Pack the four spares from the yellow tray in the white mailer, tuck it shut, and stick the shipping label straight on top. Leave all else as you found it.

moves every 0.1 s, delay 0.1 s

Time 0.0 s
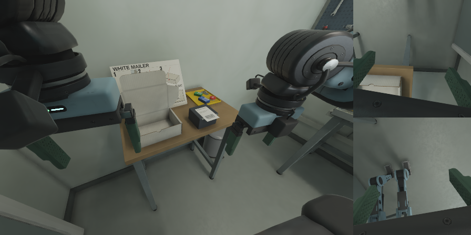C539 R545567297500600500596500526110e620525286 L464548278500600500404500472110e393508252

hold
B501499501
B502496503
B504492507
B505488511
B507485514
B510481517
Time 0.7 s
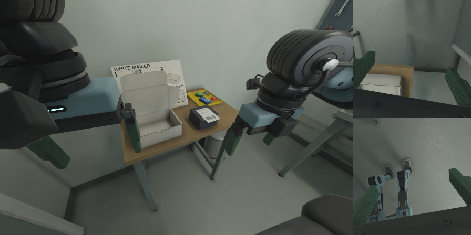C539 R545567297500600500596500526110e620525286 L464548278500600501404501472110e393508252

B512478520
B513475523
B514472526
B516469528
B517467530
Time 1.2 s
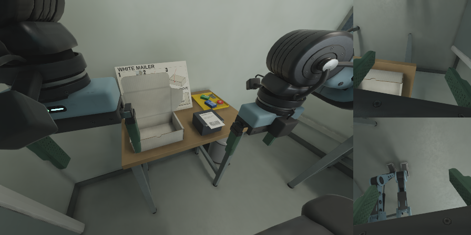C539 R545567297500600500596500526110e620525286 L464548278500600501404501472110e393508252

B518465532
B519464534
B519463535
B520462535
B520461535
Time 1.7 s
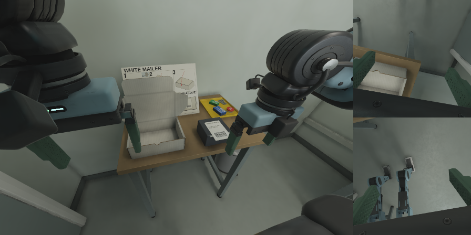C539 R545567297500600500596500526110e621525289 L464548278500600501404501472110e394508252

B520462535
B520462536
B520463535
B519464533
B518465532
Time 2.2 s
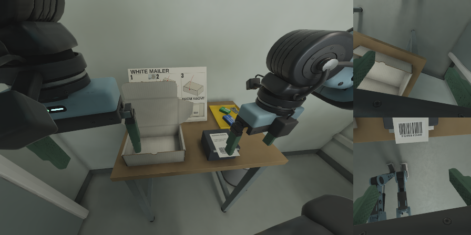C539 R545567297500600500596500526110e620525286 L464548278500600501404501472110e393508252

B517467530
B516469528
B514472526
B513475523
B511478520
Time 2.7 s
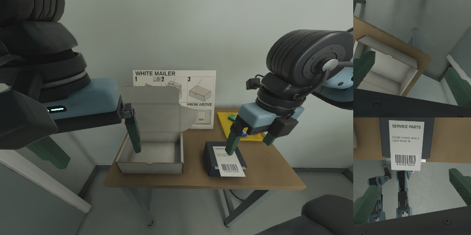C539 R545567297500600500596501526110e620525285 L464548278500600500404500472110e393508251

B510481518
B508485515
B506488511
B503492507
B501496503
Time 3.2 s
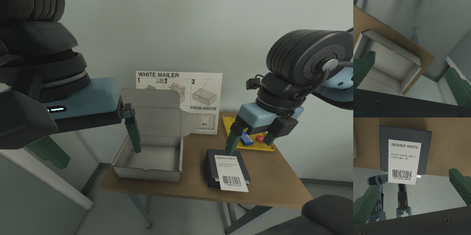C539 R545567297500600500596500526110e620525286 L464548278500600500404500472110e393508251

hold
hold
hold
hold
hold
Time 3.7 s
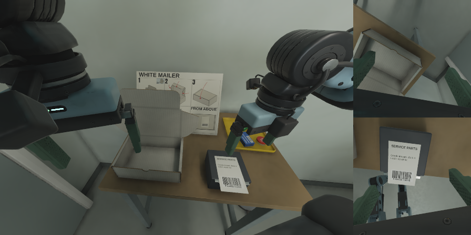C539 R545567297500600500596500526110e620525286 L464548278500600500404500472110e393508252

hold
hold
R508503510501501500460 L492500506500495499460
R517506521502502500460 L484500512499490499460
R525508530503503501464 L477500518498485498460
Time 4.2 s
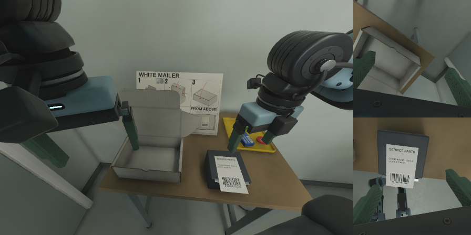C539 R549568302499600502597500525079e622527284 L459548281502600500407501463088e391509251

R529511535505503501500 L474500521499482498460
R531515537505503500500 L471500522499481498460
R530518536505503500500 L471500522499482498470e488505491
R529522536505504501500 L471500523499482498500e489504491
R528525534505504501500 L472500522499481498500e491504493
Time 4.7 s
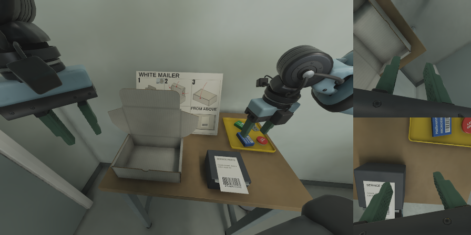C539 R563576320498600509598500519065e630536277 L446548292506600499423504436036e384512246

R527529532505503500500 L472500522498481498500e493504495
R524532530506503500500 L471501522498481498500
R523533530506504500500 L471500523499481498500
R522532528505503501500 L472500523499482498500
R518526523504502501500 L472500523499482498500
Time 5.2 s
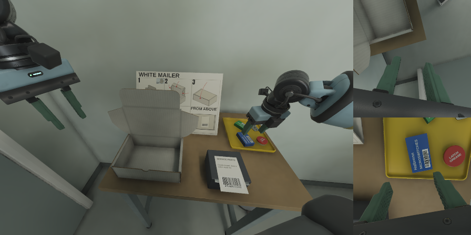C539 R577594338498598518599500513065e633543273 L429548305512599498453504412036e381515245

R513518516503502500500 L471501522499481498500
R506509508 L471500522499481498500
L471500522499482498500
L472500523499482498500
L471500523499481498500
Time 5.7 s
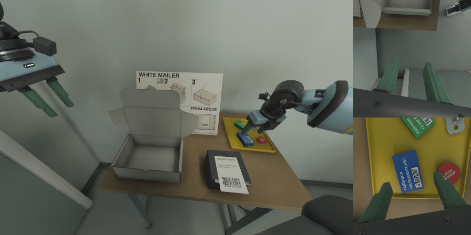C539 R580598341498598520599500511065e633544273 L413548317516599501486503401036e382517246

L471500523499481498500e506500506
L472500523499481498500e509498508
L472500523499481498500
L473500522499483498500
L477500518499486499500
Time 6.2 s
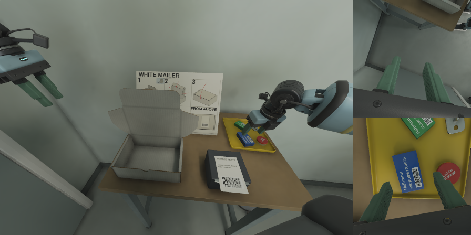C539 R580597341498598520599500511065e633544273 L399547327520598504517501401036e387517252

L484500513500489499500
L492500507
hold
L500500500500500501500
hold
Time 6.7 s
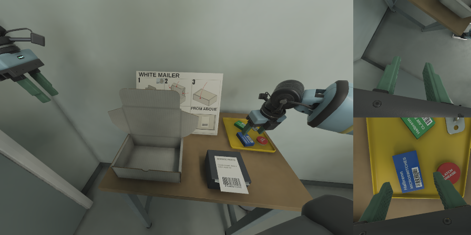C539 R580597341498598520599500511065e633544273 L394548331520598506527500404036e390518255

R500502501
R498510505e499497505
R495518509
R495522510500499500500
R496523509
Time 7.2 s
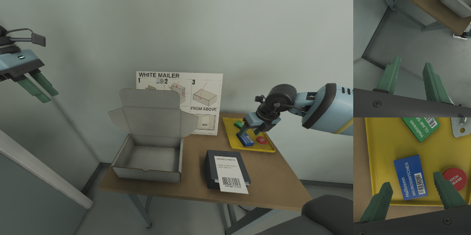C539 R578604344498598520599500512065e631544276 L394548331520598506527500404036e390518255

R498518507
R499513504
R500507502
hold
hold
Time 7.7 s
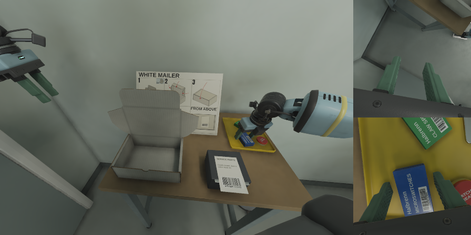C539 R577610346498598520599500512065e630545278 L394548331520598506527500404036e389518255

hold
R500500500501500500460
R500500500501500500460
R500500500500500500460
R499500500500500500460
R499500500500500500490
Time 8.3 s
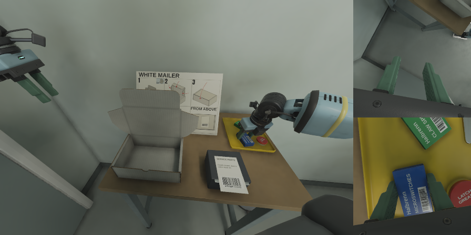C539 R577610346498598521599500512044e630545278 L394548331520598506527500404036e389518255

R500500500500500500490
R499492499500500500490
R498478496
R491465490500501500500
R481460482 L500500500
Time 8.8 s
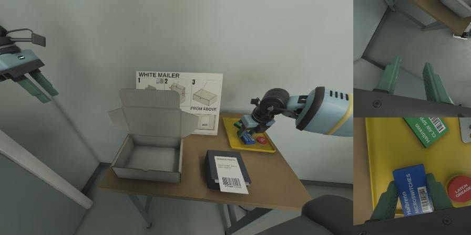C539 R575600343498598521599500511044e631544277 L394548331520598506527500404036e389518255

R470463477499502500500e495487505
R462471475499503500500e490486511
R455481475500503500500e485487518
R451491476500503500500e480489523
R449494477500503500500e474486527
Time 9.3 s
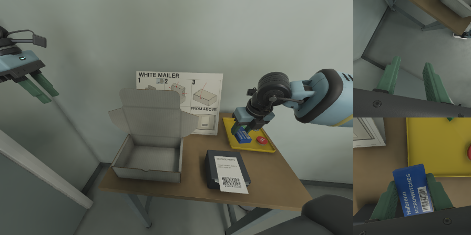C539 R555588331499598522600500507044e625537284 L394548331520598506527500404036e390518255

R449499477499504500500e470487529
R448499478500504501500e465486529
R447501478500503501500
R447501481500503500500
R446500484500503500500
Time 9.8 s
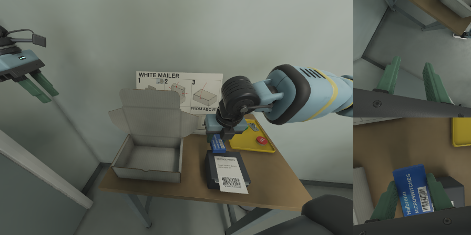C539 R528588319501598521600499500044e604530300 L394548331520598506527500404036e390518255

R445500490500503501500e446491524
R445499495500502501500e445490519
R445500499500502501500
R445500503500502501500
R445500505500502500500
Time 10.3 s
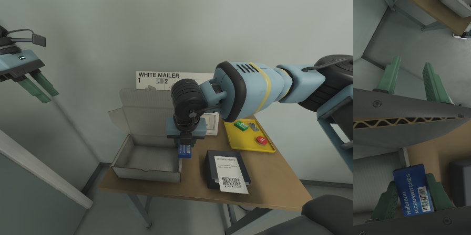C539 R498588316501598521600500495044e574527310 L394548331520598506527500404036e390518255

R444501505500502500500
R451512505 L500500500
R463529504501501501500e463513501
R478541504
R492543502
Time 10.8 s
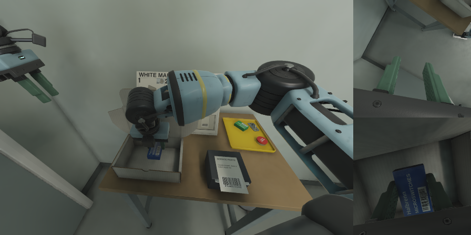C539 R475601318502598521600500492044e550532311 L394548331520598506527500404036e390518255

R500536501
R501524501
R500512501
R500505500
hold
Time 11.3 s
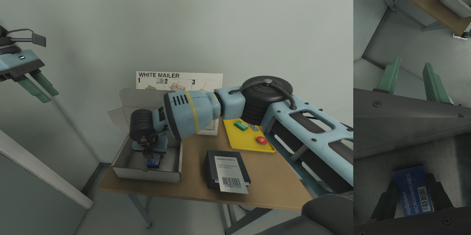C539 R475610318501598521600500492044e549539312 L394548331520598506527500404036e390518255

R501500500
hold
hold
R500500500500500500520
hold
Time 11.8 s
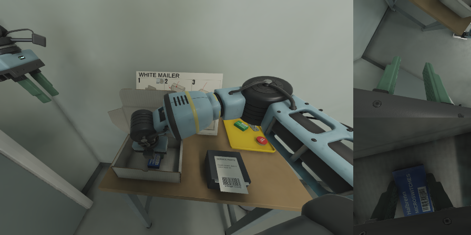C539 R475610318501598521600500493051e549539312 L394548331520598506527500404036e390518255

hold
hold
R500497500
R500485500
R501471500
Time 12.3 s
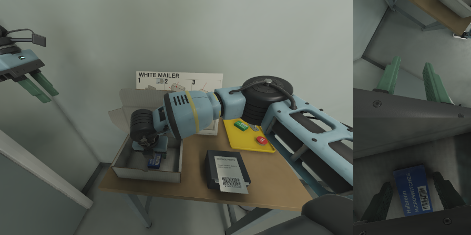C539 R475608318501598521600500493064e550537311 L394548331520598506527500404036e390518255

R505458499500502500500
R512454498500503500500
R529463497500507500500
R545479496500511500500e540485498
R553490496499514500500e546488496
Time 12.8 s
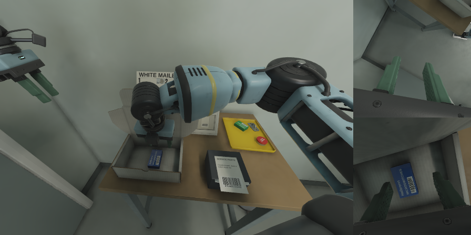C539 R487589317503598521598501483064e562527311 L394548331520598506527500404036e390518255

R555495495499514500500e548493494
R556497495500515499500
R556496497500515499500
R556497499499515500500
R557497502499516500500
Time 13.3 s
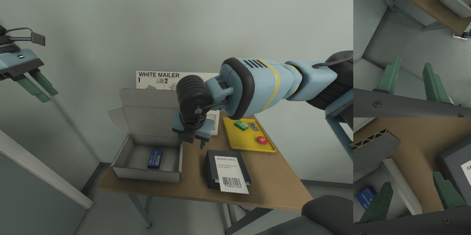C539 R516586315508598519590501457064e589525306 L394547331520598506527500404036e390518255

R556497506500518499500e547503480
R555497510500518499500e544505478
R554498512500518500500e541507476
R555498513500519500500e539508474
R554497513500519499500
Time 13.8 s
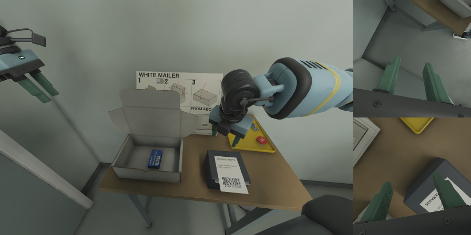C539 R546585321514598515571501430064e613529294 L394548331520598506527500404036e390518255

R554497513500519499500
R554498513500519500500
R554500513500518500500
R552506516500518499500
R548514518500518499500e515510483
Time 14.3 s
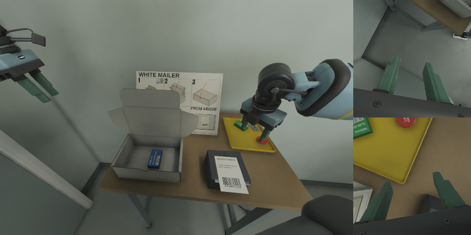C539 R577586330519598508540500408064e627536281 L394548331520598506527500404036e390518255

R543524520500517500500e509509489
R537530521500515500500e505510495
R528528517500512499500e501509500
R518521513501508499500e499503501
R508511507501504500500e500502501
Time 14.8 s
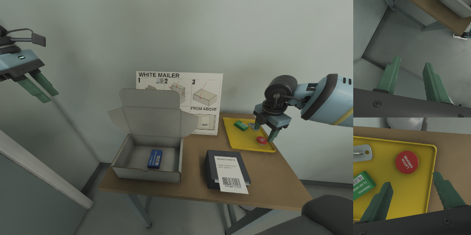C539 R592598338521598504519500402064e630540277 L394548331520598506527500404036e390518255

R502503503
hold
hold
R503509501
R507518502
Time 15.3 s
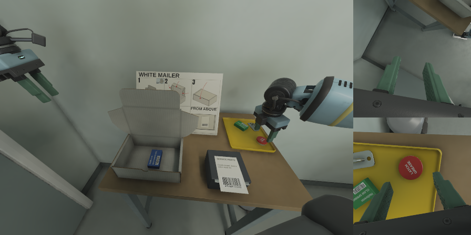C539 R593601339520598504518500402064e630541278 L394548331520598506527500404036e390518255

R510522502
R508520502
R506516502
R504512501
R502507500
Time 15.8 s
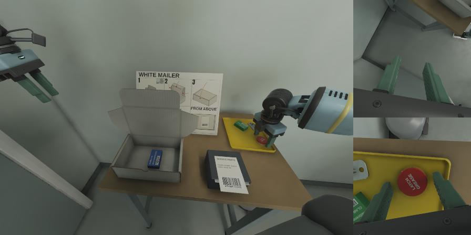C539 R596610340520598504518500402064e631544277 L394548331520598506527500404036e390518255

hold
hold
hold
R499500500500500500460
R500500500500500500460
R500500500500500500460
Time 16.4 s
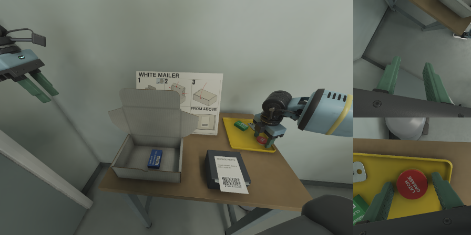C539 R596610340520598504518500402046e631544277 L394548331520598506527500404036e390518255

R500500500500500500460
R500500500500500500490
R500500500500500500490
R498492500500500500490
R495479498500499500500
R488467492500496500500
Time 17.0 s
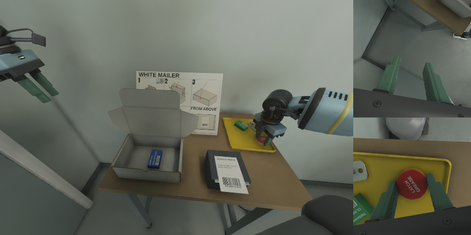C539 R596606340520598504519500402044e631543277 L394548331520598506527500404036e390518255

R478463484500492500500
R468465479500488500500e498489500
R461471478499485500500e494486506
R455479480499484500500
R450488482499483499500
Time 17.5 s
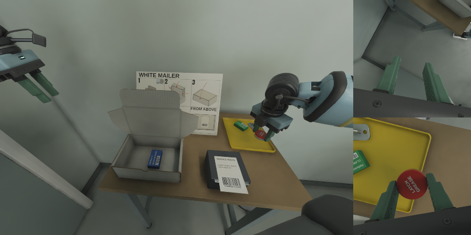C539 R578590330519598509540500409044e629538278 L394548331520598506527500404036e390518255

R448494485500482500500
R446498487500481500500
R446500488500482500500e472487527
R445500488500482500500e466484528
R445500488499482501500
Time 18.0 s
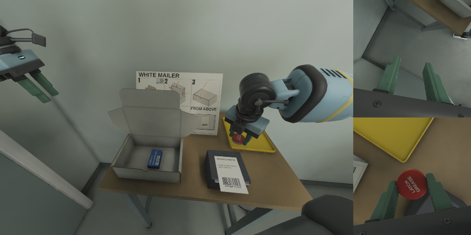C539 R550588322516598515568500427044e615531292 L394548331520598506527500404036e390518255

R445500487499482501500
R445500488500483501500
R445500489500483501500e455490522
R445500489500484500500
R445500490500486500500
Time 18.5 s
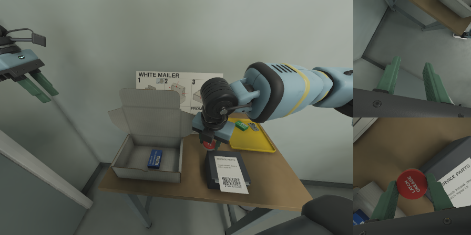C539 R521588315510598518588500452044e591526305 L394548331520598506527500404036e390518255

R445500492500488500500
R445500493500489501500
R445500493500489501500e448496507
R444500493500490501500
R444500494500490500500
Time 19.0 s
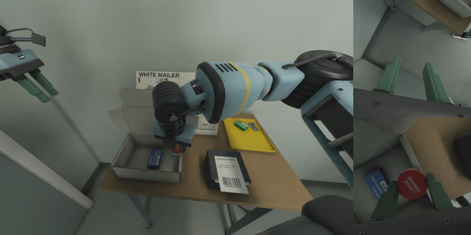C539 R491588311506598520596500471044e563525310 L394548331520598506527500404036e390518255

R445500493500490500500
R446501493501490501500
R445502494501490501500
R452513495500491500500
R465530496500493500500
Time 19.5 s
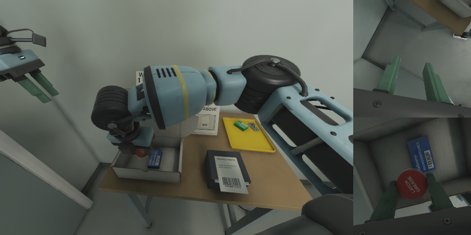C539 R462591307503598520599499489044e537529307 L394548331520598506527500404036e390518255

R480541499e479521497
R492542501e491520500
R500534501e498518502
R501524500e501513502
R501512500e501506501
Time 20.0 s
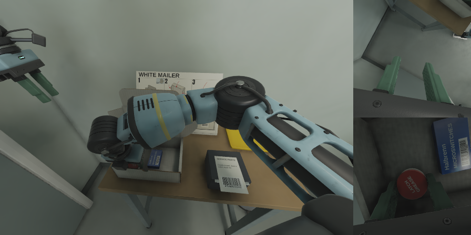C539 R457609306502598521600500492044e530538306 L394547330520598506527500404036e390518255

R500505500500499500500e500501500
R500501500
R500500500500500500500
hold
R500500500500500500510
hold
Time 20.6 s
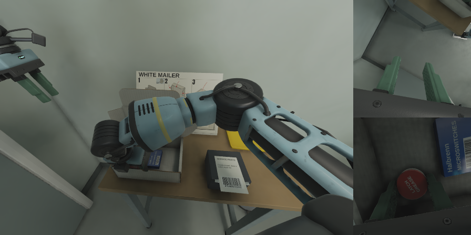C539 R457610306502598521600500492044e530538306 L394548331520598506527500404036e390518255

hold
hold
R500492500
R500479500
R503465500
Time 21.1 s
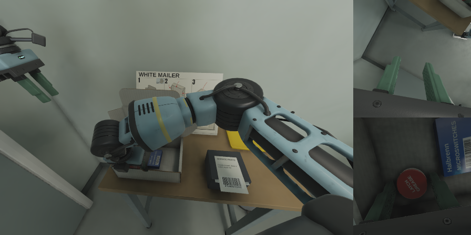C539 R457608306502598521600500493054e531536306 L394548331520598506527500404036e390518255

R507456501500501500500
R519459502500503500500
R535473504500505500500
R548487506500506500500
R553495507500506500500
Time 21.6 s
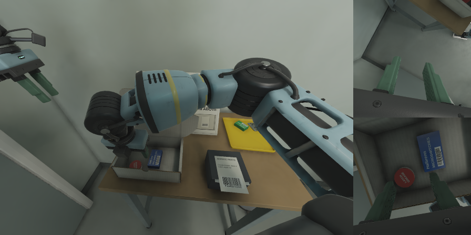C539 R468590308502598521599500488054e545527309 L394548331520598506527500404036e390518255

R554499507499507500500
R553501506499507499500e549497502
R554501506500507499500e550495498
R554500506500507499500
R554500507499507500500
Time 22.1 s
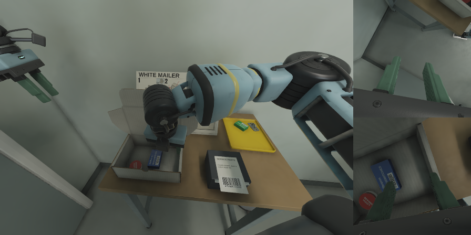C539 R497589311505598521597500476054e573525309 L394548331520598506527500404036e390518255

R553500509500507500500
R553500511500508499500
R552500513500509499500e547504483
R551500517500510500500e545504480
R550500519500511500500
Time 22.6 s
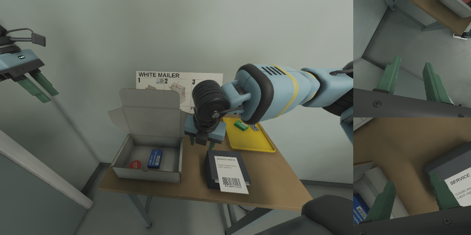C539 R525589317508598520592500461054e600528302 L394548331520598506527500404036e390518255

R551500521500512499500
R550500522500513499500
R549500523500513500500
R548501523500512500500e526506479
R547502526500512499500
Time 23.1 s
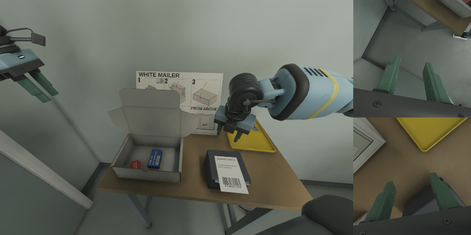C539 R551589329512598517581501442054e618533290 L394547331520598506527500404036e390518255

R543504531500512499500
R539509535500512500500
R533512539500512500500
R528513542500511499500
R524514544500510499500
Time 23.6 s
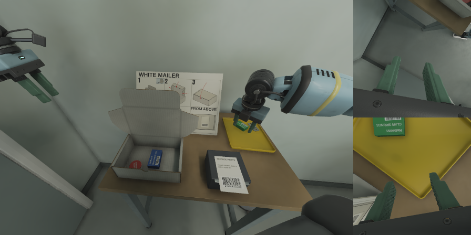C539 R572594348515598513566500425054e619537289 L394548331520598506527500404036e390518255

R520513540501509500500e485502514
R515510531501507500500e487500512
R508506519501504500500
R502503508
R500501502
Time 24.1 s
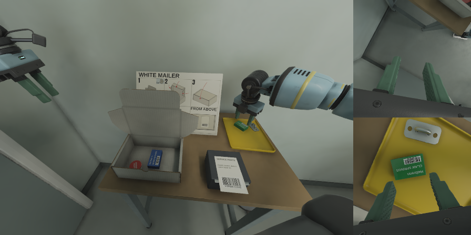C539 R580599364517598511556500417054e614538294 L394548331520598506527500404036e390518255

hold
hold
R499500500500500500526
hold
hold
hold
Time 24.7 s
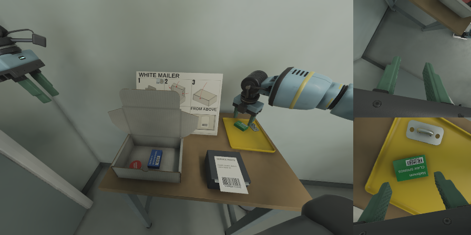C539 R580599364517598512556500417080e614538294 L394548331520598506527500404036e390518255

R502504502
R505513504500501500500
R507520505500502500500
R507522506
R506519505500501500500
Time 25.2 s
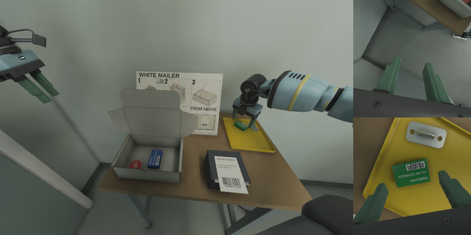C539 R582605366517598511555500416080e613541295 L394548331520598506527500404036e390518255

R504514503
R502509501
R500504500
R500501500
hold
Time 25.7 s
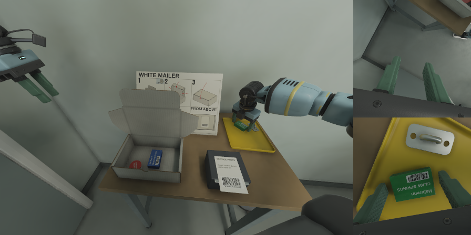C539 R584611367517598511554500416080e613543296 L394548331520598506527500404036e390518255

hold
R500500500500500500460
R500500500500500500460
R500500500500500500460
R500500500500500500460
R500500500500500500490
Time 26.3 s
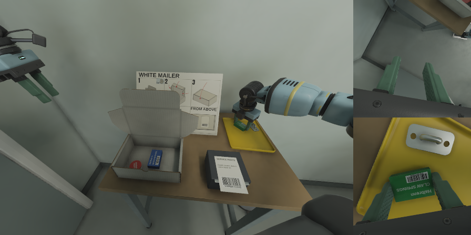C539 R584611367517598511554500416059e613543296 L394548331520598506527500404036e390518255

R500500500500500500490
R499493499500500500490
R498480497
R496467489500502500500
R495460478500504500500
R494459470500505500500e515484484 Le500501500
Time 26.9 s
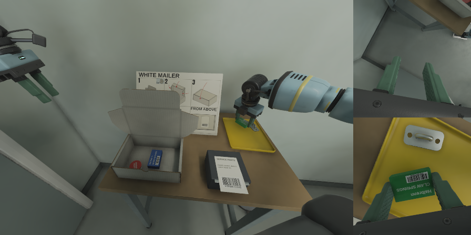C539 R582598362518598511552500415059e616539293 L394548331520598506527500404036e390518255

R491462465500506500500
R484468463500506500500
R475476462499507500500
R466486464499508500500
R459495467499508500500
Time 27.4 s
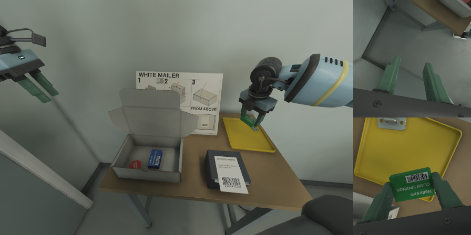C539 R570583341519598509540501408059e620533288 L394548331520598506527500404036e390518255

R457500469500508500500e485491512
R456502469500507500500e481489514
R455502470500507500500
R455503470499508500500
R455502470499508501500
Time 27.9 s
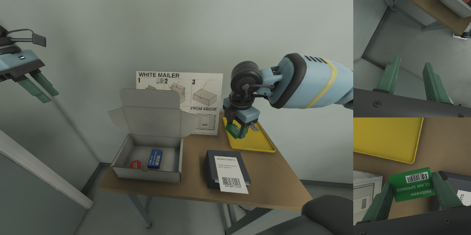C539 R549584326521598506528500404059e610529296 L394548331520598506527500404036e390518255

R455503469500507501500e470490517
R455502471500507501500
R455502472500508500500
R453503476500508500500
R450504483500508501500e452492515
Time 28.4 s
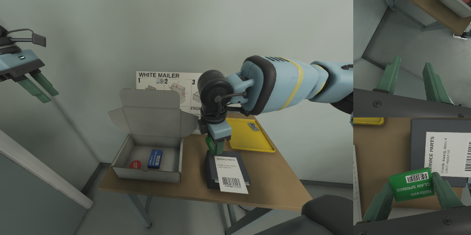C539 R525585311521598504514501401059e590525305 L394548331520598506527500404036e390518255

R448504491500509501500
R447504499500509500500
R448507505500509501500
R449510508500509501500
R458520508500508501500
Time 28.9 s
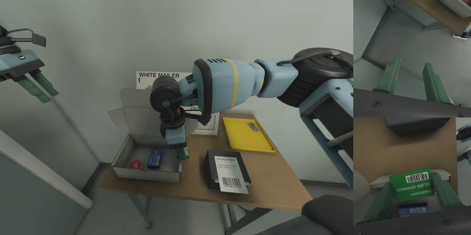C539 R497589310521598499497500400059e562525310 L394548331520598506527500404036e390518255

R471535506501505500500
R485542504501502500500e482519503
R494541503
R499532502500500501500
R501522500
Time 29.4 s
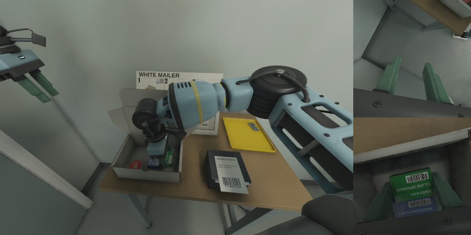C539 R488608311521598498492500400059e552535311 L394548331520598506527500404036e390518255

R501512500
hold
hold
hold
R501500500500500500510
hold
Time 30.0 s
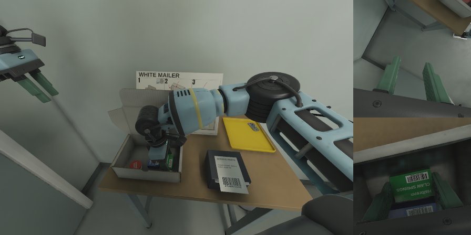C539 R489610311521598498492500400060e552537312 L394548331520598506527500404036e390518255

R500500500
hold
R500492500
R500479500
R502464500500499500500
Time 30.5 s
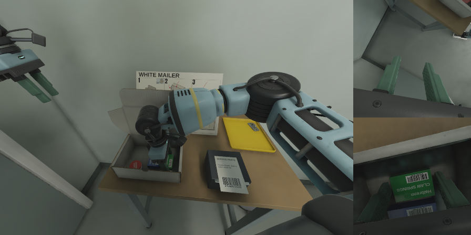C539 R489608311521598498492500400069e552534311 L394548331520598506527500404036e390518255

R507455498500497500500
R516457497500492500500
R528470495500487500500
R536484494500483499500e535489497
R539492494500481499500e538493496
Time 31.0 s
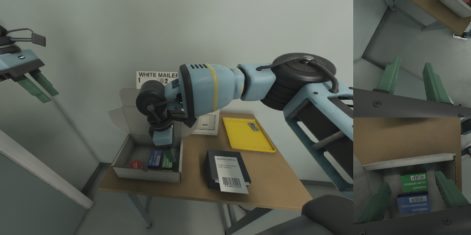C539 R500588310520598503510501401069e565525310 L394548331520598506527500404036e390518255

R539496495499481499500e539497495
R539497497499482500500e540499493
R540496501499482500500e543499490
R541497505500481499500
R543497512500481499500
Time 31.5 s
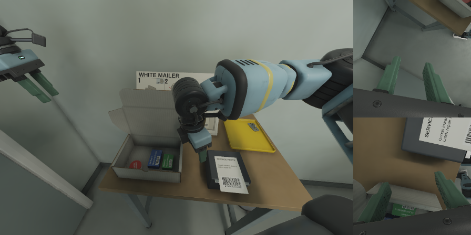C539 R519586309519598508541500409069e587524306 L394548331520598506527500404036e390518255

R545497519500482500500
R546498524499482500500
R546498526499481499500
R546498528500482499500e540509475
R546498528500482499500e536508474
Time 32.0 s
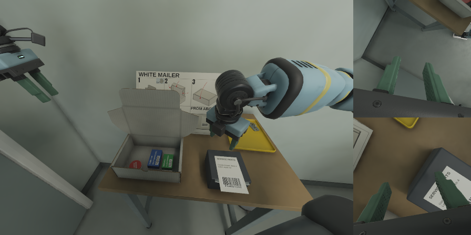C539 R542585321515598514570500428069e612530294 L394547331520598506527500404036e390518255

R546498528500482499500e533510474
R546498528500481500500e528511475
R546498528500481500500
R546498528500482499500
R546499528500482499500
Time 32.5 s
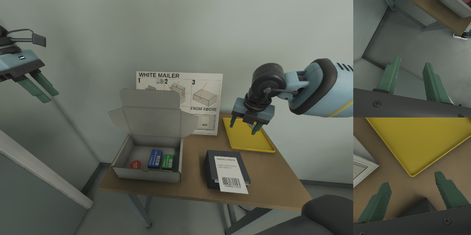C539 R567585336509598518589500455069e626536282 L394548331520598506527500404036e389518255

R545500528500481500500
R543504528500481500500
R541509529500481500500
R537516529501481500500
R534523529501481499500
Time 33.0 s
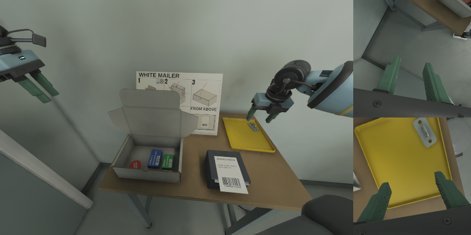C539 R590587352502598520599500488069e631541277 L394548331520598506527500404036e390518255

R527525526500483499500
R520521521500487500500e496501508
R511514513501492500500
R504506506
R500502501
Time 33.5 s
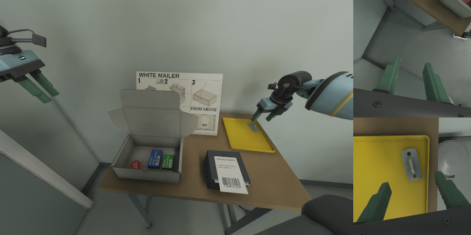C539 R601597363497598521599500511069e629542279 L394548331520598506527500404036e389518255

hold
hold
R499508504500500500460
R498517507500500500460
R498521509500500500460
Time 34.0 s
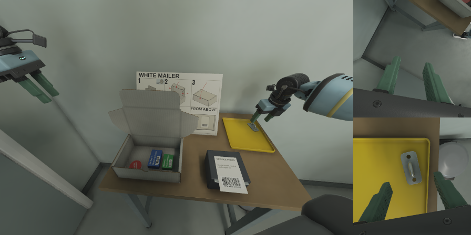C539 R601601364498598521599500511051e628543281 L394548331520598506527500404036e389518255

R499520508
R500516506
R500512503
R500507502
hold
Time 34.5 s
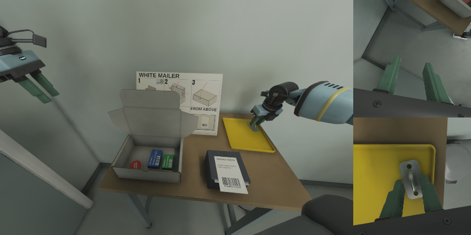C539 R600609367498598521599500511026e626545283 L394548331520598506527500404036e389518255

hold
hold
R500499500500499500474
hold
R500500500
hold
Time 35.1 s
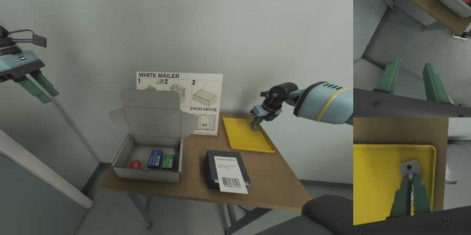C539 R600608367497598521599500512007e626545283 L394548331520598506527500404036e389518255

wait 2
R499493498
R497479496
R490467490500501500500
R478463482500502500500
R468465477500502500500e504488494 Le501500500
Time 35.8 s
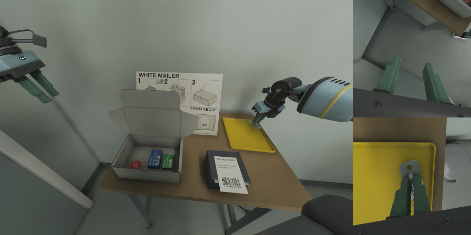C539 R597599364498598521599500511007e628542281 L394548331520598506527500404036e389518255

R462471474499502500500
R458479472499502500500
R455486472500502500500
R452493472500502500500
R452497472499502500500
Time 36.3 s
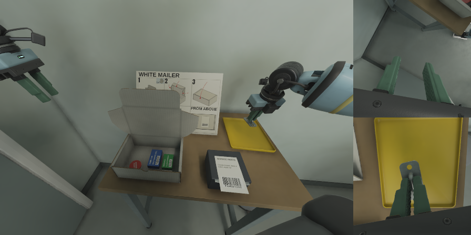C539 R576586349499598522600499507007e627538281 L395547331520598506527500404036e390517255

R451500471499502500500e487491514
R451500471500503501500e485489515
R451500472
R451501472500502500500
R452500472500502500500
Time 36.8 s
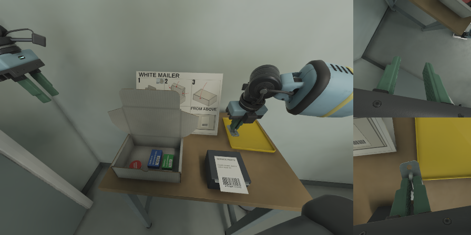C539 R548586332500598521600500503007e618533290 L394548331520598506527500404036e390518255

R452500472499502500500e470488523
R452500473499502501500e465487523
R450500475500502501500e461486523
R449500480500502500500
R447499487500502500500
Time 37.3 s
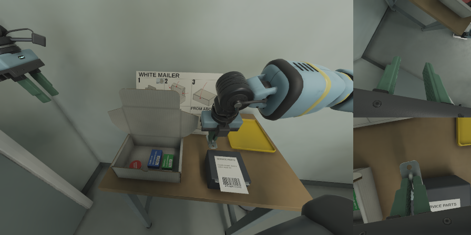C539 R522586318501598521600500499007e598527302 L394548331520598506527500404036e390518255

R445500494
R444500501500501501500e446493515
R445500505500502501500
R446499507
R445499508501501500500
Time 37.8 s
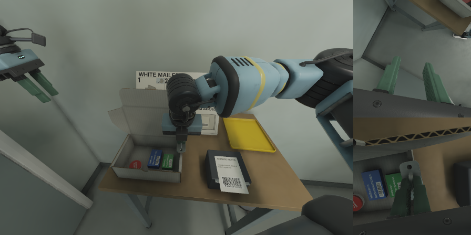C539 R495586317501598520600500495007e568524309 L394547331520598506527500404036e390517255

R445500509501501500500
R445501509501502501500
R446502509
R453512508500501500500
R465529506
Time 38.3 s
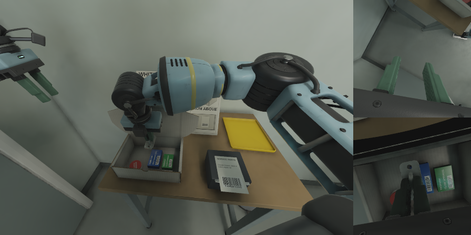C539 R466587321502598521600500493007e539528307 L394547331520598506527500404036e390517255

R480541505501500501500e478521498
R493542504501500501500e490518500
R500534502e498518502
R501522501e498511501
R501515500e500508501
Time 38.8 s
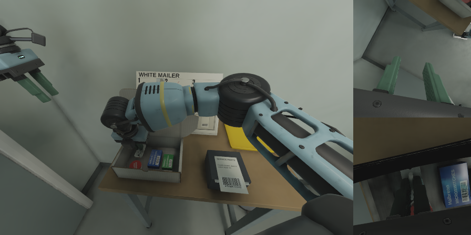C539 R458606323502598521600500492007e533538307 L394548331520598506527500404036e390518255

hold
hold
hold
hold
R500500500500500500530
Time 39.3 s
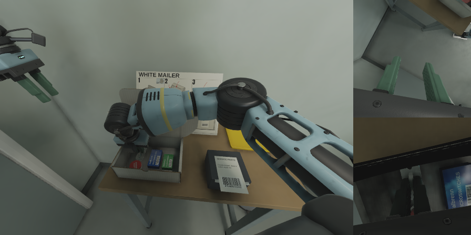C539 R458608323502598521600500492007e533539307 L394548331520598506527500404036e390518255

hold
hold
hold
hold
hold
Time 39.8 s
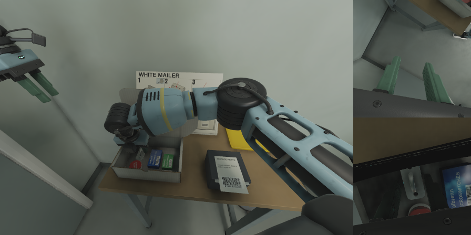C539 R458608323502598521600500492037e533539307 L394548331520598506527500404036e390518255

R500493500
R500480500
R501465500
R501455498
R504454491
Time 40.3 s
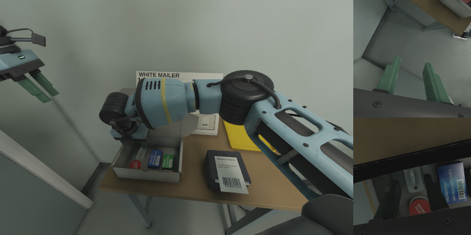C539 R458595322501598521600500492037e534532307 L394548331520598506527500404036e390518255

R509458479
R512469473
R511480475
R508490483
hold
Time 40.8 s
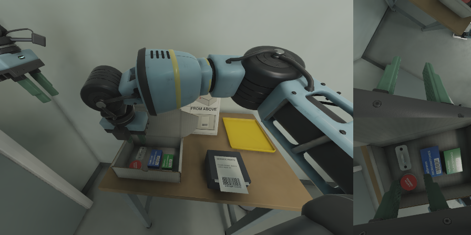C539 R464580311501598521600500492037e539522306 L394548331520598506527500404036e390518255

hold
hold
R500500500
B499501499
B494504491
B484511475
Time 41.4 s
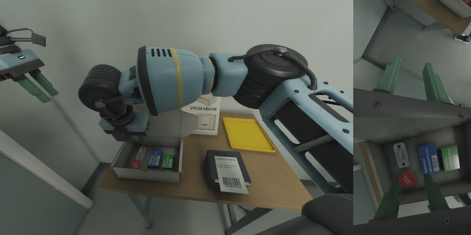C539 R464580311502598521600500492037e540522305 L394548331520598506527500404036e390517254

B473520458
B464527445
B459532437
B457533433
B459532435
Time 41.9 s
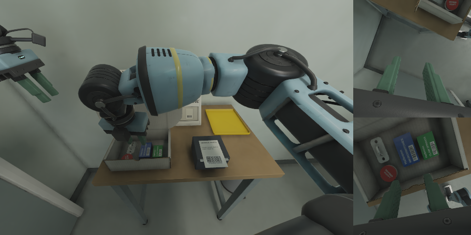C539 R464580311502598521600500492037e539522306 L394548331520598506527500404036e390518255

B464528443
B471522455
B482513472
hold
hold
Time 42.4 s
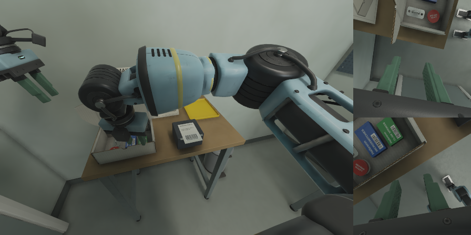C538 R464580311502598521600500492037e540522307 L394547331520598506527500404036e390518256

hold
hold
hold
hold
hold
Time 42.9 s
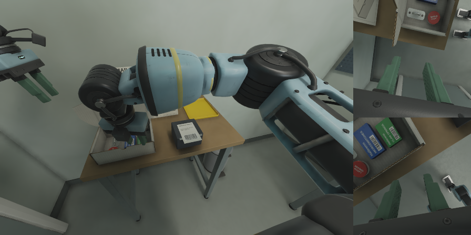C539 R464580311502598521600500492037e540522306 L394548331520598506527500404036e390518255

R500499502 L500501502
R502493505498504502500 L501506507
R504486510496508504500 L503511513
R506479517493512505500 L504517520
R506475520492514506500 L504519523
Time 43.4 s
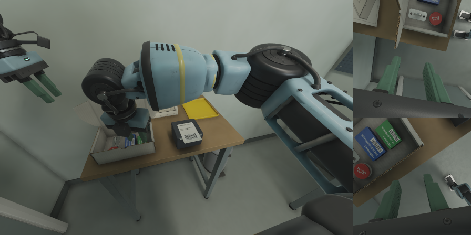C539 R465576314500599517599503484037e543522307 L395551335520598506527500404036e395520260

R507474521492516507500 L503517520
R507473520492516507500 L503511514
R507473520492515507500 L501505507
R506474520492515507500 L500501503
R506476521492515507500
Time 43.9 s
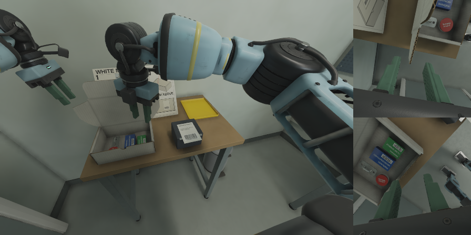C539 R468562325490599503589510456037e548520307 L396557342520598506527500404036e406524268

R506478522492516507500
R506483523492516507500
R506488524492515507500
R507494525492515507500
R507498525493515506500
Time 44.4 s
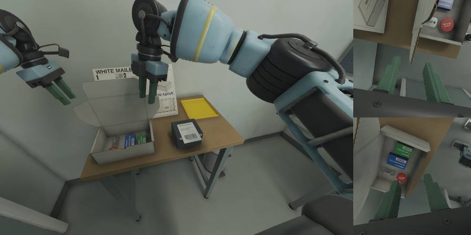C539 R471552338477597492571511431037e550521308 L396557342520598506527500404036e406524268

R507503526493515506500
R508507528492515507500
R508512529492515507500
R508515529492516507500
R508517529493516507500
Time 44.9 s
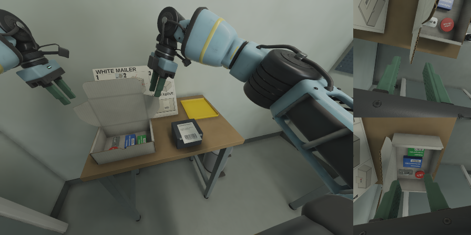C539 R475555353462592486548507412037e550527310 L396557342520598506527500404036e406524268

R508516528493515507500
R506513523494512505500
R504509516496508504500
R502504509498504502500
hold
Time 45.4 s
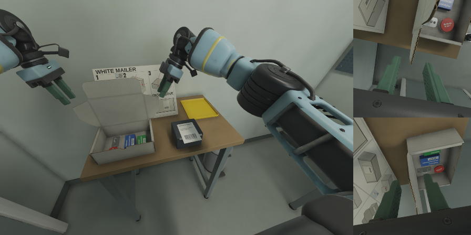C539 R478562364450586486527500404037e548532310 L396557342520598506527500404036e406524268

hold
hold
R497509500 L502512501
R493518500 L505523502
R490523499 L504527501
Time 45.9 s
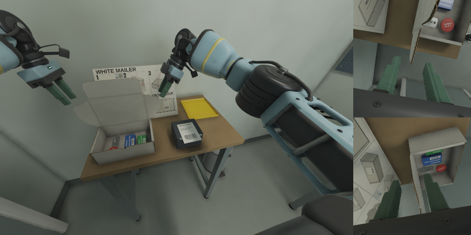C539 R478565365451586486527500404037e547534311 L397560343520598506527500404036e402526266

R488521498 L504522501
R490519498 L503513500
R492514498
R496508499
hold
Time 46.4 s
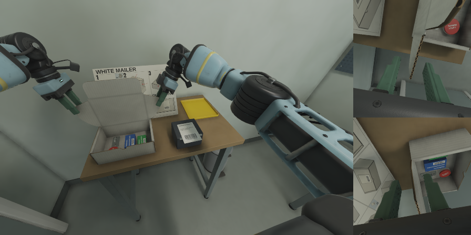C539 R472574364451586486527500404037e546538311 L398568343520598506527500404036e398528265

R500500500
hold
R500500500500500500464 L500500500500500500464
hold
hold
hold
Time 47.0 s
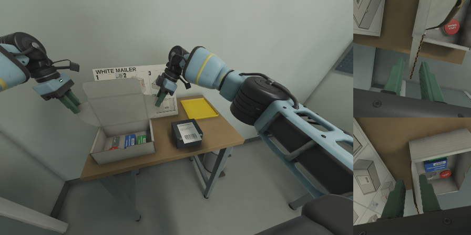C539 R472574364451586486527500404009e546538311 L398568343520598506527500404009e398528265

hold
hold
R500500500500501500500 L500500500500499500500
R500500499500504500500 L500500499500496500500
R501500497501508500500 L501500497500492500500
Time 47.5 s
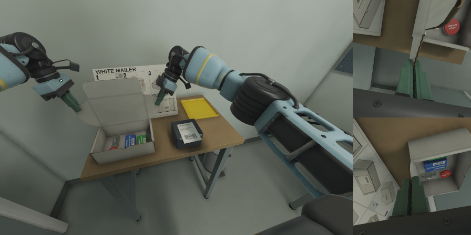C539 R472574363450586488523499403003e548538311 L398568343520598506531500405002e397528264

R501500495501514500500e531496503 L502500495500487500500
R501500493500518500500 L503500493500482500500
R500500492500519500500 L504500493500481500500
R500500492500519500500 L504500493500481499500
R499500492500519500500 L505500493499480499500
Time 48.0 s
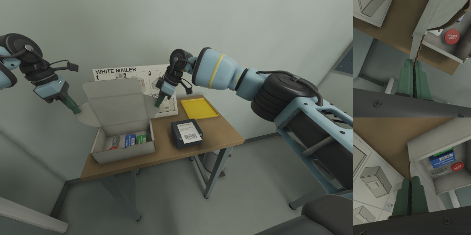C539 R473575360448586503494500400003e562536312 L400568340517598512556501417002e388526257

R498500492500520500500 L505500493499480500500
R498500492500520500500 L506500494500480500500
R497500492500519500500 L506500495500481500500e495491492
R497500493500519499500 L506500495499481500500e497491493
R496499493500520499500 L507499495499480500500
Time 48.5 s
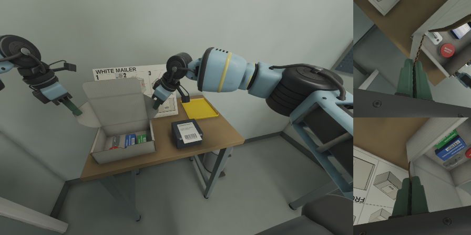C539 R472574355453585521459500409003e568530311 L403568336512598518582501443002e384523252

R495499493500520499500 L507499496499480500500
R495500493500520500500 L507500496500481500500
R495500493501519500500 L508500497500481500500
R494500494501519499500e486485496 L508500497500480500500
R493499495500519499500e482486496 L508500498499480500500
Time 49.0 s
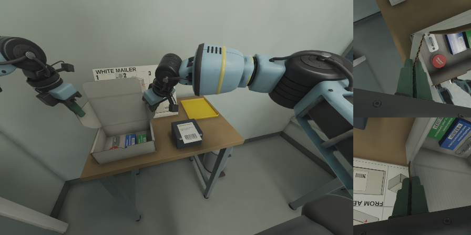C539 R469575351464586538427500432003e563524310 L407568335504598521598500480002e383520250

R493499495500519500500e480487496 L508499499499481500500
R493500495500520500500 L508500499500481500500
R493499495501519500500 L508500499501481500500
R493501494504518501500 L509501497503482500500
R494503493507517502500 L509503495506483501500
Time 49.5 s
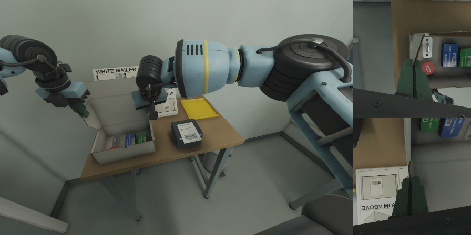C539 R466575349478585548409500458003e553518307 L411568334497597523599500512002e385517250

R496506491511514503500 L508506492510486502500
R498507490514511504500 L507508489514489503500
R500509489516507505500 L506510487516493503500e486493479
R501511490518503504500 L504512486517497504500e485497479
R502513491518501504500 L504514487518499504500e484505482
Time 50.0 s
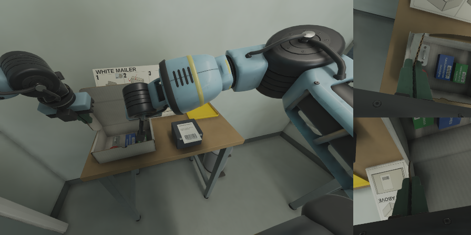C539 R465579344480567571403499474003e548516306 L415572329486587547596500529002e379514241

R503514491518501504500 L504515487518500504500e482517486
R502514492519501504500 L503516488518500504500e484521490
R501514493519501503500 L502517489517500504500
R501514495518500503500 L502517491516500504500
R501514496516500503500 L503516492515500504500
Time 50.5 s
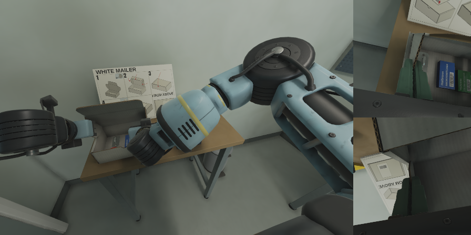C539 R466587339475537589403498474003e541523307 L417581323479565573596499529002e371524236

R501512497513501502500 L502514494512500503500
R501509498510501502500e484510498 L502511496509501502500
R500505499e490504498 L501507498504501501500
R499501500502501499500e495502499 L500503499500500500500
hold
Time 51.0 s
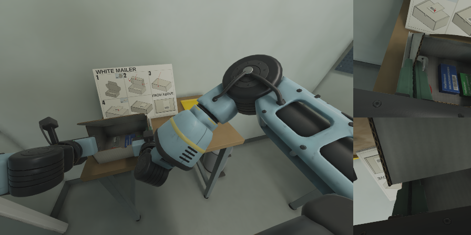C539 R466590338474522594403498474003e536528306 L417585321476552582596499528002e370530236

hold
R500500501 L500501500499500500540
L500501500499500500540
L500501500499501500540
L500501500499501500540
L500501500499500500540
L499500501499500500536
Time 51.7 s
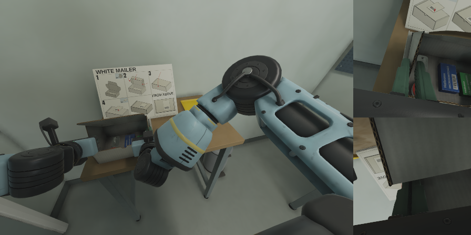C539 R466590338474523594403499474003e536528306 L417585321477552582596499528031e370530236

L499500501
hold
L500499498
L501492488499501500500e497491491
L502484478499503502500
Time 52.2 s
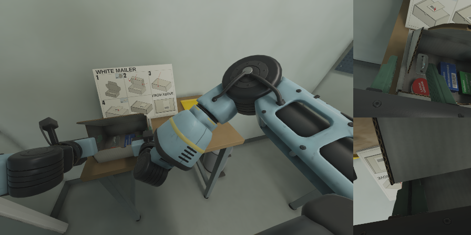C539 R466590338474523594403499474003e536528306 L418584319477553582596499527046e369529234

L498482478497509505500
L492484483495514507500e481502461
L487486488495517508500e482509458
L486487490495517508500e484513460
L488487491495517508500
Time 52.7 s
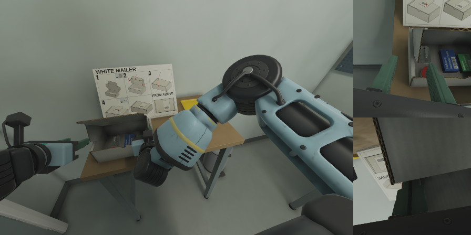C539 R466590338475523594403499474002e536528306 L413574309492558581599514500046e362530216

L488488492494517508500e492507469
L488488495494517508500e494507475
L489486498495517509500e495507481
L492484502495518509500e498503491
L494484506494518509500
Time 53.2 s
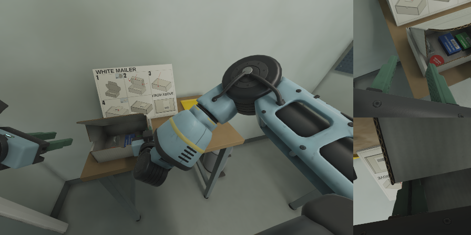C539 R466590338475523594403499474002e536528306 L408567308508566575591527467046e359533204

L495483511494517509500
L497482515495517508500
L500482516495517508500
L503482516495517509500
L509485516495517509500
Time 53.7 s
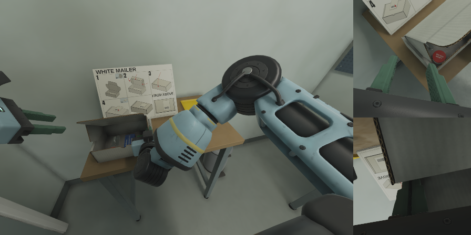C539 R466590338475523594403499474002e536528306 L407558315517574565573534441046e361527212

L517489516495517508500
L529494517494517508500e517481534
L539496518495517509500e522480539
L544498518495517509500e526482541
L545500516495517508500
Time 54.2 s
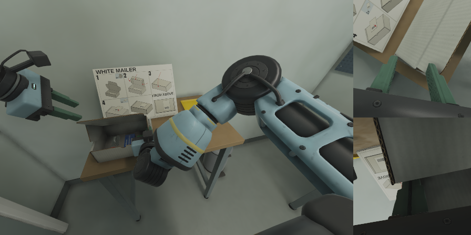C539 R466590338475523594403499474002e536528306 L423555324523583550545536418046e371518231

L543501514495515507500
L541503511496513506500
L534507505498508504500
L525511498
L515516493
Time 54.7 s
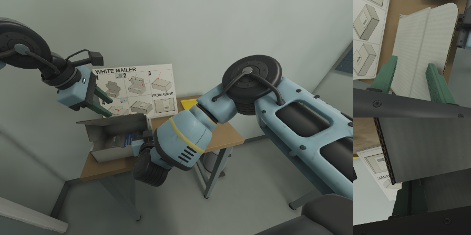C539 R466590338475523594403499474002e536528306 L442557328524588540525534409045e382514246

L508521492e498502499
L504525495502500500500
L501527501504500501500
L498527508507500501500
L496525514509500502500
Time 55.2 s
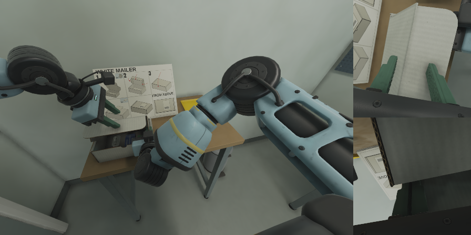C539 R467590339475522594403499475003e536528306 L444568327523586545524539411046e381517246

L496520515508500502500
L496516515506499501500
L497510510
hold
L498501502501500500500
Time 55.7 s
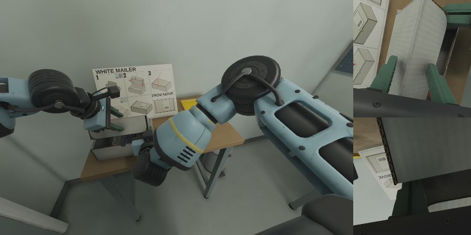C539 R467590339476522594403500476003e535528306 L443574332521583551524547415046e381520247

L499501502
hold
L499501502501500500478
hold
hold
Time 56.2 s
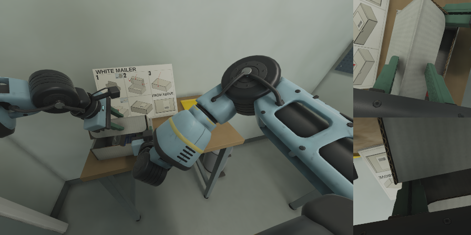C539 R467590339476522594403499475003e535528306 L443574333521583552523548415030e381520247

hold
hold
hold
R499500500499499500512 L500503499
R499499498
R502497489
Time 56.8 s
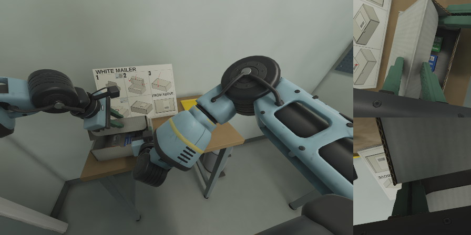C539 R466590338475522594403499474015e535528306 L443574333521582553523548415027e381520247

R507495480 L499503499
R513492475 L500505498502499500500
R520489475e508487499 L500507497505499501500
R529487486e518484501 L500510495509500503500e497499495
R534487500e528483502 L500513493512500504500
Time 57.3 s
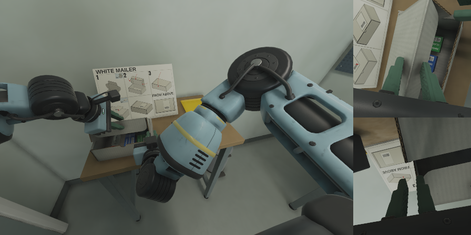C539 R475585327474523594403499474015e540523306 L444576331519579559522555419027e380520246

R531489507 L501516492515500504500
R521493505 L502518492516500504500
R511496502 L501517493516500504500
R503498501 L501514495514500503500
R500500501 L501511496511500502500
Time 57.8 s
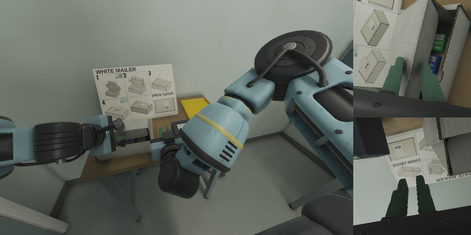C539 R485581329475523594403499474015e549518307 L444585328513559580517578439027e375529244

L501508498508500501500
L500505499504500501500
hold
L500501500
hold
R500500500500500501530 L500501500499501499519
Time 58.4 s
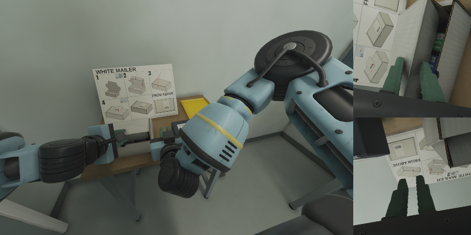C539 R485582329475523594403499474015e549519307 L445586327512555583516581444027e375534245

R501499500499500502500 L500502499496502499500e500494498
R502498500497499503500 L499503498493502498500
R503498501496499504500 L499503498491503498500
R503498501495499505500 L499504497489503498500
R505497501493498508500 L499503497486502497500e505480499
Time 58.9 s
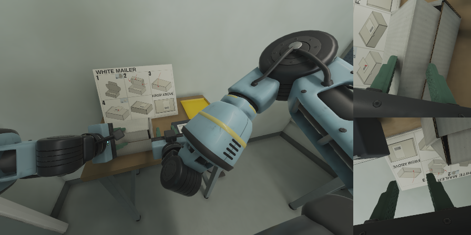C539 R486581330473526593404493474045e554518308 L444588326517563576515574435046e374530243

R507495500490496512500 L499503496483500496500
R508494500488496514500e539496498 L500503496481499496500
R508493501488496514500e540498496 L501504496480500496500
R507493500488496513500 L501504496480500496500
R507494500488496513500e544511496 L501504496480500496500
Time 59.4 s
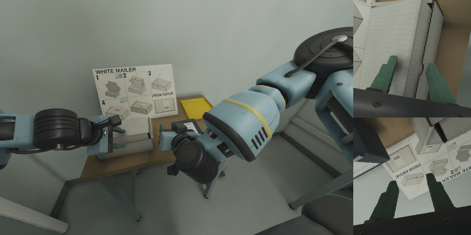C539 R489578330460536585410467472045e574518307 L444589324523582552519549415046e379521245

R508493500488496514500e546520495 L502504497480500496500
R508494500488496514500e547525494 L502506497480500496500
R508494500488496514500e543524491 L501506497480500496500
R508495499488496513500e538518488 L501505498482500496500
R509495499488496513500 L501507498486500497500
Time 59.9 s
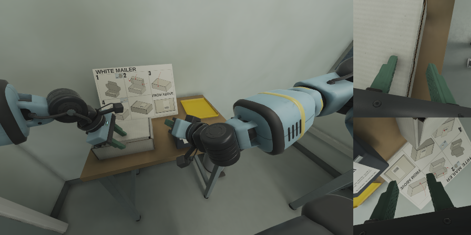C539 R493574329445542572424440477045e597528303 L445591323530593521522514403046e384525252

R508495498488496514500 L501507499492500498500
R508496497488496514500 L500507499
R509498497488496514500e529521484 L500506500
R509499497488496514500e528524484
R510500497487497514500e526524482 L500501500
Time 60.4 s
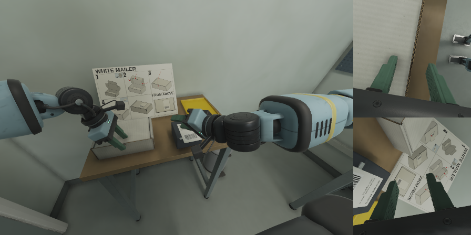C539 R498572328430541559443419488045e614538295 L445593323533594511522504403045e385527254

R510502496488497513500e524523482 L500495499
R510503495489496513500e521521481 L499488501
R511507493488496514500e522521479 L492479508
R512509491488496514500e518519479 L485473515501500499500
R513517488488496514500e518523477 L476475523503500498500
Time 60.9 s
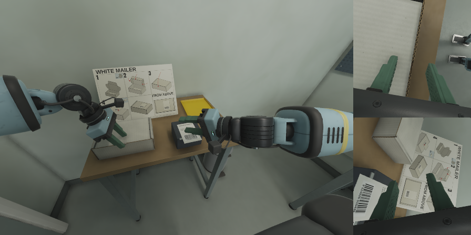C539 R503574325417534545465406506045e625549284 L443587325533594512522504403046e385525254

R513523486488496513500e517525476 L470481528503500498500
R512524486490497511500e514522478 L473487526503500498500
R511521488493498509500 L479492520503500499500
R510520489494498507500 L482495517502500499500
R509519490494498507500 L483494517502500499500
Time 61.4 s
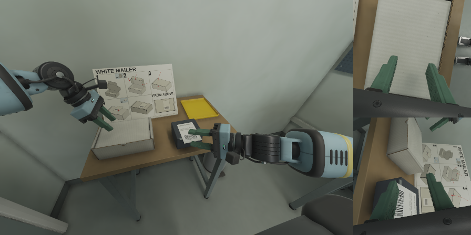C539 R510584318409523535484404522045e632560273 L430579336536592516522509403046e386527255

R508519490494498507500 L484496516502500499500
R507516491495498506500 L487496513502500499500
R504509495497499503500 L492497507
L497499502
R500500500
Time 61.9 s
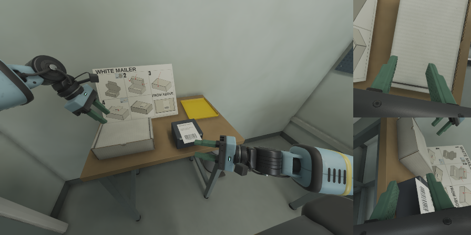C539 R513591314407518531492405529045e634565268 L423577342538591518522511403046e387528257

hold
R500501502 L500500500500500500460
R497500509 L500500500500500500460
R495500517 L500500500500500500464
R494500522
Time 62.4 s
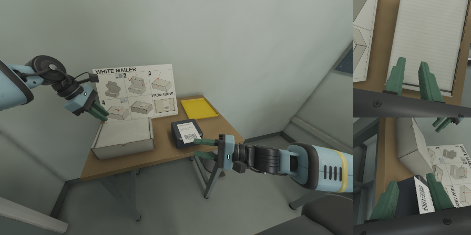C539 R512592319407518531492405530045e633565271 L423577342537591518522511403000e387528257

R494500523
R495500520
R496500516
R498500509
hold
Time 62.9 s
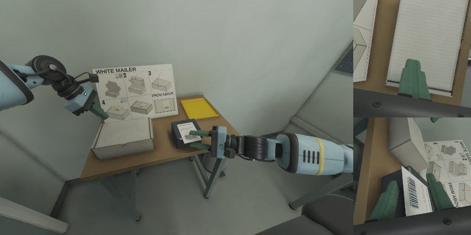C539 R510592327407518531492405530045e628563278 L423577342537591518522511403000e387528257

hold
R500500500500500500460
R500500500500500500460
R500500500500500500461
hold
hold
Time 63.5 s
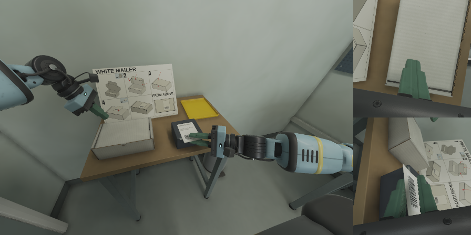C539 R510592327407518531492405530004e628563278 L423577342537591518522511403000e387528257

hold
hold
hold
hold
R500492498
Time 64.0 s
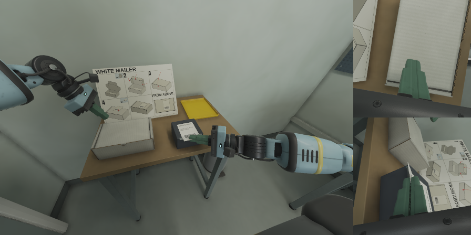C539 R510592327406518531492405530000e628563278 L423577342537591518522511403000e387528257

R501480495
R502470490
R504466487
R499466486499500500500
R483471490498500499500e496493508
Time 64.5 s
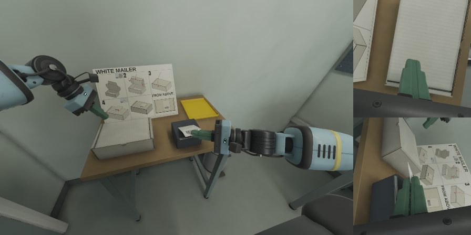C539 R511577322407518531492405530000e631552276 L423577342537591518522511403000e387528257

R467479495497500499500
R452490502497500499500
R448497509497501500500e458538539
R448501513497501500500e453538536
R449502513e450534531
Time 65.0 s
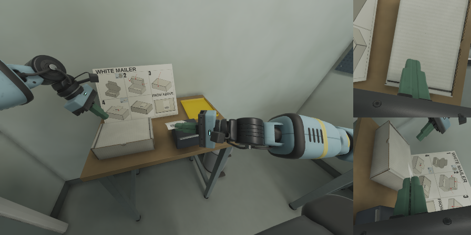C539 R490572323407521530491407535000e614565292 L423577342537591518522511403000e387528257

R448502513498501500500e447528528
R448503514498501499500
R448502514498501499500
R448502514498501500500e446508518
R449503513498501500500e448504515
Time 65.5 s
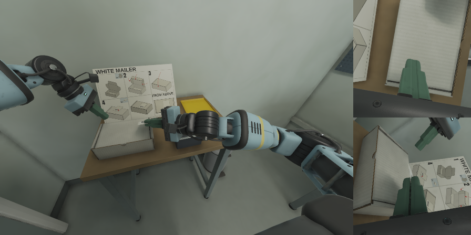C539 R462573330407523530490408538000e585575305 L423577342537591518522511403000e387528257

R453502512498501499500e452501511
R462502510e461500507
R474501508e473498504
R487502504e487500502
Re496500501
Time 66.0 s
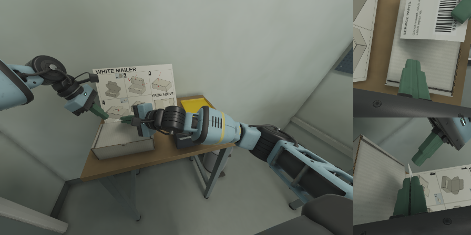C539 R442574335408525530489409541000e568575308 L423577342537591518522511403000e387528257

hold
hold
hold
R501509500 L509504505500499500500
R501518499 L518508509
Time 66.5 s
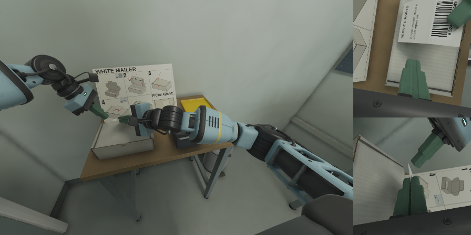C539 R442574335408524530489409540000e568575308 L423577343537591519522511403000e388528258

R502521497 L524511511
R502517495 L524511511500499500500
R502517493 L525511512
R502516492e501519490 L524511512
R501516493499500500500 L522514509
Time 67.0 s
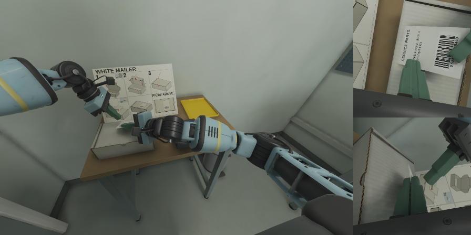C539 R443585332408524530489409540000e569585304 L437583350537591519524510403000e397532265

R501514496 L517516507500499500500
R500509498 L510517504
L506516502
L503513500
L501510500
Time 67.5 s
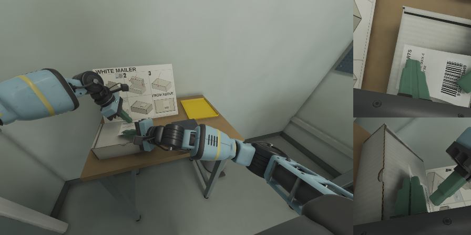C539 R443589331408525530489409541000e569588302 L443591352537591519524510404000e400536268

L500506500
hold
hold
R500500500500500500513
hold
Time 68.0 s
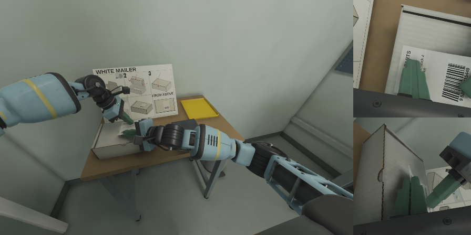C539 R443589331408524530490409541010e569588302 L443592352537591519525511404000e400536268

hold
hold
R503499496
R506496488
R512492484e509512492
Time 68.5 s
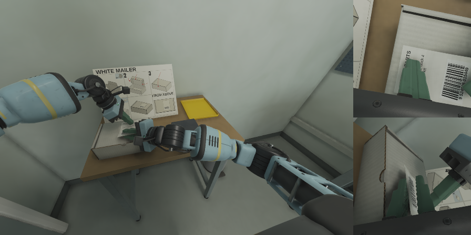C539 R445588328408524530489409541014e570589302 L443592352537591519525511404000e400536268

R520487487e516508493
R528482497e526495499 L499501500
R535476508e533480504 L499497500
R538475514e537473504 L501493494
R538474515e537471502 L504491484
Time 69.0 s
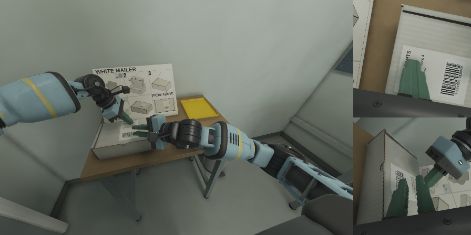C539 R460577328408525531489409541014e584585301 L443590351537591519525510404000e399535267

R533477513e532474501 L505497477
R525482510e524480499 L504504479e485492489
R515490507e515487499 L503509486
R506496503 L502508495
L500508499
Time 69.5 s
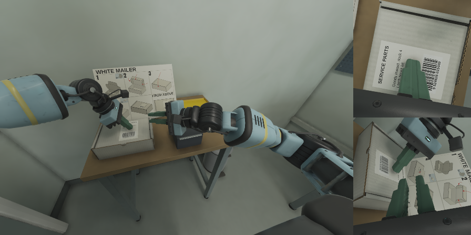C539 R472570333408525530489409541014e595576301 L445592342537591519525511404000e393532263

hold
L499501500
L499496500
L501493495
L504491484
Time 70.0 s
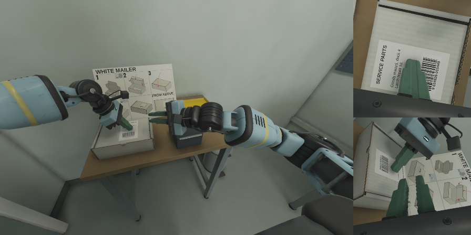C539 R472570333408525530489409541014e595575301 L445591342537591519525510404000e393531262

L505496478
L504503481
L503509488
L501510495
L500508499
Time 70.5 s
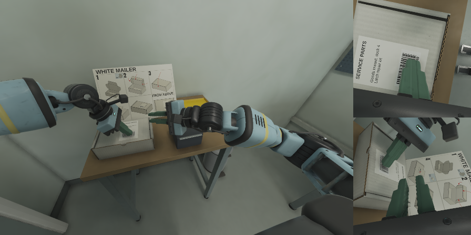C539 R472570333408525530489409541014e595575301 L447592334537591519525511404000e388530258

hold
L500498500
L500490500
L501486500
hold
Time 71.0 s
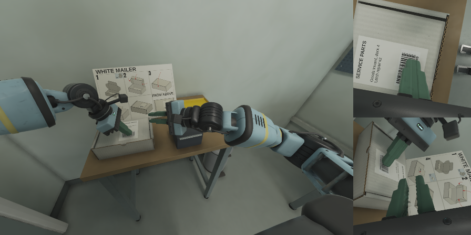C539 R472570333408525530489409541014e595576301 L447589334537591519524510404000e388529258

L500498500
hold
hold
hold
R500500500500500500540 L498485499500500500540
R500500500500500500540 L494472496500500500540e497484492
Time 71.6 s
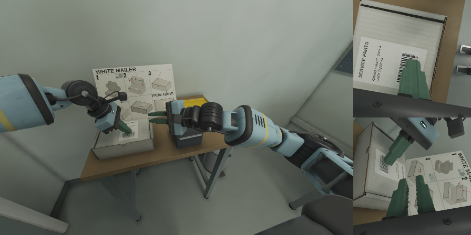C539 R472570333408525530489409541018e595576301 L447587333537591519524510404006e388528257

R500500500500500500540 L483469489500500500540
R500500499500500500537 L472477481500500500540
L465482477500500500535
L464485476
L466487477
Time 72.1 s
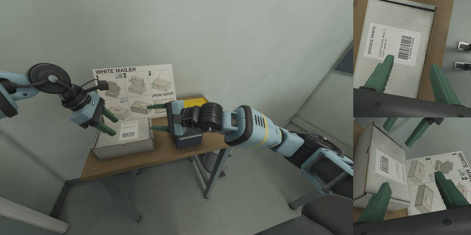C539 R472570333408525530489409541070e595576301 L435575325537591520525511404069e378523245

L468488478
L473491482e486497477
L481493488e491497483
L491497494
hold
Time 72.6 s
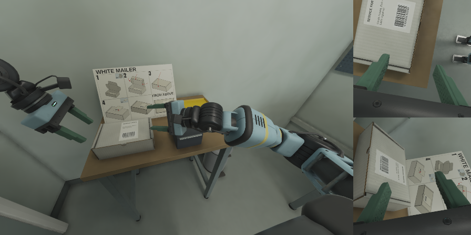C539 R472570333408525530489409541070e595576301 L421570316537591520525511404069e371522234

L500500500
hold
R500500500
hold
hold
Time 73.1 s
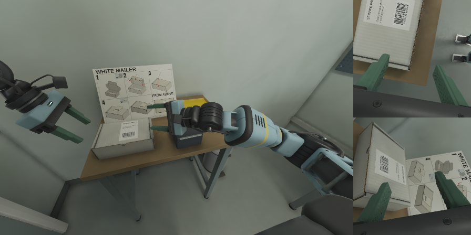C539 R472570333408525530489409541070e595576301 L421570315537591519524510404069e371522234

hold
hold
hold
hold
hold
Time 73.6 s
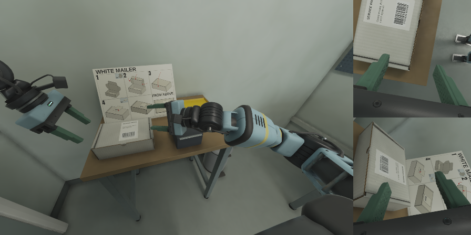C539 R472570333408525530489409541070e595576301 L421570315537591519524510404069e371522234

done
